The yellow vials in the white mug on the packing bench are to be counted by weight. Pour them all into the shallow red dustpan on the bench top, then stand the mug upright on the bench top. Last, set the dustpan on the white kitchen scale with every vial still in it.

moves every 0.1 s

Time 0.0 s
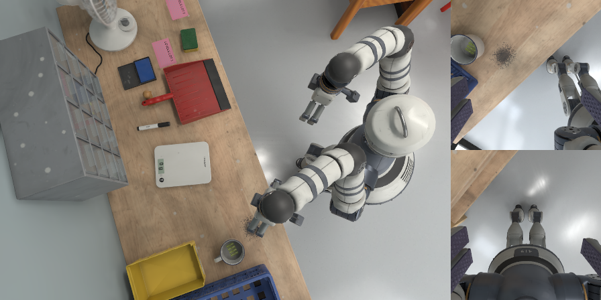C580 R569720324500600500543500590120e619692358 L529720244500600500543500590120e580694275

hold
L500501500
L499504498500499498500
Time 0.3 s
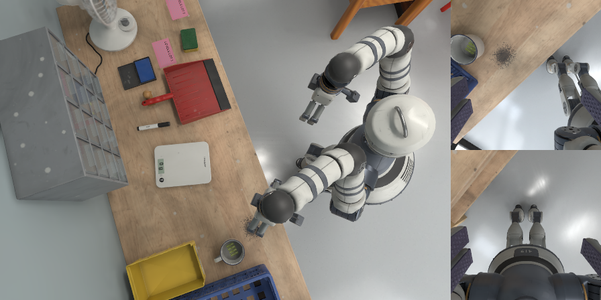C580 R569720324500600500543500590120e619692358 L529720244500600500543500590120e580694275

L497509496499497494500e493500494
L495516493497494490500e489500489
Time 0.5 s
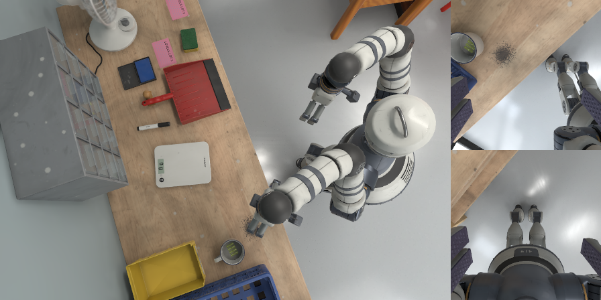C580 R569720324500600500543500590120e619692358 L528721244503600500541499591120e579694274

L494522490496493486500e485500484
L493526488495492484500e481501481
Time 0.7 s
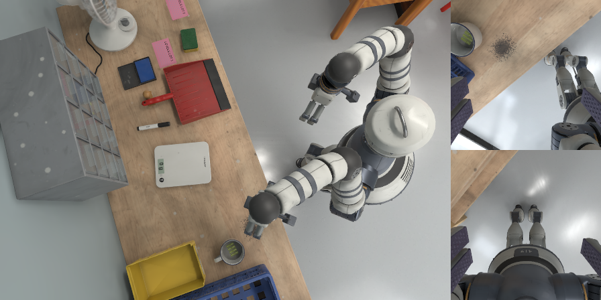C580 R569720324500600500543500590120e619692358 L527725242512599497537498593120e576694271

L491529486493491483500e478502477
L489532485490491483500e475505474
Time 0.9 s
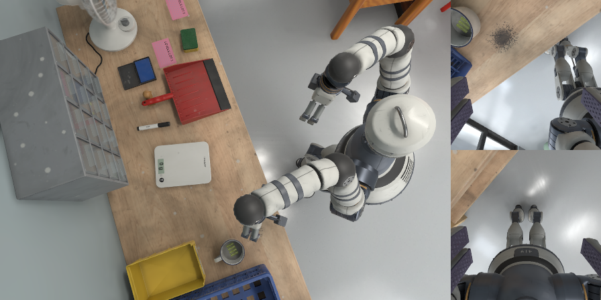C580 R569720324500600500543500590120e619692358 L526731239524597495531498595120e572694267

L486534485488492484500e474508471
L483533485487493488500e474509468
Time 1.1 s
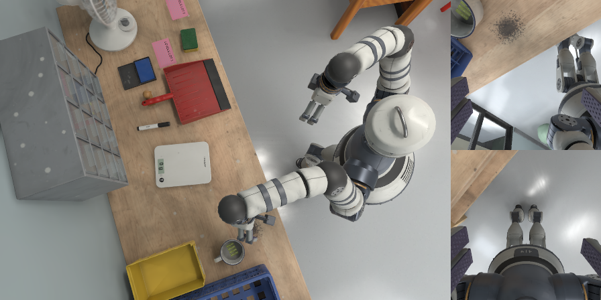C580 R569720324500600500543500590120e619692358 L523737236535593489525502597120e567696261

L480532485486494492500e474511465
L477531486486494497500e474513463
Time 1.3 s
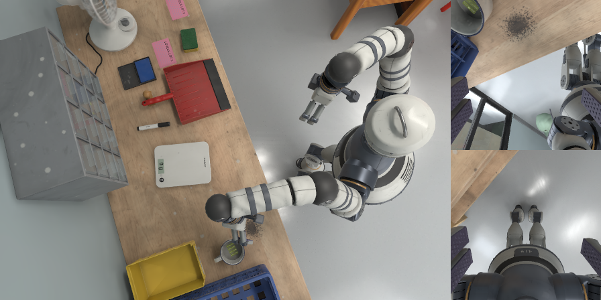C580 R569720324500600500543500590120e619692358 L520742234541590484522508597120e561698254

L473529487487493502500e477516462
L470526488489492507500e479517461
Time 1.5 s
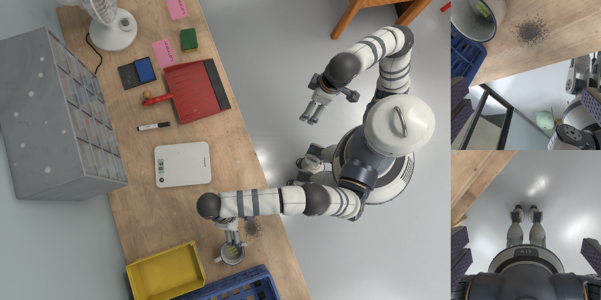C580 R569720324500600500543500590120e619692358 L514749231544587476517519597120e557701247

L468523488491490512500e482519462
L467518488494488516500e486519462
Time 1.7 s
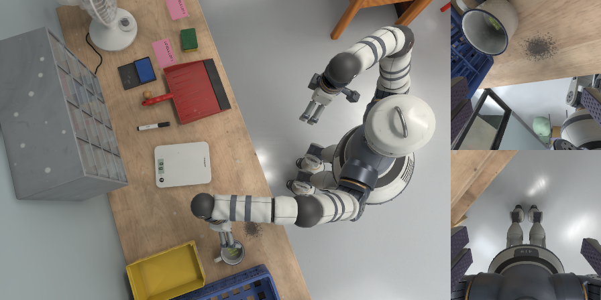C580 R569720324500600500543500590120e619692358 L508754228540587472509526596120e553705240

L467516488496485518500e488521463
L469511486498483519500e492520465
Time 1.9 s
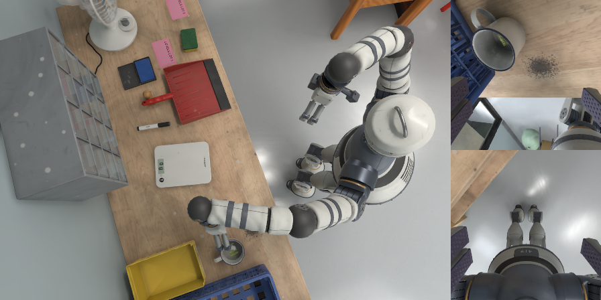C580 R569720324500600500543500590120e619692358 L503757227534590472501529596120e550709233

L472507484500481519500e495518468
L475505482501481518500e497518471
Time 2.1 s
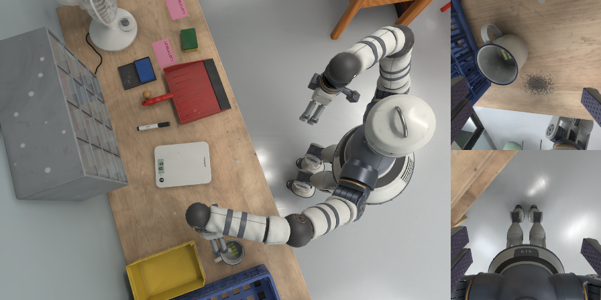C580 R569720324500600500543500590120e619692358 L496759223524594476481529594120e549713227

L478502482502481517500e500516472
L483501482502483514500e500514477
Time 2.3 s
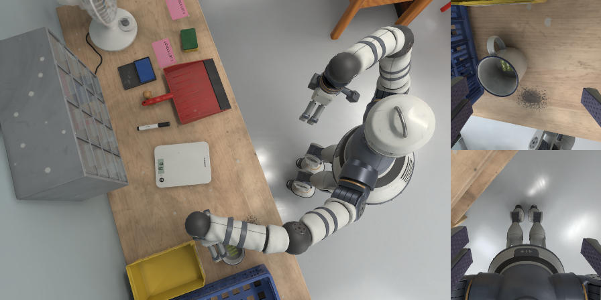C580 R569720324500600500543500590120e619692358 L492759219516596479466525591120e548716222

L488500484502486511500e501511481
L491500488501489508500e501507488
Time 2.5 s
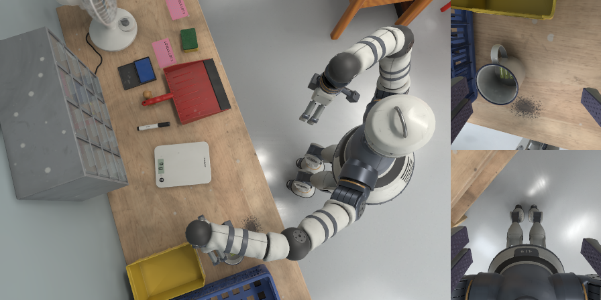C580 R569720324500600500543500590120e619692358 L489759216511598482455521587120e548719218

L495500493501493505500e501504492
L498500497
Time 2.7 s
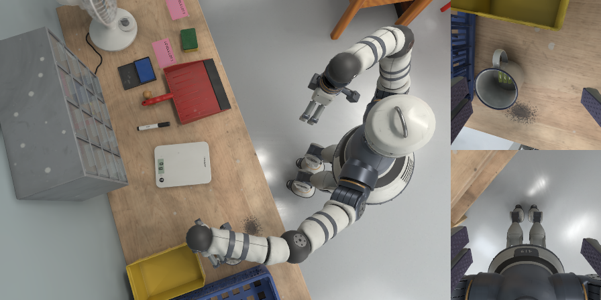C580 R569720324500600500543500590120e619692358 L488759214508598484449518584120e549719216

hold
hold
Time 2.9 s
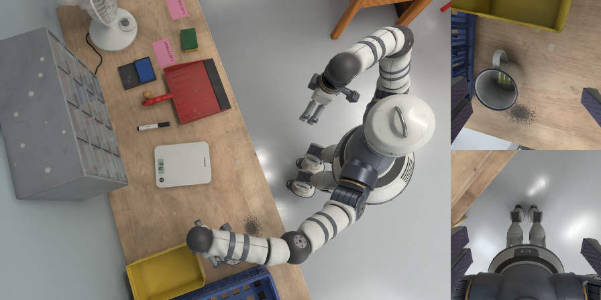C580 R569720324500600500543500590120e619692358 L488759214507598484449518584120e549720216

L500500500
hold
L500501499499500501490
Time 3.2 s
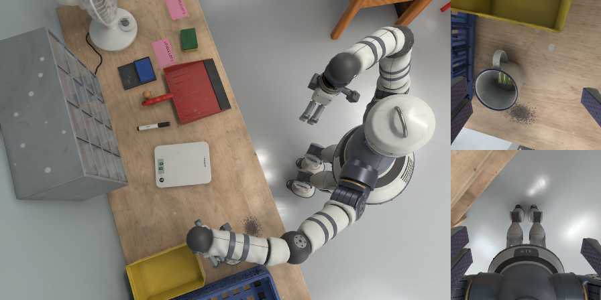C580 R569720324500600500543500590120e619692358 L488759214507598484449518584120e549720216

L502501498499500503500
L506502495497501508500
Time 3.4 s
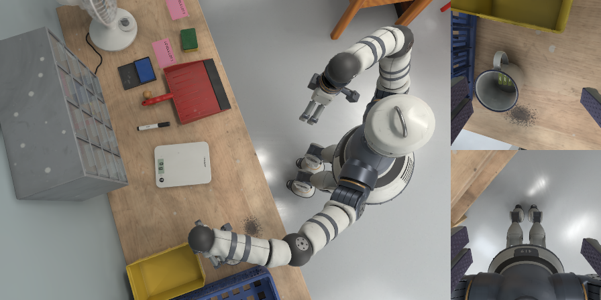C580 R569720324500600500543500590120e619692358 L488760213505598482448517584114e550719215

L510506495496503512500e523510458
L512507493495504516500e521532448
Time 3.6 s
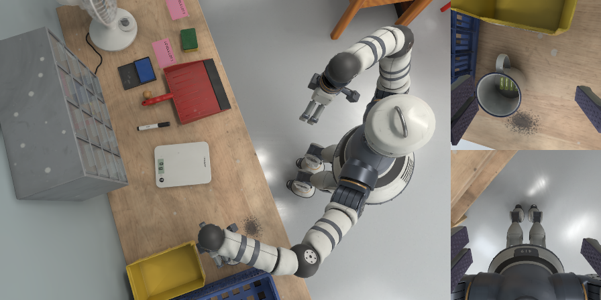C580 R569720324500600500543500590120e619692358 L491761212495598479449516584110e554720207

L512507492495504519500e517547450
L512506490494503520500
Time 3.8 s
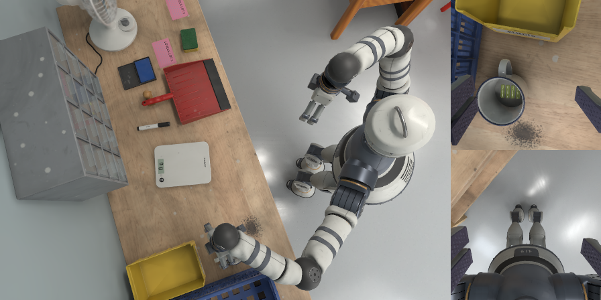C580 R569720324500600500543500590120e619692358 L493762211481595476449512585110e558729197

L513506491494503520500
L514506491494504519500
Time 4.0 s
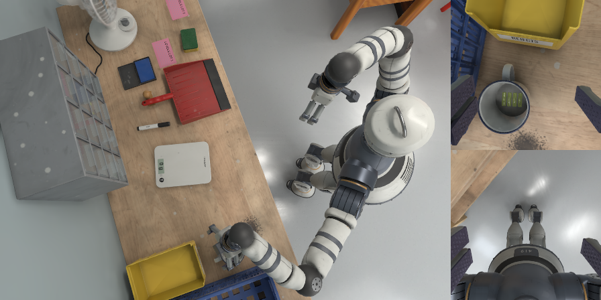C580 R569720324500600500543500590120e619692358 L495763209468590472449508586110e561739190

L514507490493504519500
L514508490493503519500
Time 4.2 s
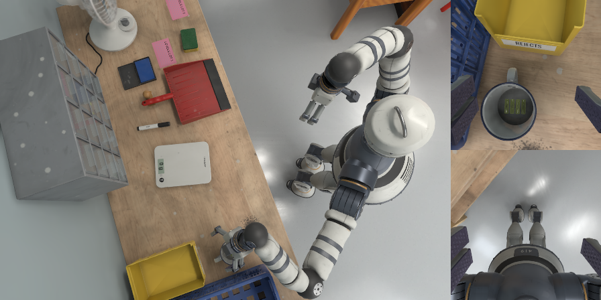C580 R569720324500600500543500590120e619692358 L498764207455584469451506587110e565748185

L514508491493503519500e521543484
L513509491493503518500e525539486
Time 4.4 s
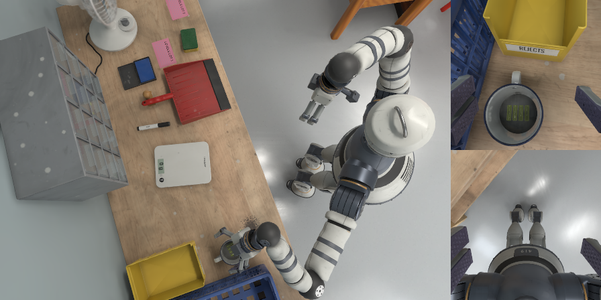C580 R569720324500600500543500590120e619692358 L500765206446578467452503587110e569757182

L513510491493503517500e529535488
L511516492494503515500e532531490
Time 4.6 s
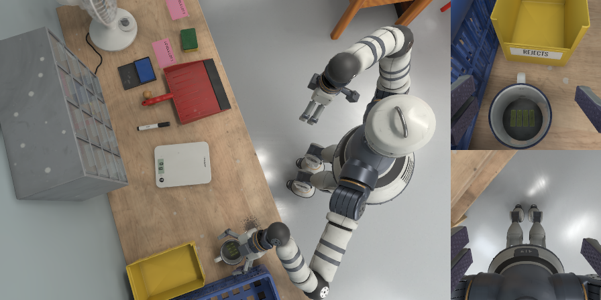C580 R569720324500600500543500590120e619692358 L503768204434567465454501589110e574764180

L507522494496502511500e534523490
L503530496498501506500e530512492
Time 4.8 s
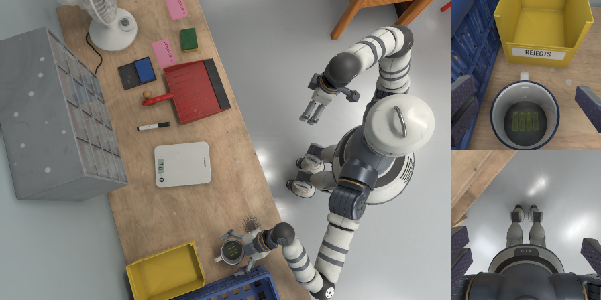C580 R569720324500600500543500590120e619692358 L504772203429561464455500589110e581769178

L500535498e523506494
L499535499
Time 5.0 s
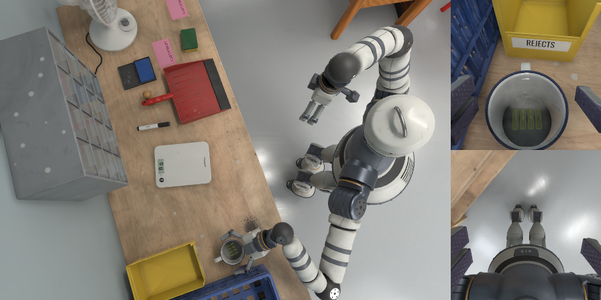C580 R569720324500600500543500590120e619693358 L504778203429560464455501589110e586771177

L499528499
L500521499
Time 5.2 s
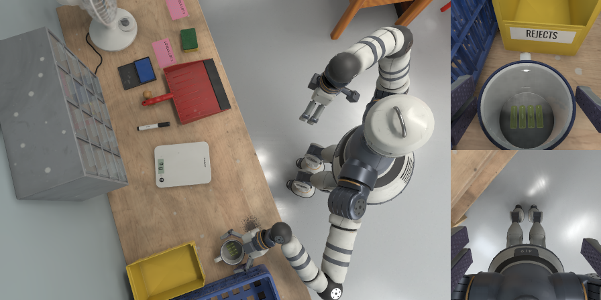C580 R569720324500600500543500590120e619693358 L504784202429560464455500589110e588772177

L499515499
L499508500
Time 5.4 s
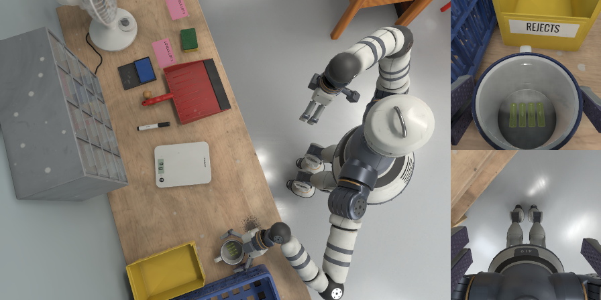C580 R569720324500600500543500590120e619693358 L504786202429560464455500589110e589772177

L500504500
hold
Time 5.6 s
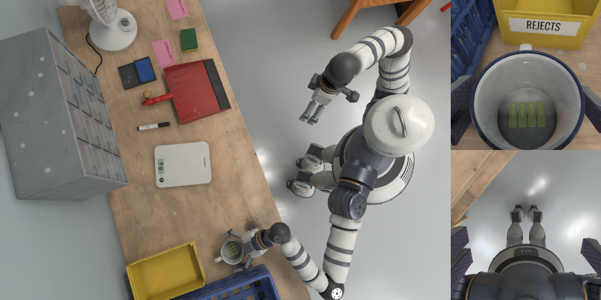C580 R569720324500600500543500590120e619693358 L504787202429560464455500589110e590772177

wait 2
L500500500500500500460
L500500500500500500460
L500500500500500500460
hold
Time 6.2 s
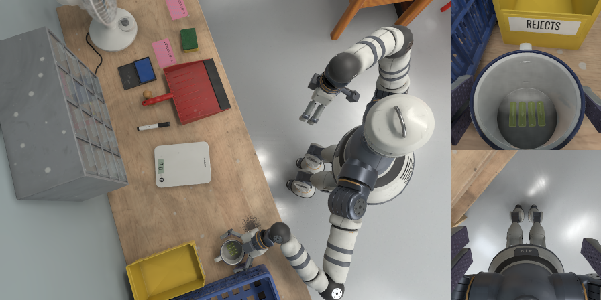C580 R569720324500600500543500590120e619693358 L504787202429560464455500589110e590772177

hold
L500500500500500500460
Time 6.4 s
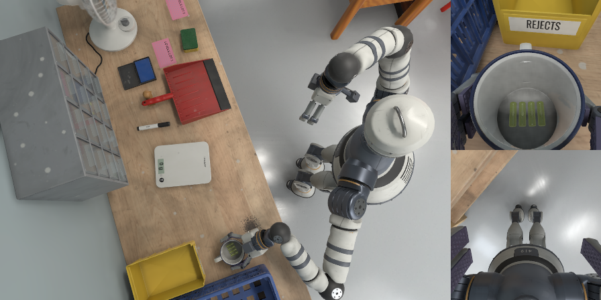C580 R569720324500600500543500590120e619693358 L504787202429560464455500589080e590772177

L500500500500500500460
L500500500500500500490
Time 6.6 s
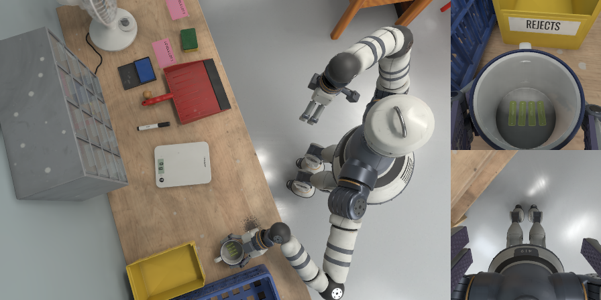C580 R569720324500600500543500590120e619693358 L504787202429560464455500589080e590773177

L500500500500500500490
L500500500500500500490
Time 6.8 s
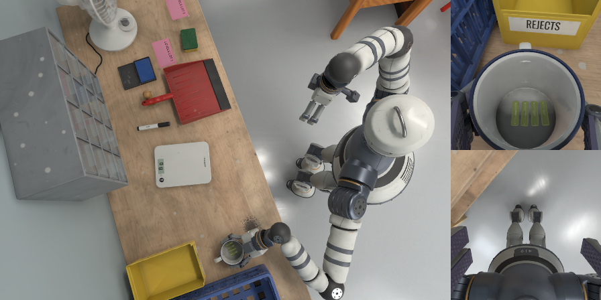C580 R569720324500600500543500590120e619693358 L504787202429560464455500589079e590773177

L500498500
L500495500
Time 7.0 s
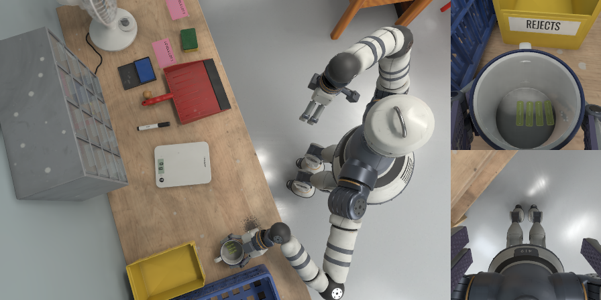C580 R569720324500600500543500590120e619693358 L504787202429561464455500589079e590773177

L499488501
L499480502500501500500
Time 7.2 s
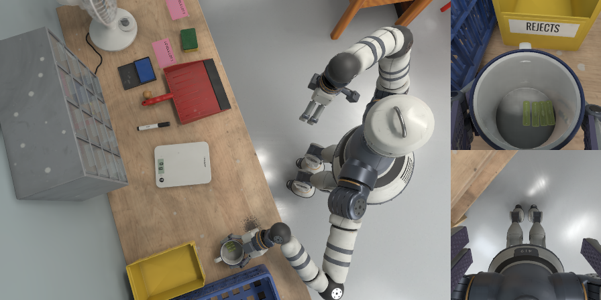C580 R569720324500600500543500590120e619693358 L504786202429561464455500589079e589772177

L496474506500502501500
L493471514502504501500
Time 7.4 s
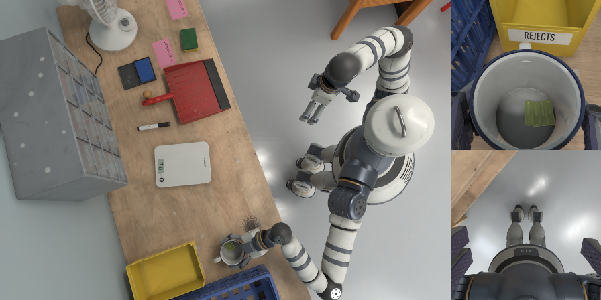C580 R569720324500600500543500590120e619693358 L504781203428561465456500590079e587771177

L487472526503507501500
L482475538505511502500
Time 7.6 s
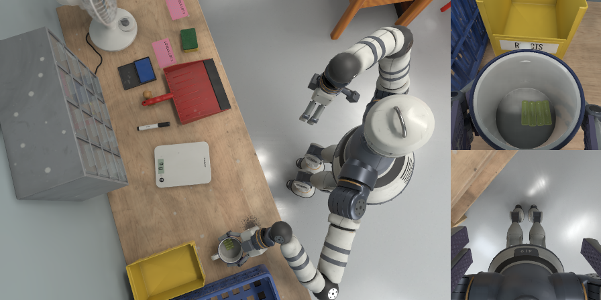C580 R569720324500600500543500590120e619693358 L501775207427561469460498591079e583768178

L478479546506513502500
L477483550507514502500
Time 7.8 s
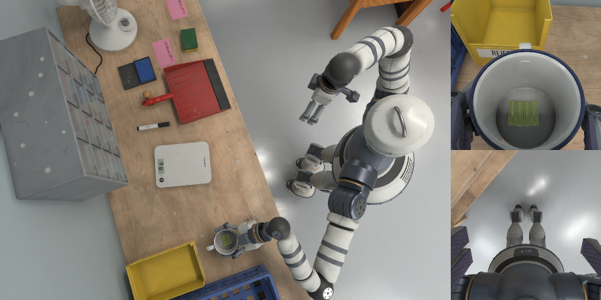C580 R569720324500600500543500590120e619693358 L497771216424561478467494594079e577764179

L476485554507515502500
L477487556508516502500
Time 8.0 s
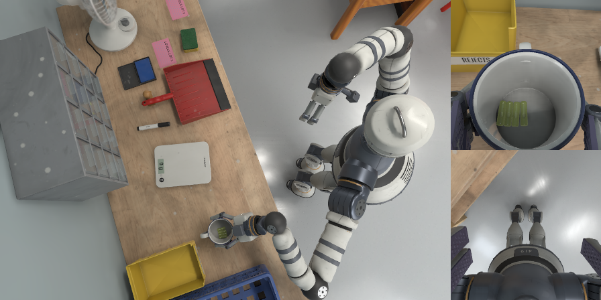C580 R569720324500600500543500590120e619693358 L492768226422561487476489597079e571759181

L479489557508516501500
L480490557508515501500
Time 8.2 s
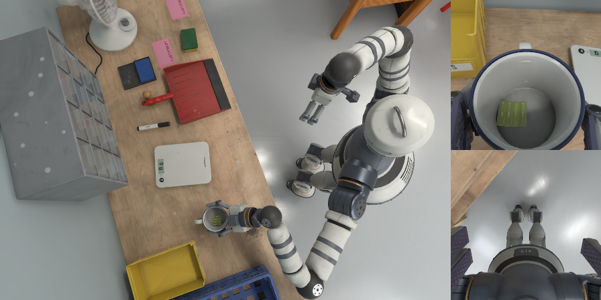C580 R569720324500600500543500590120e619693358 L488766237421561499486484598079e566755184

L481492557508515500500
L483493558509514500500
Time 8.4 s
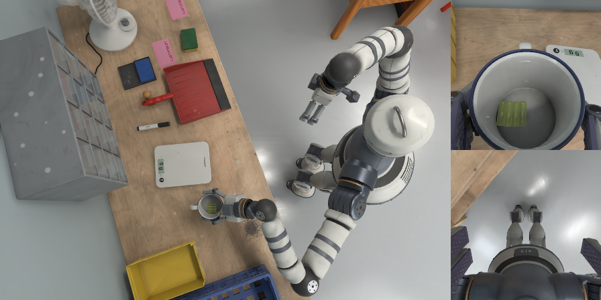C580 R569720324500600500543500590120e619692358 L484764248421561509495479598079e562750187

L484493558509514499500
L486494559508514499500
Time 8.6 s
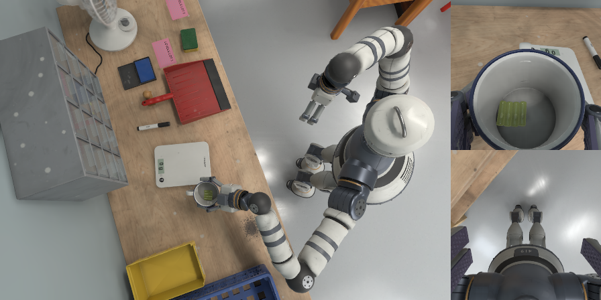C580 R569720324500600500543500590120e619693358 L481763259423561520504474596079e557746191

L487496559508514499500
L488497559509513499500
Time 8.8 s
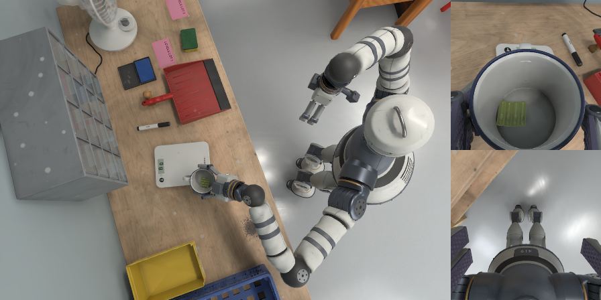C580 R569720324500600500543500590120e619692358 L478762271426560529512469594079e553742196

L489497558509512499500
L491497559509512498500
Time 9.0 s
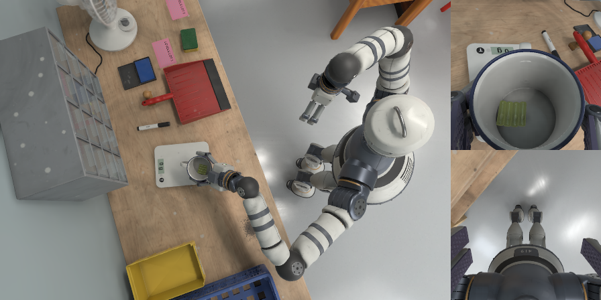C580 R569720324500600500543500590120e619693358 L476761282429559539519464591079e549740202

L492499559508512498500
L494499559509512498500
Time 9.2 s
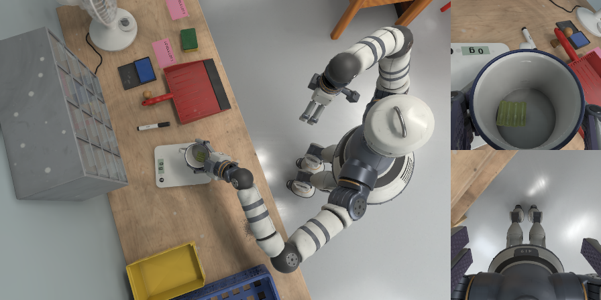C580 R569720324500600500543500590120e619692358 L474761293434558547526459587079e545737208

L495499560509511498500
L496500559509510498500e483501535
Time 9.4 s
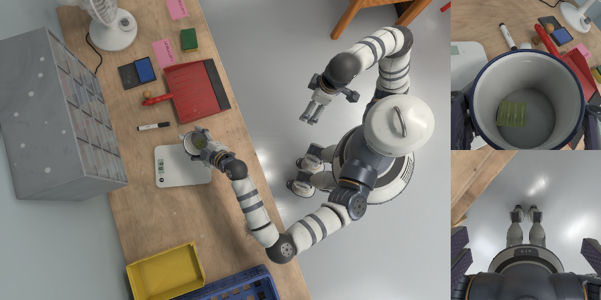C580 R569720324500600500543500590120e619693358 L473761305439556555531453583079e541736215

L497500559510509498500e483505537
L498501559510509498500
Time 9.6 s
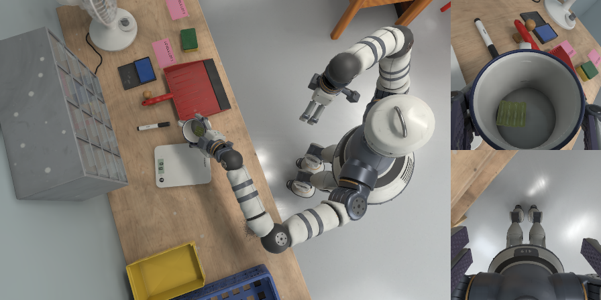C580 R569720324500600500543500590120e619692358 L472761317443554562536448578079e538737222

L500502559511508498500
L502504559511508498500
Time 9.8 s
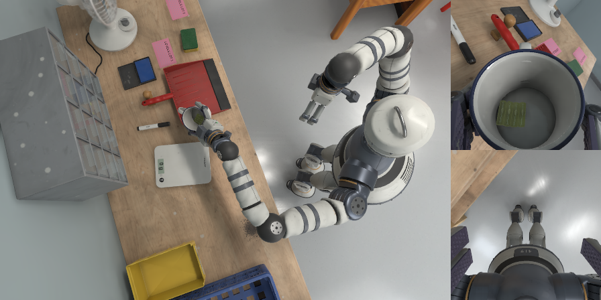C580 R569720324500600500543500590120e619692358 L472761325447552567538444573079e535738230

L503507557512507498500
L503511557512507498500e492521539
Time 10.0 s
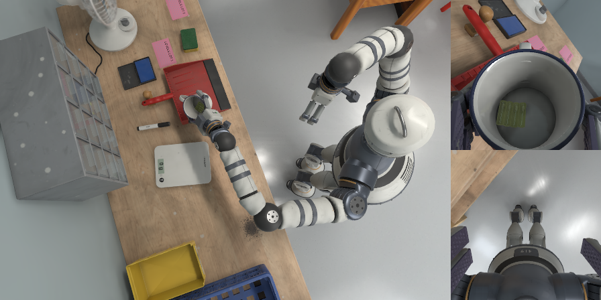C580 R569720324500600500543500590120e619692358 L472762340453546575542437565079e533740238

L504514557513506497500e493525542
L505517556514505497500e496528542
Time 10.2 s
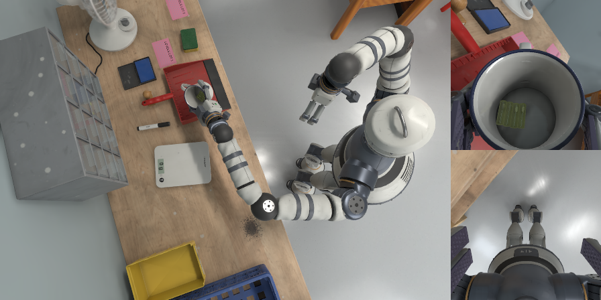C580 R569720324500600500543500590120e619692358 L473765351457541581543431558079e531744246

L506517554514504498500e499528541
L506515548513502499500e502528538
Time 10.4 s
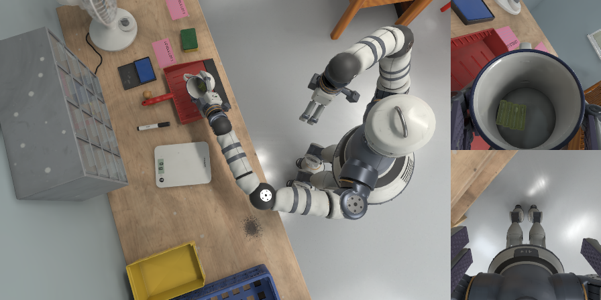C580 R569720324500600500543500590120e619692358 L474768362461534585543425550079e531750254

L505513539511502499500e504526533
L503508527508501499500e505520524
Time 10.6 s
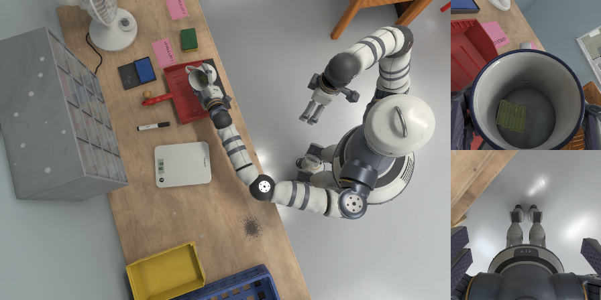C580 R569720324500600500543500590120e619692358 L476770371462528588543421543079e532755261

L501506514504500499500
L500503506502500500500
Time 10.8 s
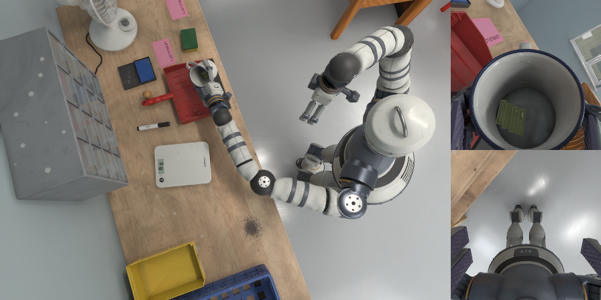C580 R569720324500600500543500590120e619692358 L476771374463525589543419541079e532757265

L499502501501500500500
hold
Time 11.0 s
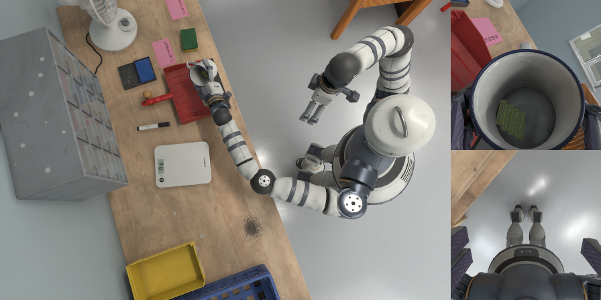C580 R569720324500600500543500590120e619692358 L476772374463524590543419540079e533758265

hold
L500501499501499498500
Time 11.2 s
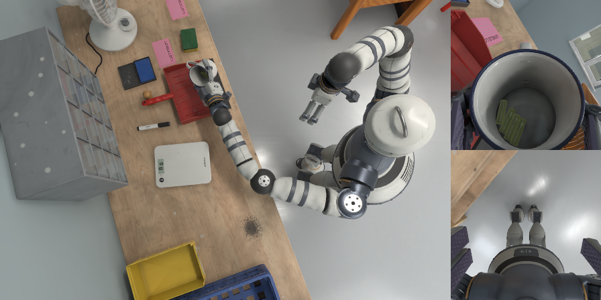C580 R569720324500600500543500590120e619692358 L476772374463524590543419540079e533758265

L500502499502499496500
L499506498503498492500
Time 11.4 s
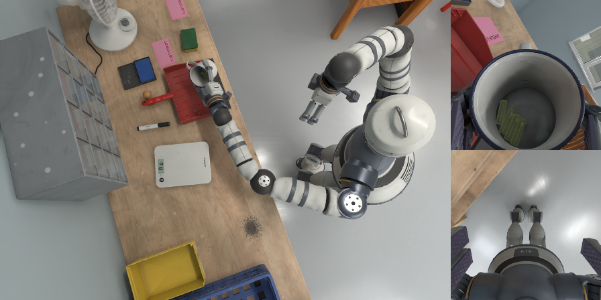C580 R569720324500600500543500590120e619692358 L476772374463524589542418540079e533758265

L499509498505497488500
L498511497506496485500
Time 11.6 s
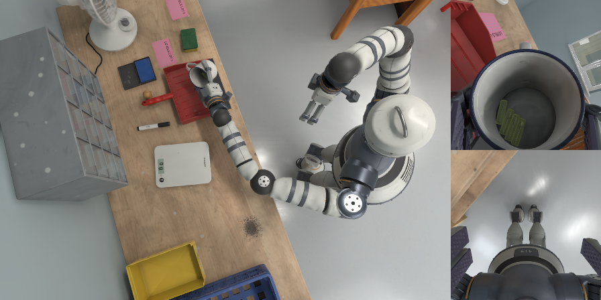C580 R569720324500600500543500590120e619692358 L475774374463524590534414537079e533759265

L498512496507495482500
L498511496507495481500
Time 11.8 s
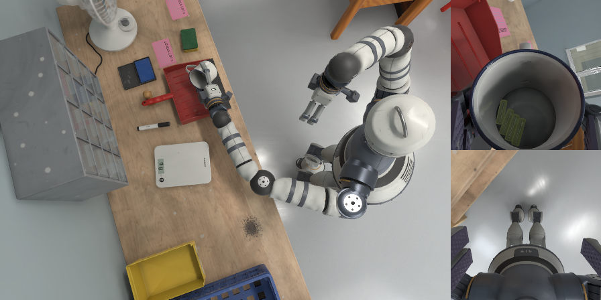C580 R569720324500600500543500590120e619692358 L475776373463524590526410535079e533760264

L498509496508495481500
L497506496508495481500
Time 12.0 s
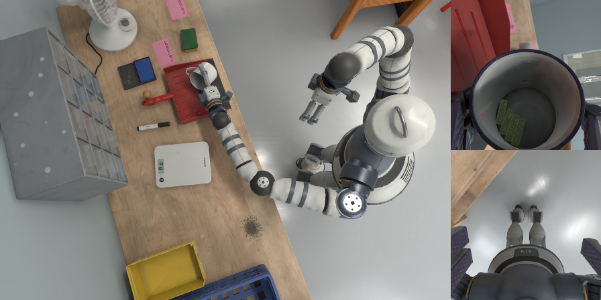C580 R569720324500600500543500590120e619692358 L475778373463524590509405530079e532761264

L496504495507495482500
L496503496507495482500
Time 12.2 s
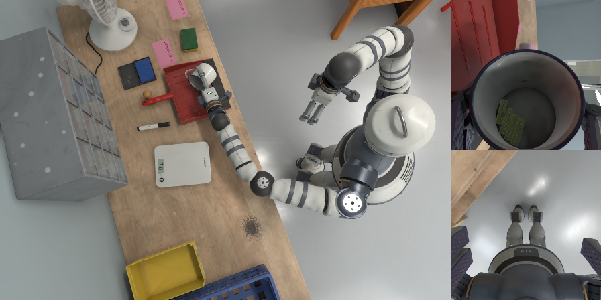C580 R569720324500600500543500590120e619692358 L474779372463524590496403525079e532762263

L496502496507495482500
L497501496507495482500
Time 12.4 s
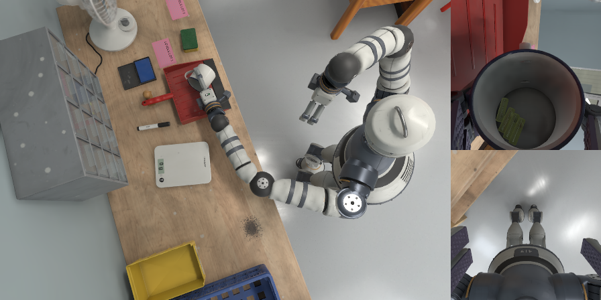C580 R569720324500600500543500590120e619692358 L473780371463524590484403520079e532762263

L497500496507495483500
L497499496507495483500
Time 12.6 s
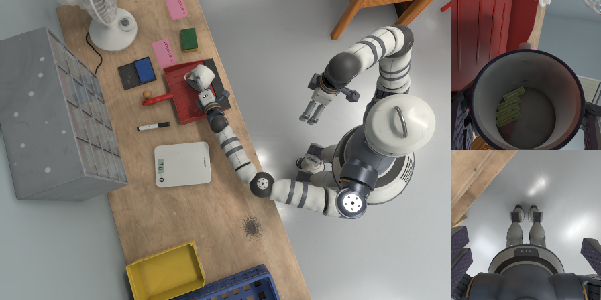C580 R569720324500600500543500590120e619692358 L473780370463525589472405514079e532762263

L497499496507495483500
L497498495507496484500
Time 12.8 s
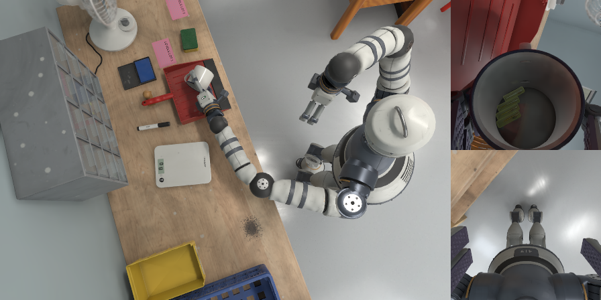C580 R569720324500600500543500590120e619692358 L472780369463525589460409508079e532761262

L497499496506496485500
L497499496506496485500
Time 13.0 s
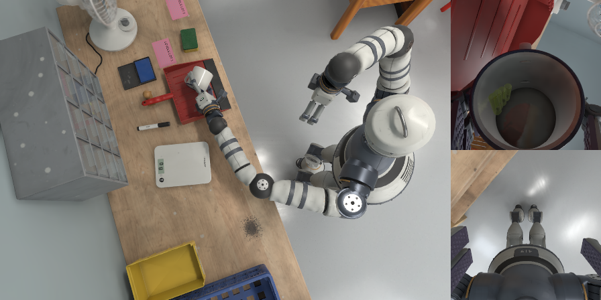C580 R569720324500600500543500590120e619692358 L471780368463524590451413503079e532761262

L497500496506496486500e500503498
L497500496506496486500e500504497
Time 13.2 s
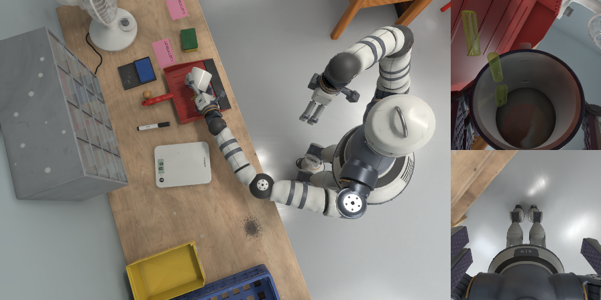C580 R569720324500600500543500590120e619692358 L471779368463524590442418498079e532761261

L497500496506496486500
L498501496506496485500
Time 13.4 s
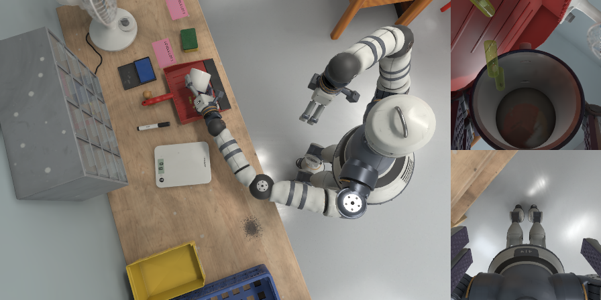C580 R569720324500600500543500590120e619692358 L470780367463524589435424493079e532762261

L499499496506496485500
L500499496506496485500
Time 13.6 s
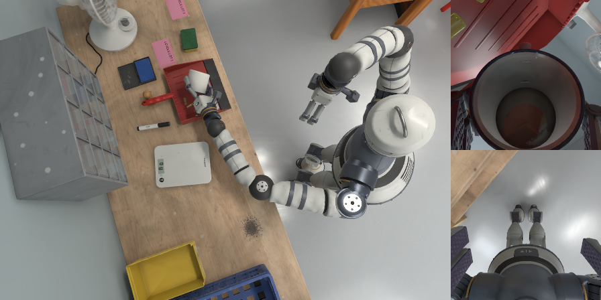C580 R569720324500600500543500590120e619692358 L470780366463524590428432488079e532762260

L499499496506496485500
L498499496507496484500
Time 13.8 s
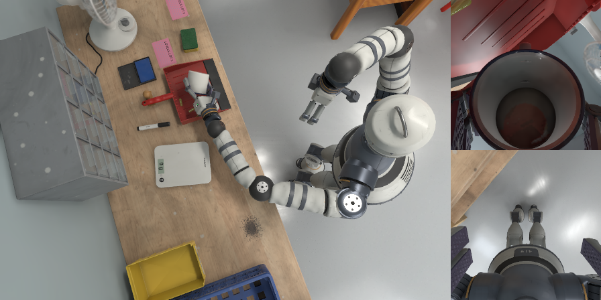C580 R569720324500600500543500590120e619692358 L470780365463524590422440484079e531761260

L498499496506496484500
L499499496506496485500
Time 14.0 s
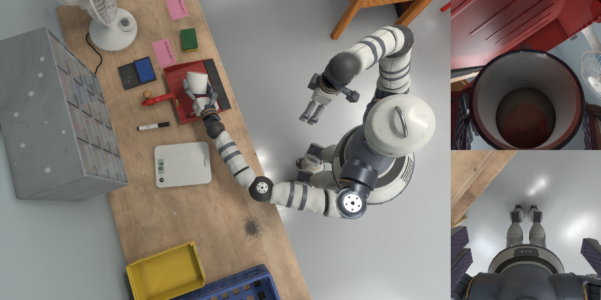C580 R569720324500600500543500590120e619692358 L470779365463524590416450479079e531761259

L500499497505496488500
L500500498504497491500
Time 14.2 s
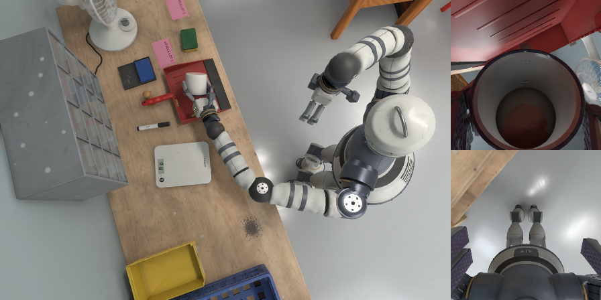C580 R569720324500600500543500590120e619692358 L469779364463524590413458475079e531760258

L500500499502499494500
L500499499
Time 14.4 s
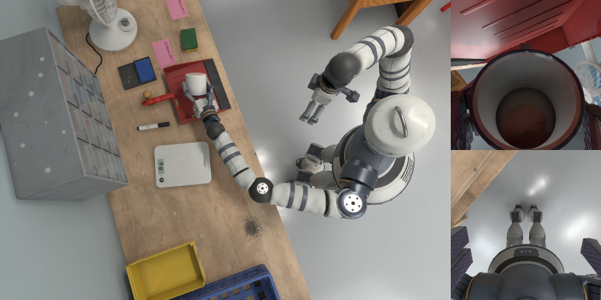C580 R569720324500600500543500590120e619692358 L469779364463524589411463473079e531760258

L500499500500500499500
hold
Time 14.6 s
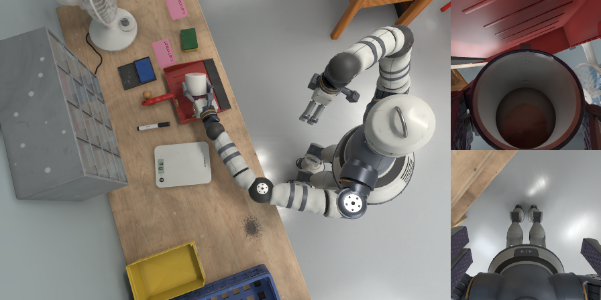C580 R569720324500600500543500590120e619692358 L469779363463525590411464473079e531760258

hold
hold
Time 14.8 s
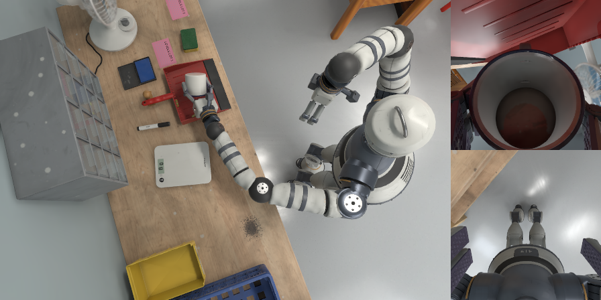C580 R569720324500600500543500590120e619692358 L469779364463525589411464473079e531759258

L500497500500500502500
L500494500499501504500
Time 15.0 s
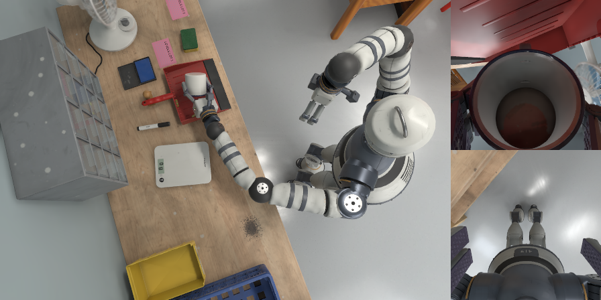C580 R569720324500600500543500590120e619692358 L469779364462524589411462473079e531759258

L500488499497502509500
L501484499495504512500
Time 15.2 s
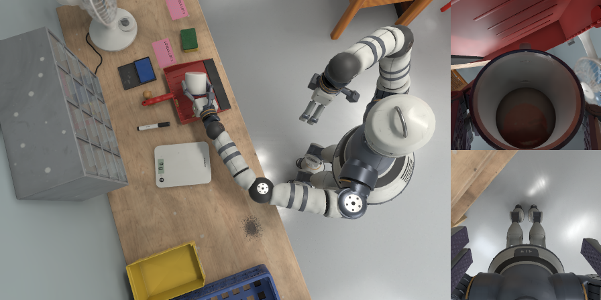C580 R569720324500600500543500590120e619692358 L469776363462524589414456475079e531758258

L500480498493504516500
L499479496492505517500
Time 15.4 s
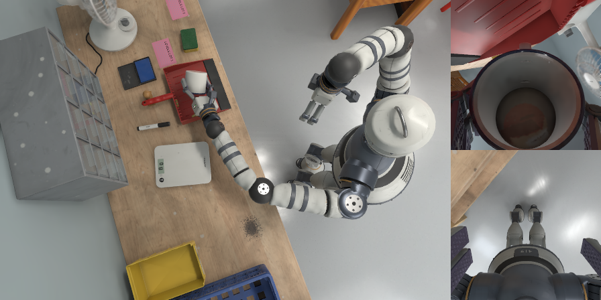C580 R569720324500600500543500590120e619692358 L469772363462525589418446481079e531756257

L498482490490505517500
L497485483489505517500
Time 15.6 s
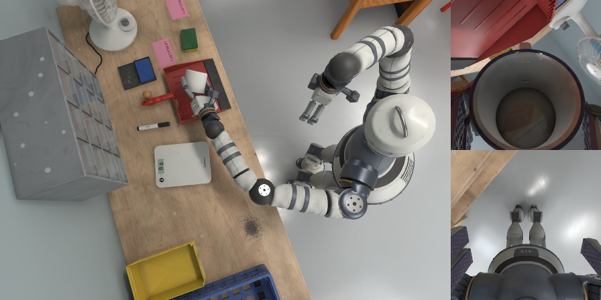C580 R569720324500600500543500590120e619692358 L469769361463527589424436487079e531753256

L496491476487505516500e499489482
L495495471486504515500
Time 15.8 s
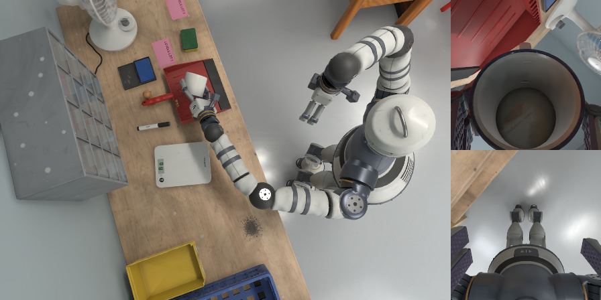C580 R569720324500600500543500590120e619692358 L468767356462531587432427496079e531750253

L495496469486504515500
L494497467486504515500
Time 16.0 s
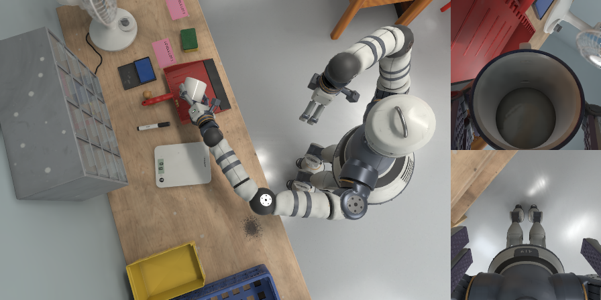C580 R569720324500600500543500590120e619692358 L467767350461535585440420505079e531748248

L494497466485504514500
L493497465485503514500
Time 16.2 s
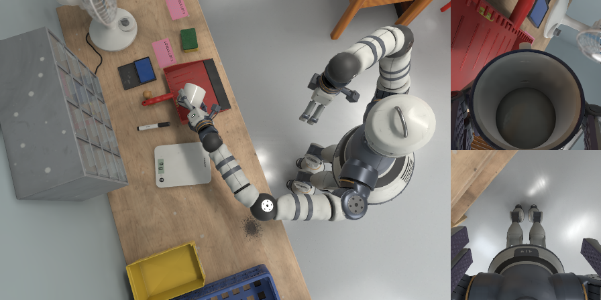C580 R569720324500600500543500590120e619692358 L466766343460539583448416515079e531745244

L494498464485502515500
L494500463485502515500e504491476
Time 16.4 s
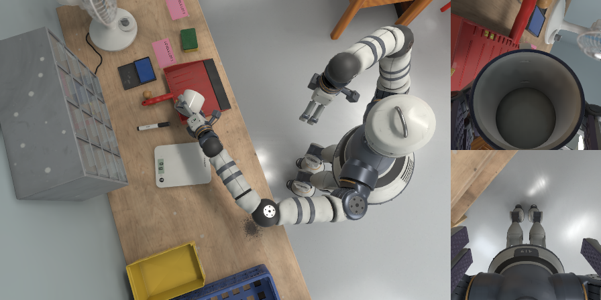C580 R569720324500600500543500590120e619692358 L465766338457542580455414521079e532742239

L493501461484502515500
L492502461484502514500
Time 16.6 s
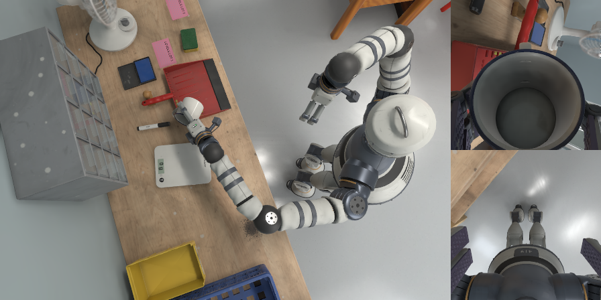C580 R569720324500600500543500590120e619692358 L463766328453547575466412534079e533741234

L492503461484501514500
L493505460484501513500
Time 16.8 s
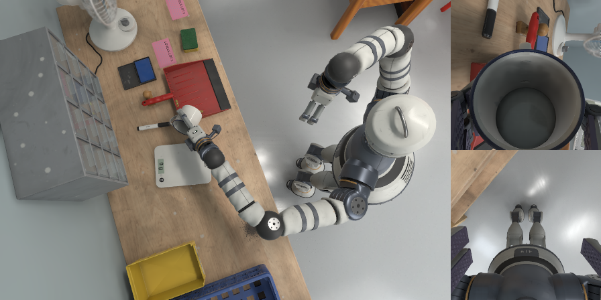C580 R569720324500600500543500590120e619692358 L462767321449550570475414543079e535739230

L492505458483500513500
L492505458483499512500e508495479
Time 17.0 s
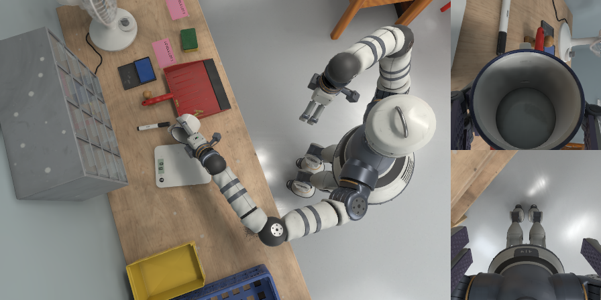C580 R569720324500600500543500590120e619692358 L461768312444553564482417553079e536737225

L492505457483498512500
L492506457483497511500
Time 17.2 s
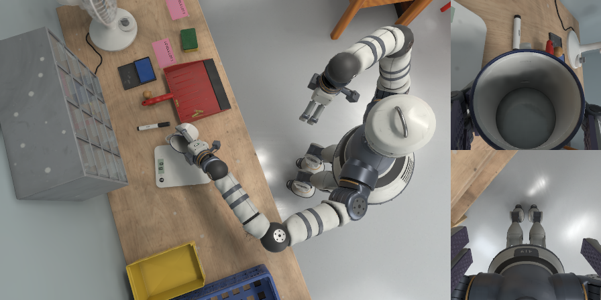C580 R569720324500600500543500590120e619692358 L459769304439555557488422562079e538737221

L491505456482496511500
L491505456482496510500
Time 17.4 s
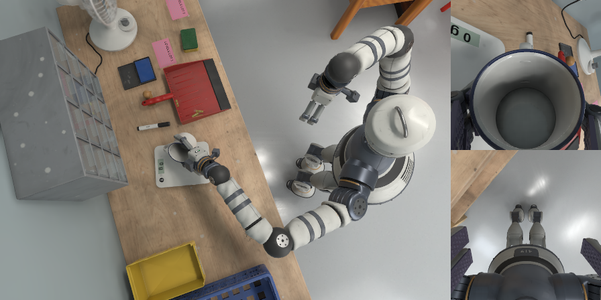C580 R569720324500600500543500590120e619692358 L458770295434557549492430571079e540736218

L491505455482495509500
L492506454481493507500
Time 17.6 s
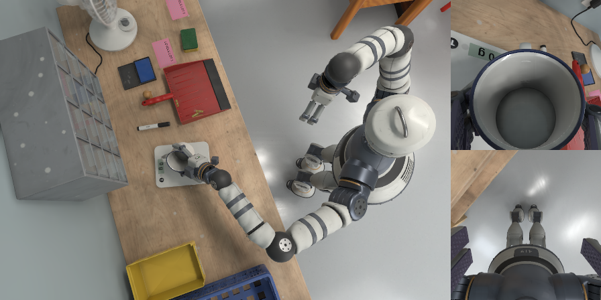C580 R569720324500600500543500590120e619692358 L456771287429558540493438579079e542735214

L492506453481492506500e506500489
L491505454481491505500
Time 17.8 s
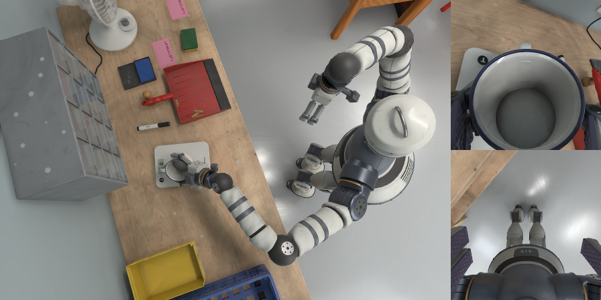C580 R569720324500600500543500590120e619692358 L455773278425560528491449585079e543734212

L491506453482490504500
L491504454482488503500
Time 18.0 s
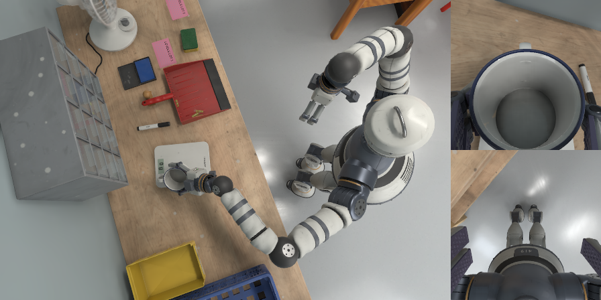C580 R569720324500600500543500590120e619692358 L453774268422560516487459590079e544735211

L492505454482487502500
L492506455483486500500
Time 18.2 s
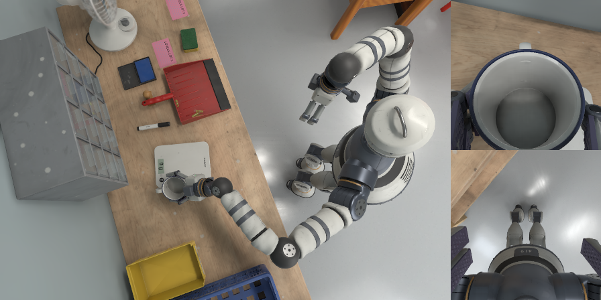C580 R569720324500600500543500590120e619692358 L452774262421561505481467593079e544734210

L493506456484486499500
L493506456485485498500
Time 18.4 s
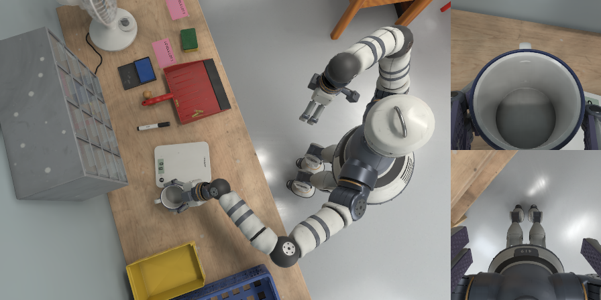C580 R569720324500600500543500590120e619692358 L450776253421561492473477593079e544733211

L493505457486483497500e493500511
L494506459488483496500e492501514
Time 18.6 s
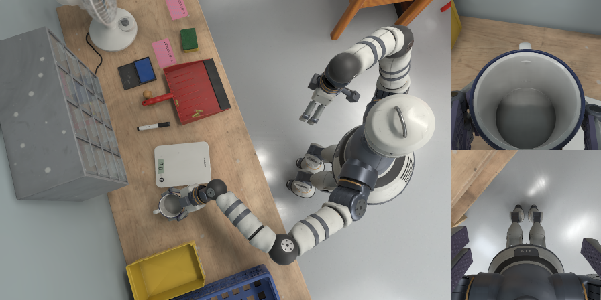C580 R569720324500600500543500590120e619692358 L449777243425561474460489591079e543733213

L495507463490483496500
L496509470492486497500
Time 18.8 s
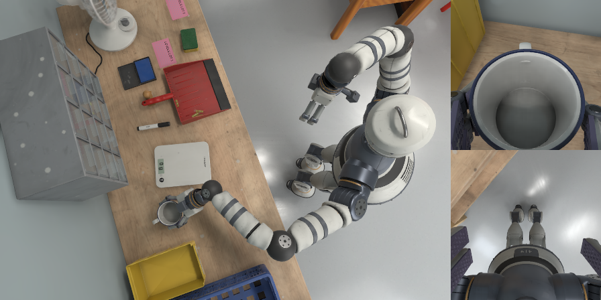C580 R569720324500600500543500590120e619692358 L448778235430561463450495587079e542733216

L497512479494489498500
L498515487497493498500
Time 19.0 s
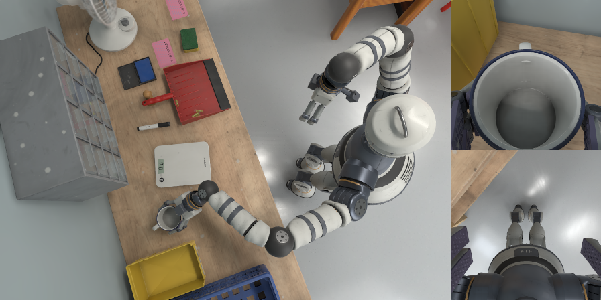C580 R569720324500600500543500590120e619692358 L447781232433560456445499583079e540733218

L499516495
L500515498500499500500
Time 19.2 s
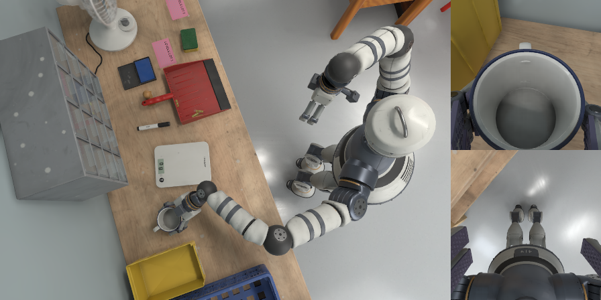C580 R569720324500600500543500590120e619692358 L447784231435561455443500582079e539734219

L500512500
L500508500
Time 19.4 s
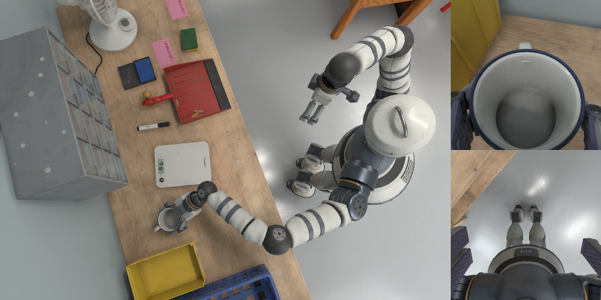C580 R569720324500600500543500590120e619692358 L447786231434560455443500582079e539735220

hold
hold
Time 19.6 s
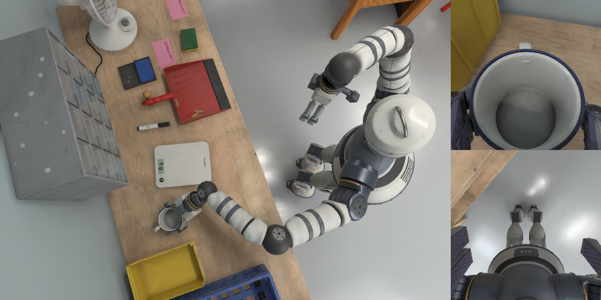C580 R569720324500600500543500590120e619692358 L447787231434560455443500582079e539736220

hold
L500500500500500500523
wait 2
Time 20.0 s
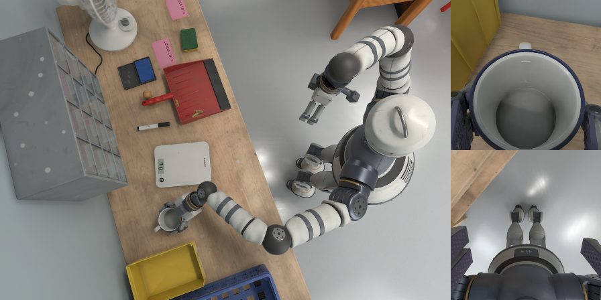C580 R569720324500600500543500590120e619692358 L447787231434560455443500582082e539736220

hold
hold
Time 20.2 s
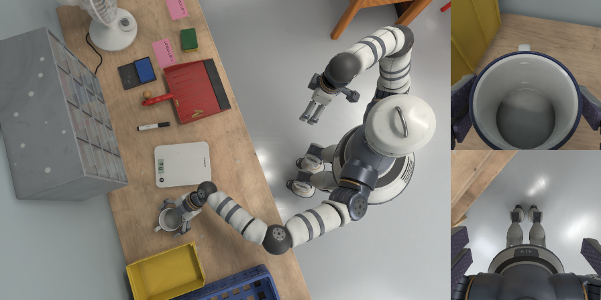C580 R569720324500600500543500590120e619692358 L447787231434560455443500582103e539736220

hold
L501500501
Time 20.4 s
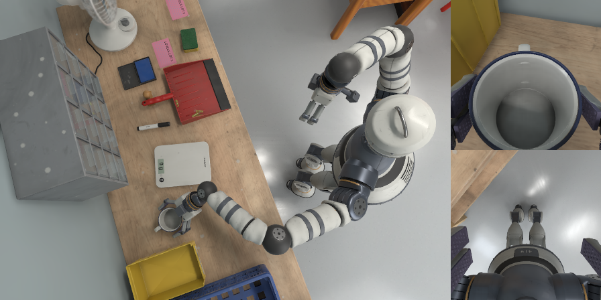C580 R569720324500600500543500590120e619692358 L447787231434560455443500582103e539736220

L502496502
L504490503
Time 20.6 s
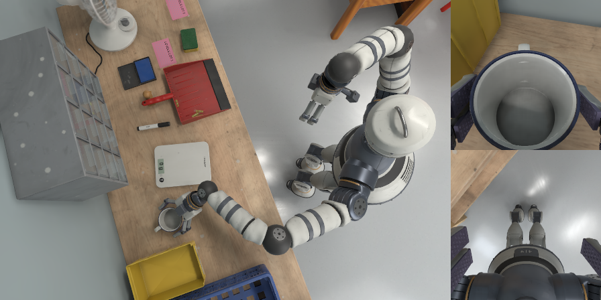C580 R569720324500600500543500590120e619692358 L448787231434560455443500582103e539735220

L507481505
L511473507
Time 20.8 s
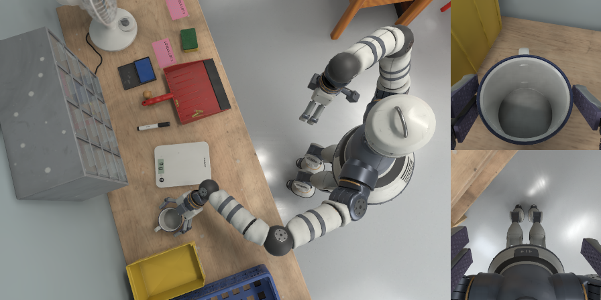C580 R569720324500600500543500590120e619692358 L449782232434560455443500582103e540734219

L514467513e506487498
L515466518499500500500
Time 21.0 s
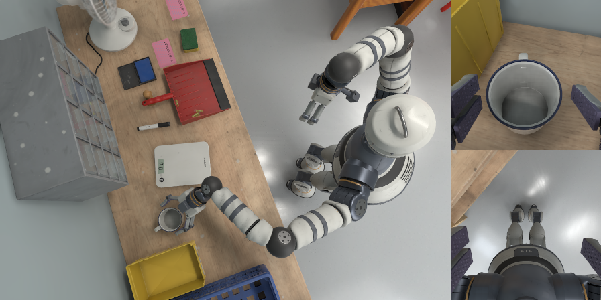C580 R569720324500600500543500590120e619692358 L451777234434560455443500582103e541731218

L515473528499501500500
L514480538499502500500
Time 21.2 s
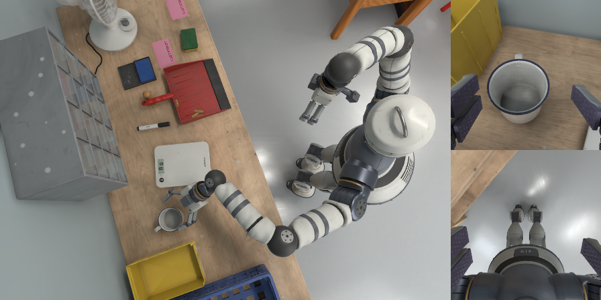C580 R569720324500600500543500590120e619692358 L455770241433560455444500583103e542728219

L512489548499504501500
L511496553499504501500e493494529
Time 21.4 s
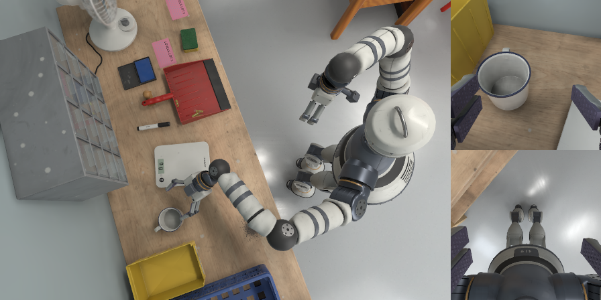C580 R569720324500600500543500590120e619692358 L457769250432559457446500584103e541726224

L511499556500504501500
L511500557500504500500
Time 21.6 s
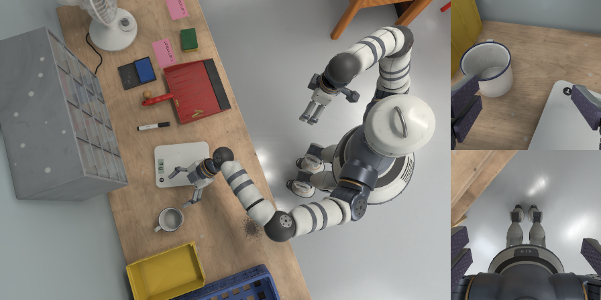C580 R569720324500600500543500590120e619692358 L459768261431558458448500586103e540725230

L511499557500505501500
L511500558500505501500
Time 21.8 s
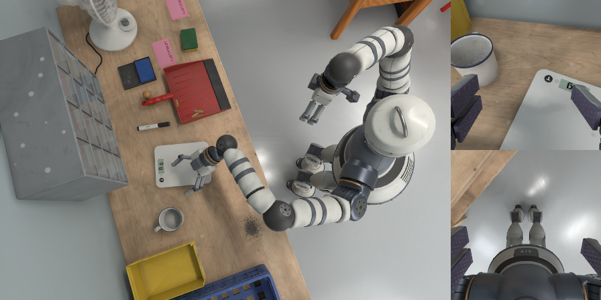C580 R569720324500600500543500590120e619692358 L461768272429558460451500587103e539724238

L512500558500505501500e498499539
L512500558499505501500e499502542
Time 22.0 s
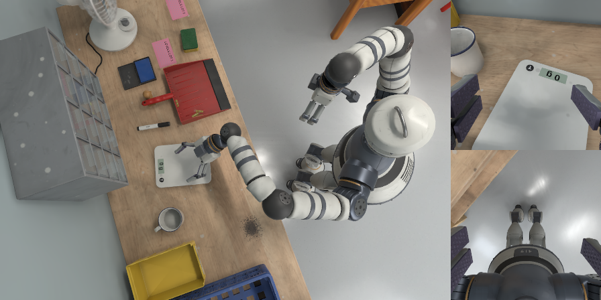C580 R569720324500600500543500590120e619692358 L463768284428557462454500589103e539723246

L511500557499505501500e501503542
Re501498500 L511499557500505501500e504505543
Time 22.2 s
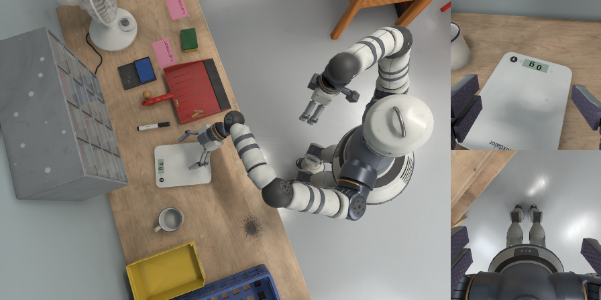C580 R569720324500600500543500590120e618693358 L465769295426557464456501590103e539724254

L511498557500505501500e506506545
L512498557500505501500e508509545
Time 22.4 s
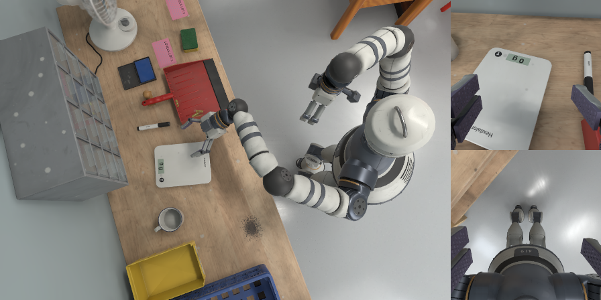C580 R569719323500600500543500590120e619692358 L468767306425556466459500591103e540725263

L512504557500505501500
L510500557500505502500
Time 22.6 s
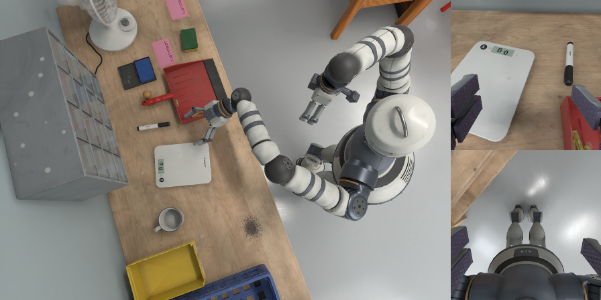C580 R569720324500600500543500590120e619692358 L470768317424556468461500592103e541728272

L510499551500505502500
L509499545
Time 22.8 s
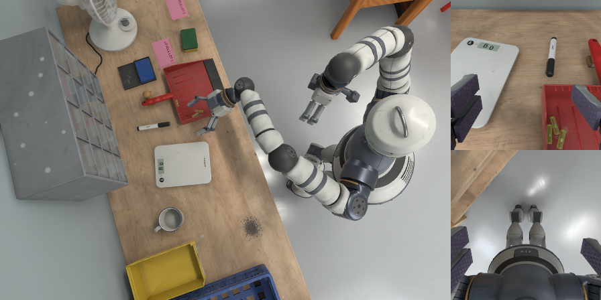C580 R569720324500600500543500590120e619692358 L471768325423555469463500593103e545730282

L506500532500503501500
L503500520
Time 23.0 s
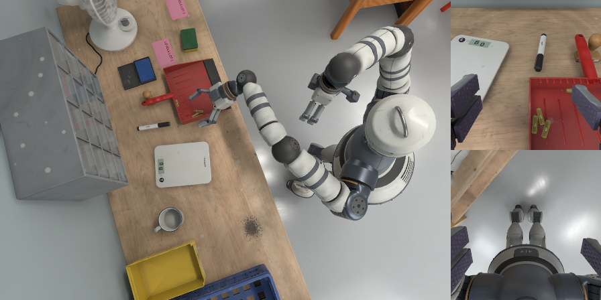C580 R569720324500600500543500590120e619692358 L473768333422555471465501594103e548733289

L501500509500502501500
hold
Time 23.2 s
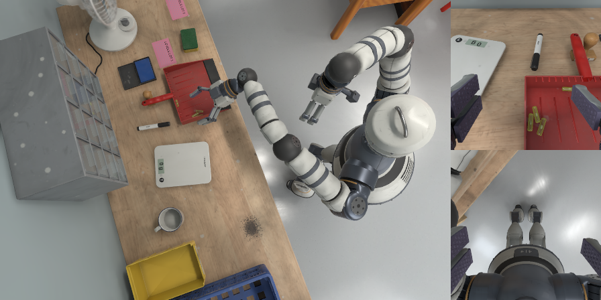C580 R569720324500600500543500590120e619692358 L473768334422555471466500594103e549734291

hold
hold
hold
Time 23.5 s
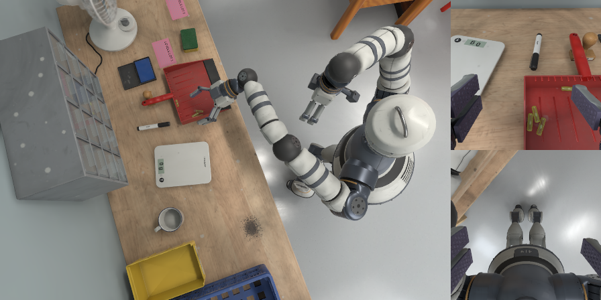C580 R569720324500600500543500590120e619692358 L473768334421555472466500594103e549734290

hold
L499499500
hold
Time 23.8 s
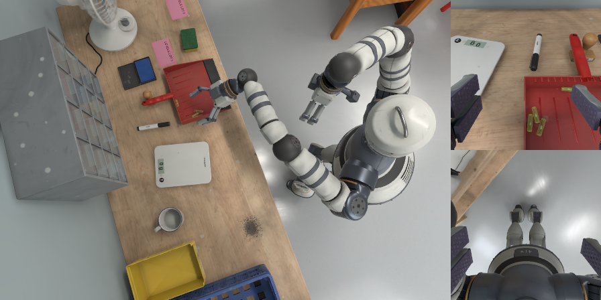C580 R569720324500600500543500590120e619692358 L473768334421555472466500594103e549734290

hold
hold
L499504499500500500460
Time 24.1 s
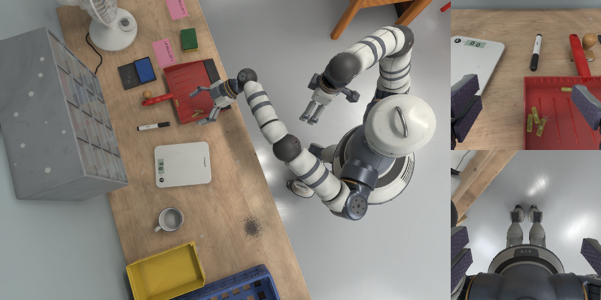C580 R569720324500600500543500590120e619692358 L473768334421555472466500594103e549734290

L497508498500500500460
L495517497500500500460
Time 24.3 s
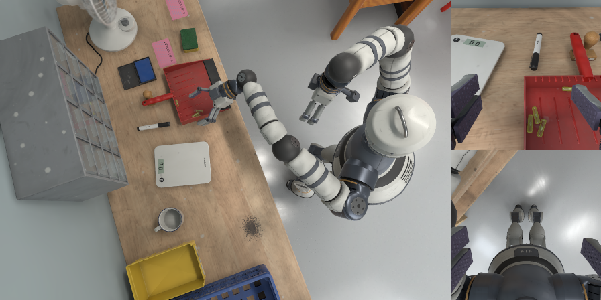C580 R569720324500600500543500590120e619692358 L472770334421555472466500594103e549735290

L493523497
L492529496500499500500
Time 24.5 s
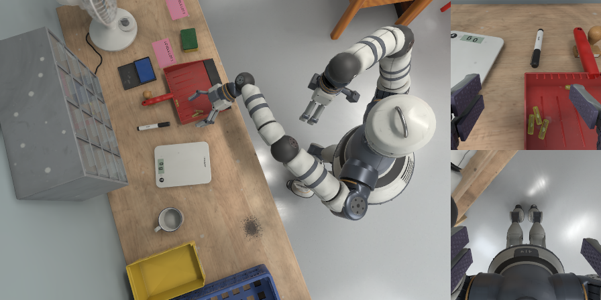C580 R569720324500600500543500590120e619692358 L471774333421555472466500594099e548737290

L491530496500499500460e494519500
L492529496500500500460e493518499
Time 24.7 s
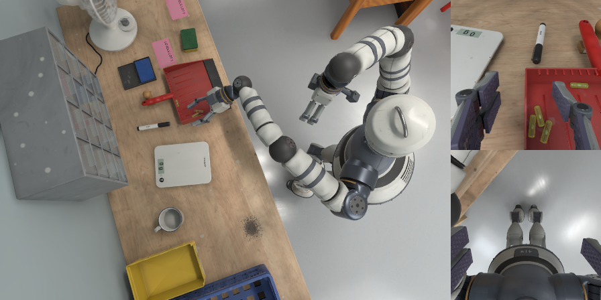C580 R569720324500600500543500590120e619692358 L469781332421555471465500594063e547740290

L492525497500500500463
L494518498
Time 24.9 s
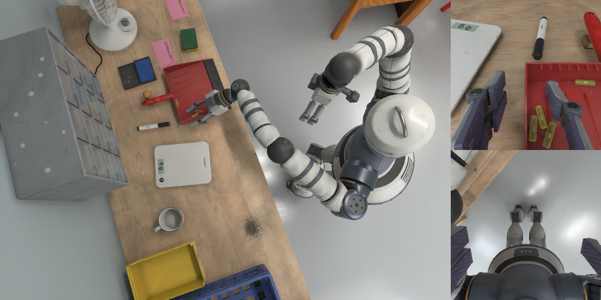C580 R569720324500600500543500590120e619692358 L468784332421554471466500594048e546744290

L496514498
L497510499
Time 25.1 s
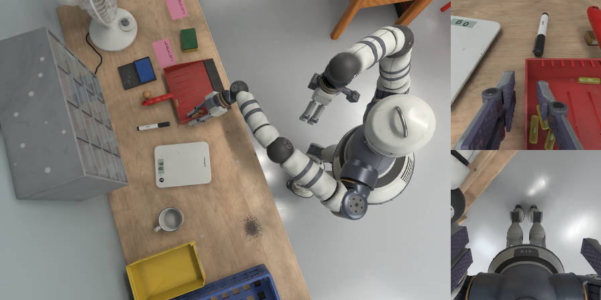C580 R569720324500600500543500590120e619692358 L467788331421554471465500594026e546746290

L498506499
L499503500
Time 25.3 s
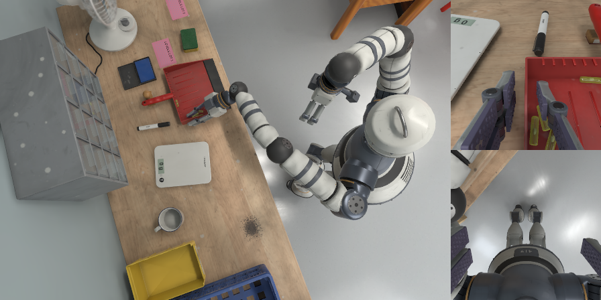C580 R569720324500600500543500590120e619692358 L466789331421554471465500594025e546746291

hold
hold
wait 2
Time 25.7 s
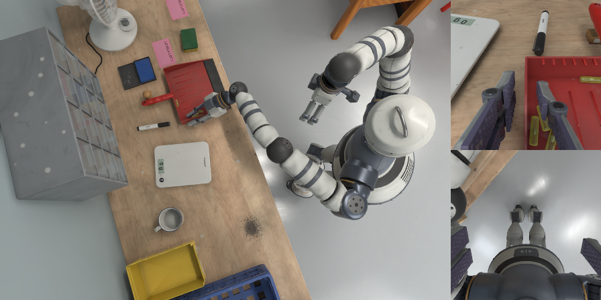C580 R569720324500600500543500590120e619692358 L466789331421554471465500594026e546747291

hold
L501500500
hold
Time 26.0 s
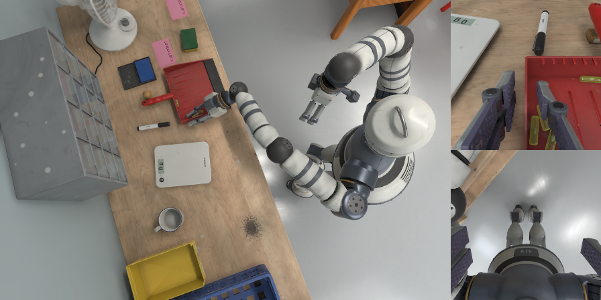C580 R569720324500600500543500590120e619692358 L467789331421554471466500594025e546746291

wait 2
L500501500500500500474
hold
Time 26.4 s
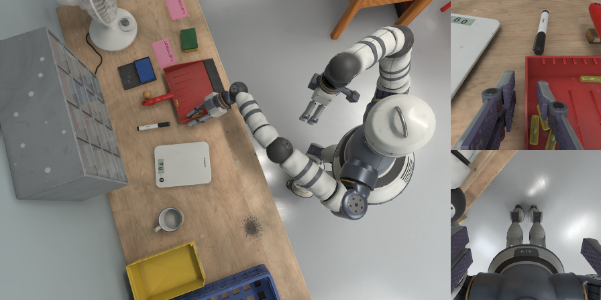C580 R569720324500600500543500590120e619692358 L467789331421554471465500594026e546746290

hold
hold
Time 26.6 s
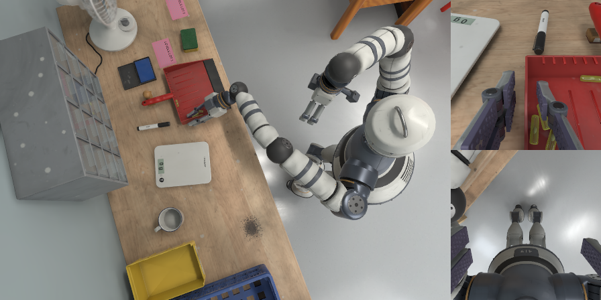C580 R569720324500600500543500590120e619692358 L467789331421554471465500594026e546746290

hold
hold
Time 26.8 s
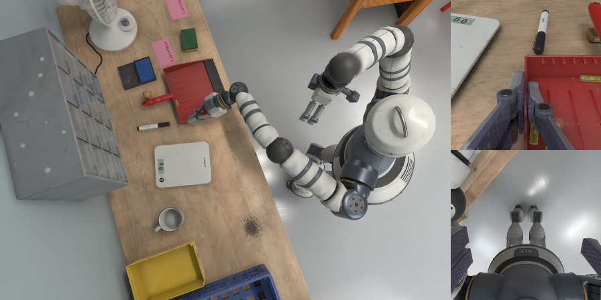C580 R569720324500600500543500590120e619692358 L467789331421554471466500594002e546746290

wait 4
L500499500
L500497500
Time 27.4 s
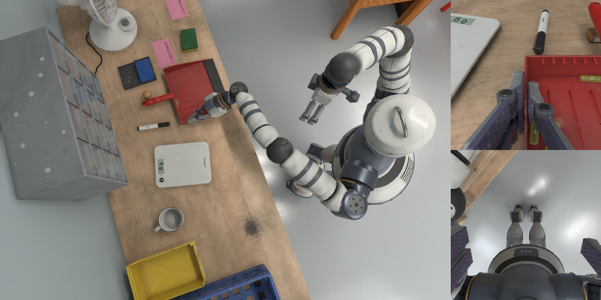C580 R569720324500600500543500590120e619692358 L467789331421554471466500594002e546746290

L500493500501500499500
L500489499502500498500
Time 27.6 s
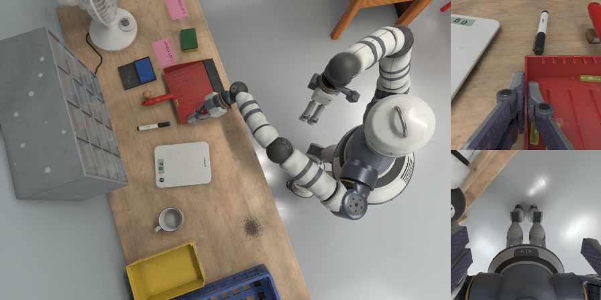C580 R569720324500600500543500590120e619692358 L467788331421555471466501594002e546746290

L500486496
L499484492503499499500
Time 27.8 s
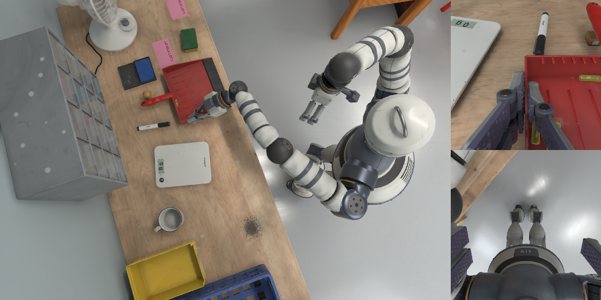C580 R569720324500600500543500590120e619692358 L467786331422556471466501594002e545744289

L500484486503498499500
L500485479503498498500
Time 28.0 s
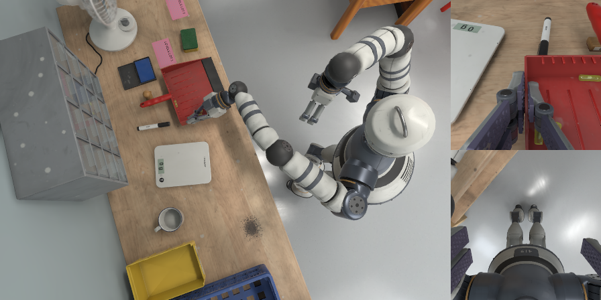C580 R569720324500600500543500590120e619692358 L467783328423557472465499594002e544741287

L501489471503498498500e486480467
L502493464502497499500
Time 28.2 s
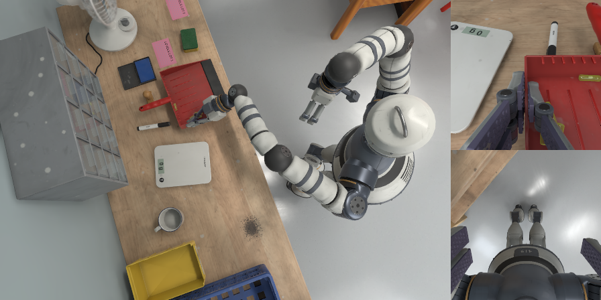C580 R569720324500600500543500590120e619692358 L467780323424558472464499593002e542736280

L502496459501496500500
L503498456501496500500
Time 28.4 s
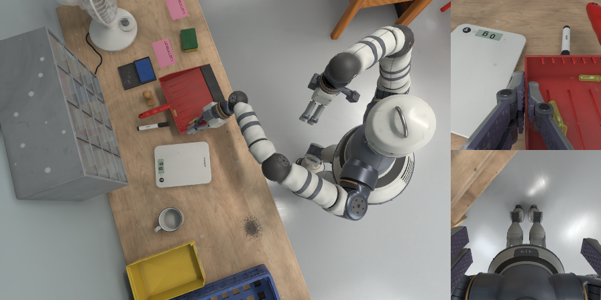C580 R569720324500600500543500590120e619692358 L467780316424558471463498593002e540733273

L502498454501496499500
L503499453501496499500e493489459
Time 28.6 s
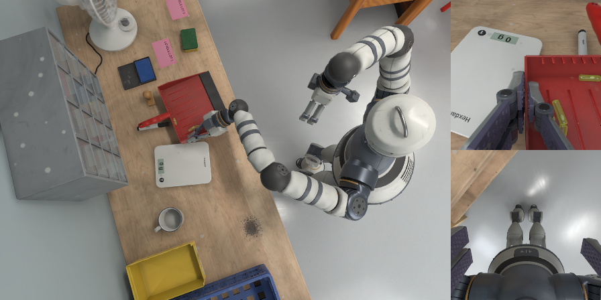C580 R569720324500600500543500590120e619692358 L468779307425558469461498592002e538729265

L503499453500495500500e495492461
L503500454500496500500e497493462
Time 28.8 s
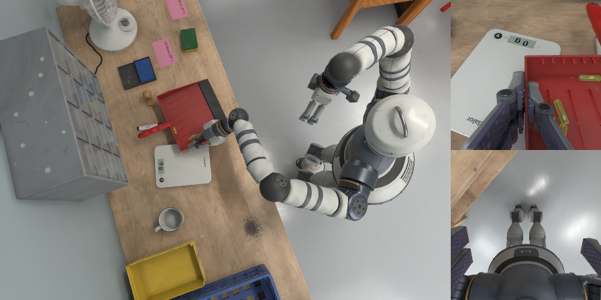C580 R569720324500600500543500590120e619692358 L469779298426559468459498591002e537728257

L502498454500496500500e499494463
L502498453501496500500
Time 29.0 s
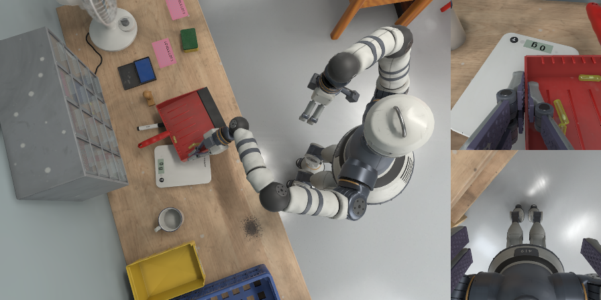C580 R569720324500600500543500590120e619692358 L469779289426558466457498590002e537726249

L502499453501495500500
L502500454501496500500
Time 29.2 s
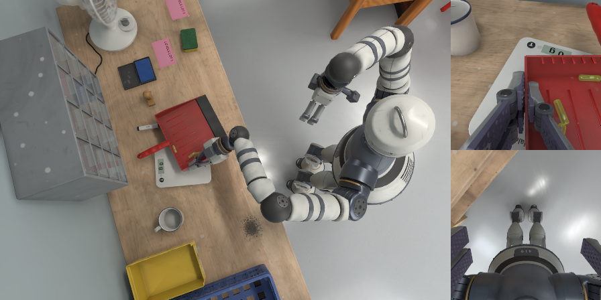C580 R569720324500600500543500590120e619692358 L470779280427559464455498589002e538725242

L502499456501496500500
L503499459501496500500e505502467
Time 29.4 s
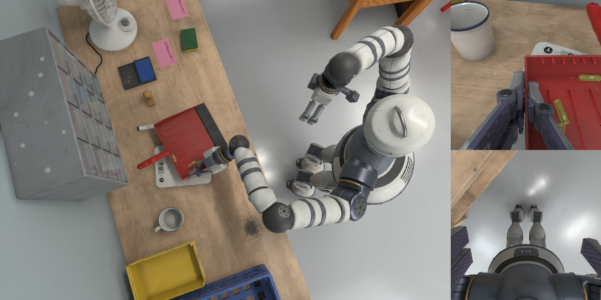C580 R569720324500600500543500590120e619692358 L470779272428559463453498588002e539725235

L502499465e505504471
L501499472500497500500
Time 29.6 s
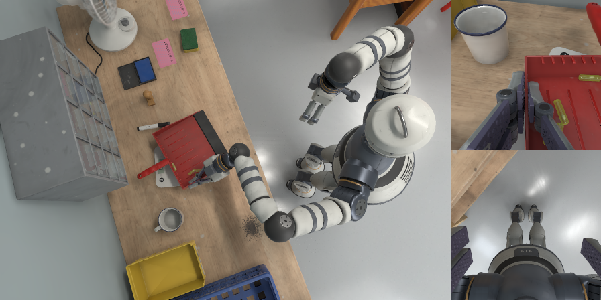C580 R569720324500600500543500590120e619692358 L471779264429559461451498587002e540725228

L501500479
L501498486
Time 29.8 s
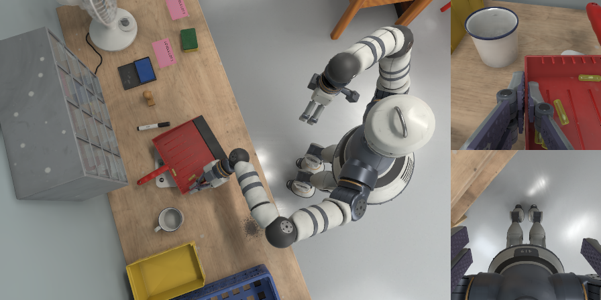C580 R569720324500600500543500590120e619692358 L471779260430559460450499586002e541726225

L501499492501499500500
hold
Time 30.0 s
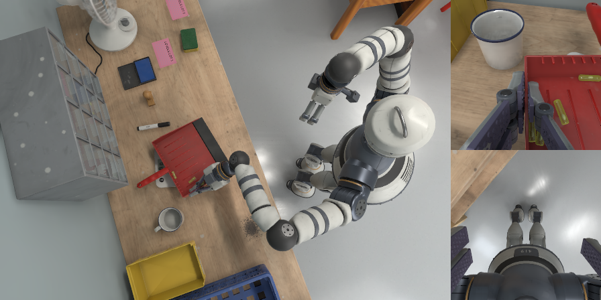C580 R569720324500600500543500590120e619692358 L471779258430559460449499586002e542726224

hold
hold
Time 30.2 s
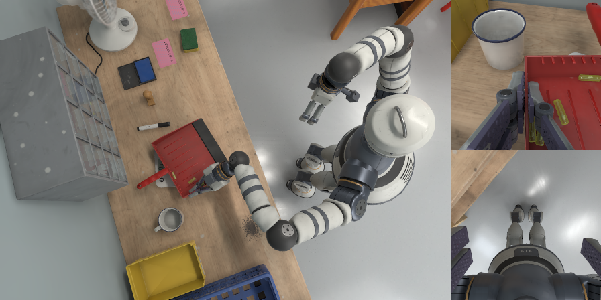C580 R569720324500600500543500590120e619692358 L471779258430559459449499586002e542726224

hold
L500501500501500501500
L501503500
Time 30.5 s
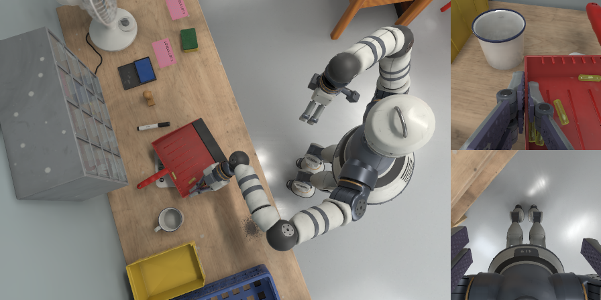C580 R569720324500600500543500590120e619692358 L471779258430559459449499586002e541726224

L501506500501500502500
L501508501500500502500
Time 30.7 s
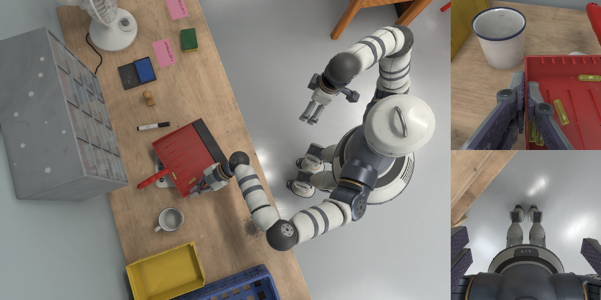C580 R569720324500600500543500590120e619692358 L471780258429558459449498586002e541726224

L501511501500500503500
L501511501
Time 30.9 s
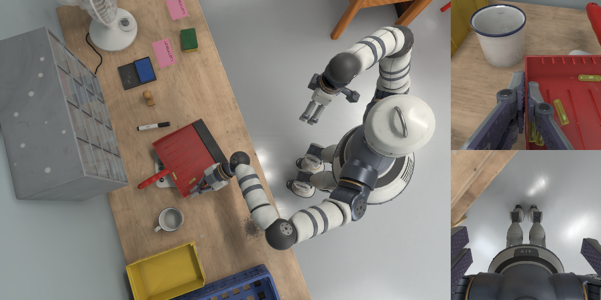C580 R569720324500600500543500590120e619692358 L471781258429557459449498586002e541727225

L501508500500501502500
L500505500
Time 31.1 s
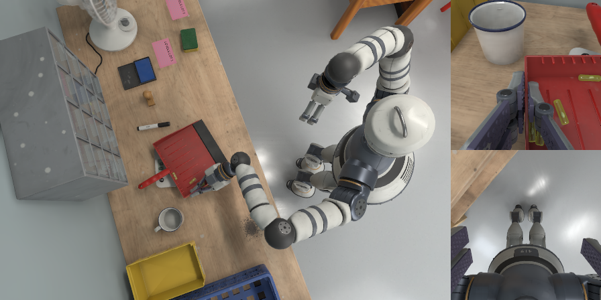C580 R569720324500600500543500590120e619692358 L472784258428556459449498586002e540728225

hold
hold
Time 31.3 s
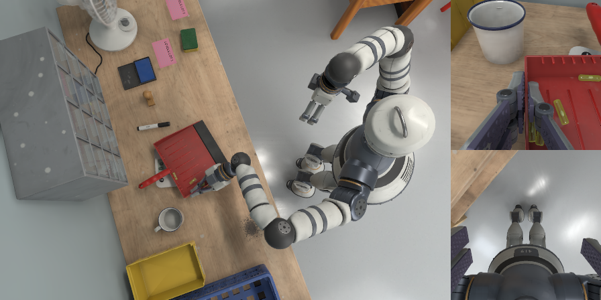C580 R569720324500600500543500590120e619692358 L471785258428555459450498586002e540728225

hold
L501500500500499501540
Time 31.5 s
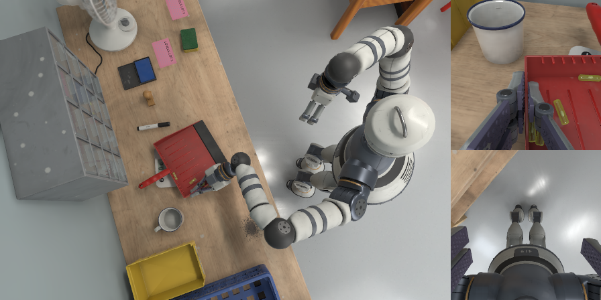C580 R569720324500600500543500590120e619692358 L471785258428555459450498586002e540728225

L501500500500499501540
L500500501500500500540
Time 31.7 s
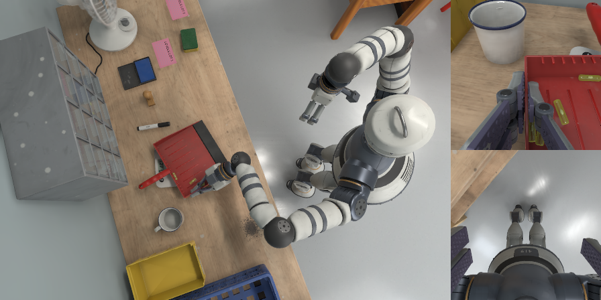C580 R569720324500600500543500590120e619692358 L472785258428555458449499586003e540728226

L500500500501500500540
L500500500501500500540
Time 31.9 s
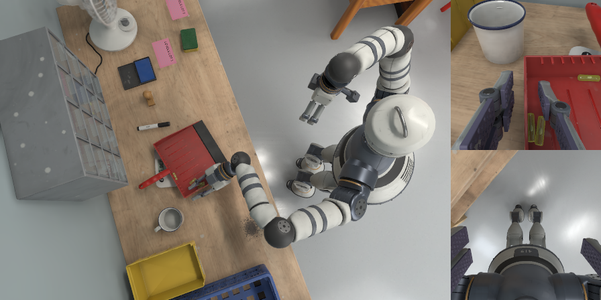C580 R569720324500600500543500590120e619692358 L472785258428555458449498586030e540728226

L500500500500500500540
L500500500500500500540
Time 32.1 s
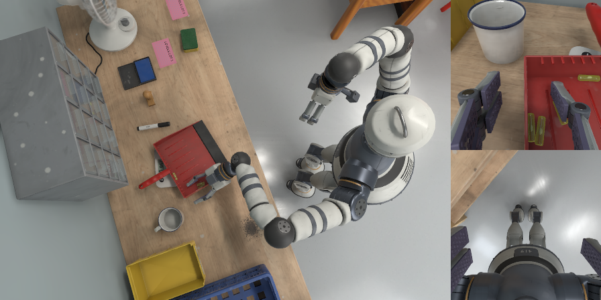C580 R569720324500600500543500590120e619692358 L472785258428555458449498586071e540728225

L500500500500500500540
L500500500500500500537
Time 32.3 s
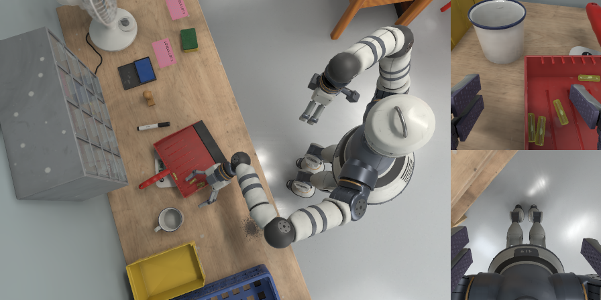C580 R569720324500600500543500590120e619692358 L472785258428555458449498586103e540728225

hold
hold
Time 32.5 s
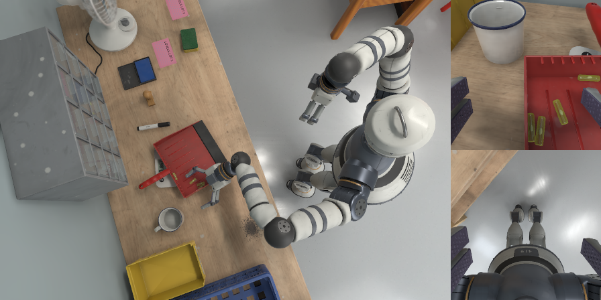C580 R569720324500600500543500590120e619692358 L472785258428555458449498586120e540728226

hold
L500499500
L501496500
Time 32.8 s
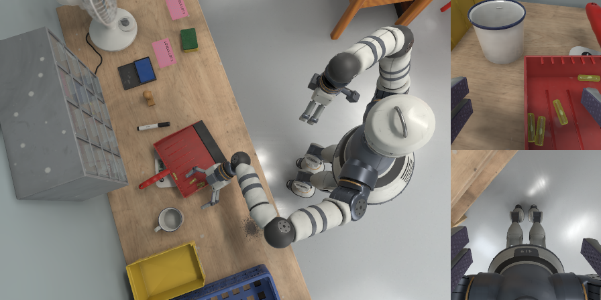C580 R569720324500600500543500590120e619692358 L472785258428555458449498586120e540728226

L502492501
L503484501
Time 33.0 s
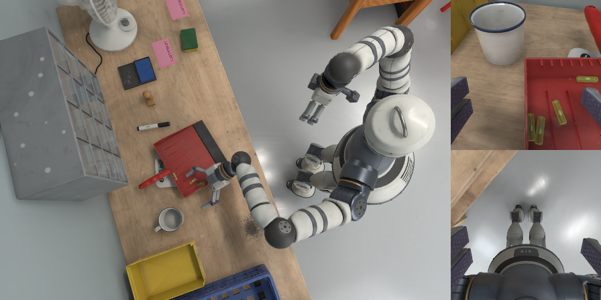C580 R569720324500600500543500590120e619692358 L472783258428555458449498586120e540727225

L504476502
L506468502e508489493
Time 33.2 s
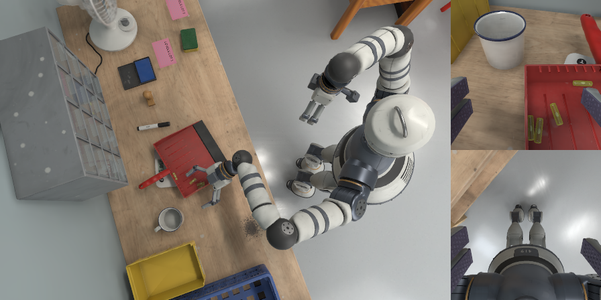C580 R569720324500600500543500590120e619692358 L473778259428555458449498586120e541725225

L509465502
L517463499
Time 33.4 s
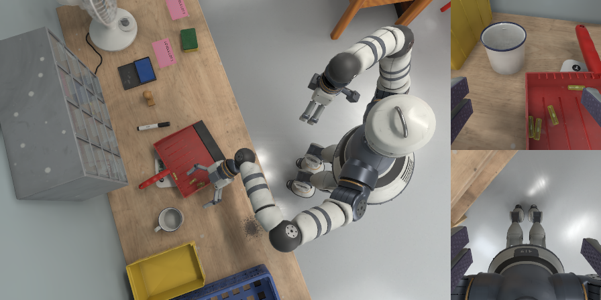C580 R569720324500600500543500590120e619692358 L475771259427555459449498586120e543723223

L523463497
L529464495
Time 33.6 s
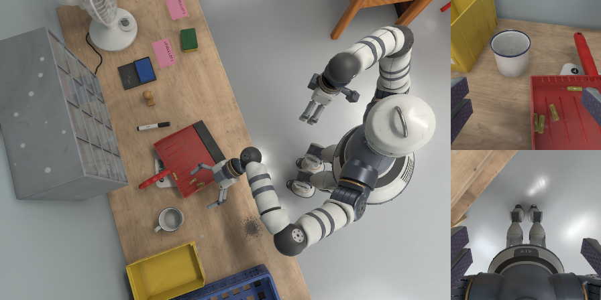C580 R569720324500600500543500590120e619692358 L480763258427555459449498586120e546720221

L530469494
L525477494
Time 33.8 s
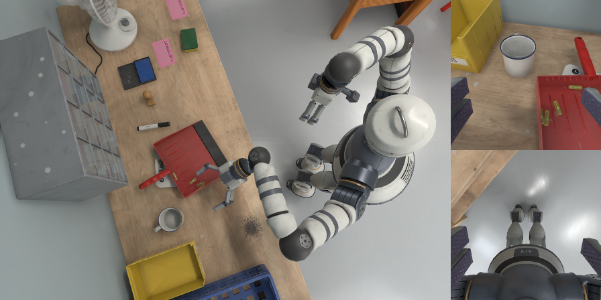C580 R569720324500600500543500590120e619692358 L484759258427555459450498586120e549717219

L517485496
L508493498
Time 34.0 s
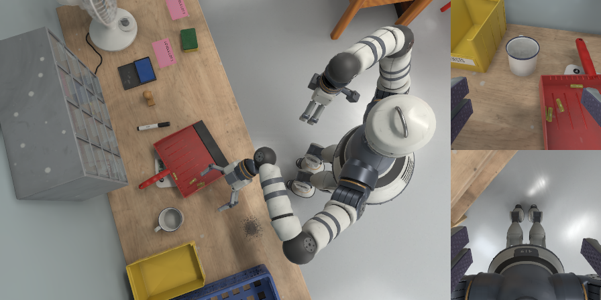C580 R569720324500600500543500590120e619692358 L489755257427555459449498586120e551715217

hold
hold
hold
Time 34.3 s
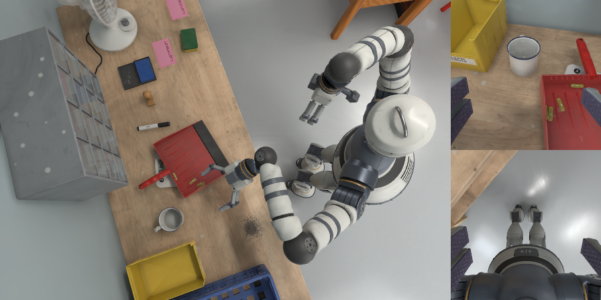C580 R569720324500600500543500590120e619692358 L489755257428555458449498586120e552715217

L500500499
hold
hold
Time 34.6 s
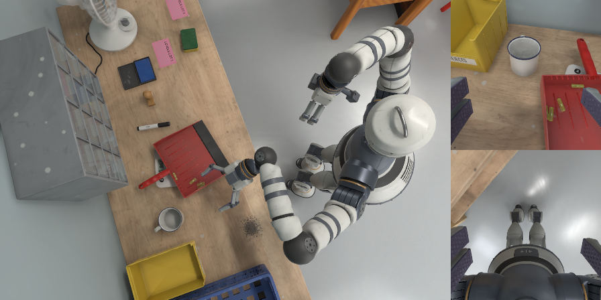C580 R569720324500600500543500590120e619692358 L489755256428555458449498586120e552715217

hold
hold
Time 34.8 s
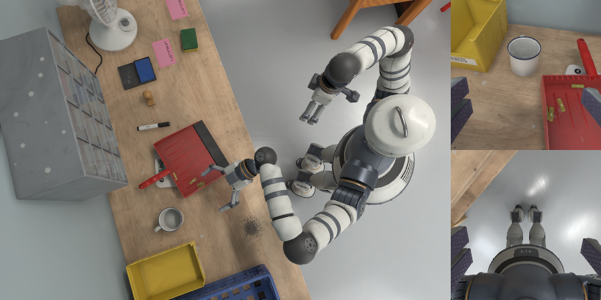C580 R569720324500600500543500590120e619692358 L489755256428555458449498586120e552715217

hold
hold
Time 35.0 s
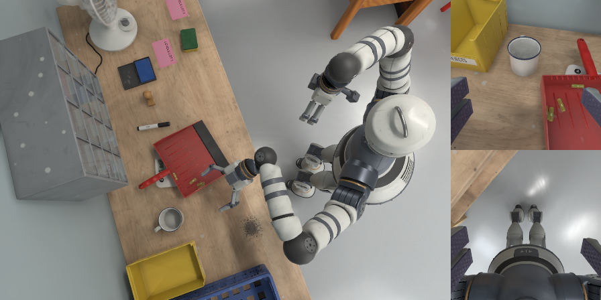C580 R569720324500600500543500590120e619692358 L489755256428555458449498586120e552715217

hold
hold
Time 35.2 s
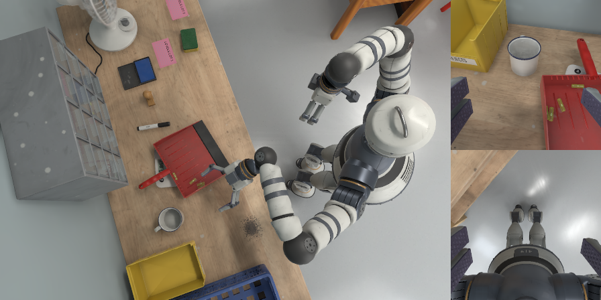C580 R569720324500600500543500590120e619692358 L489755256428555458449498586120e552715217

done
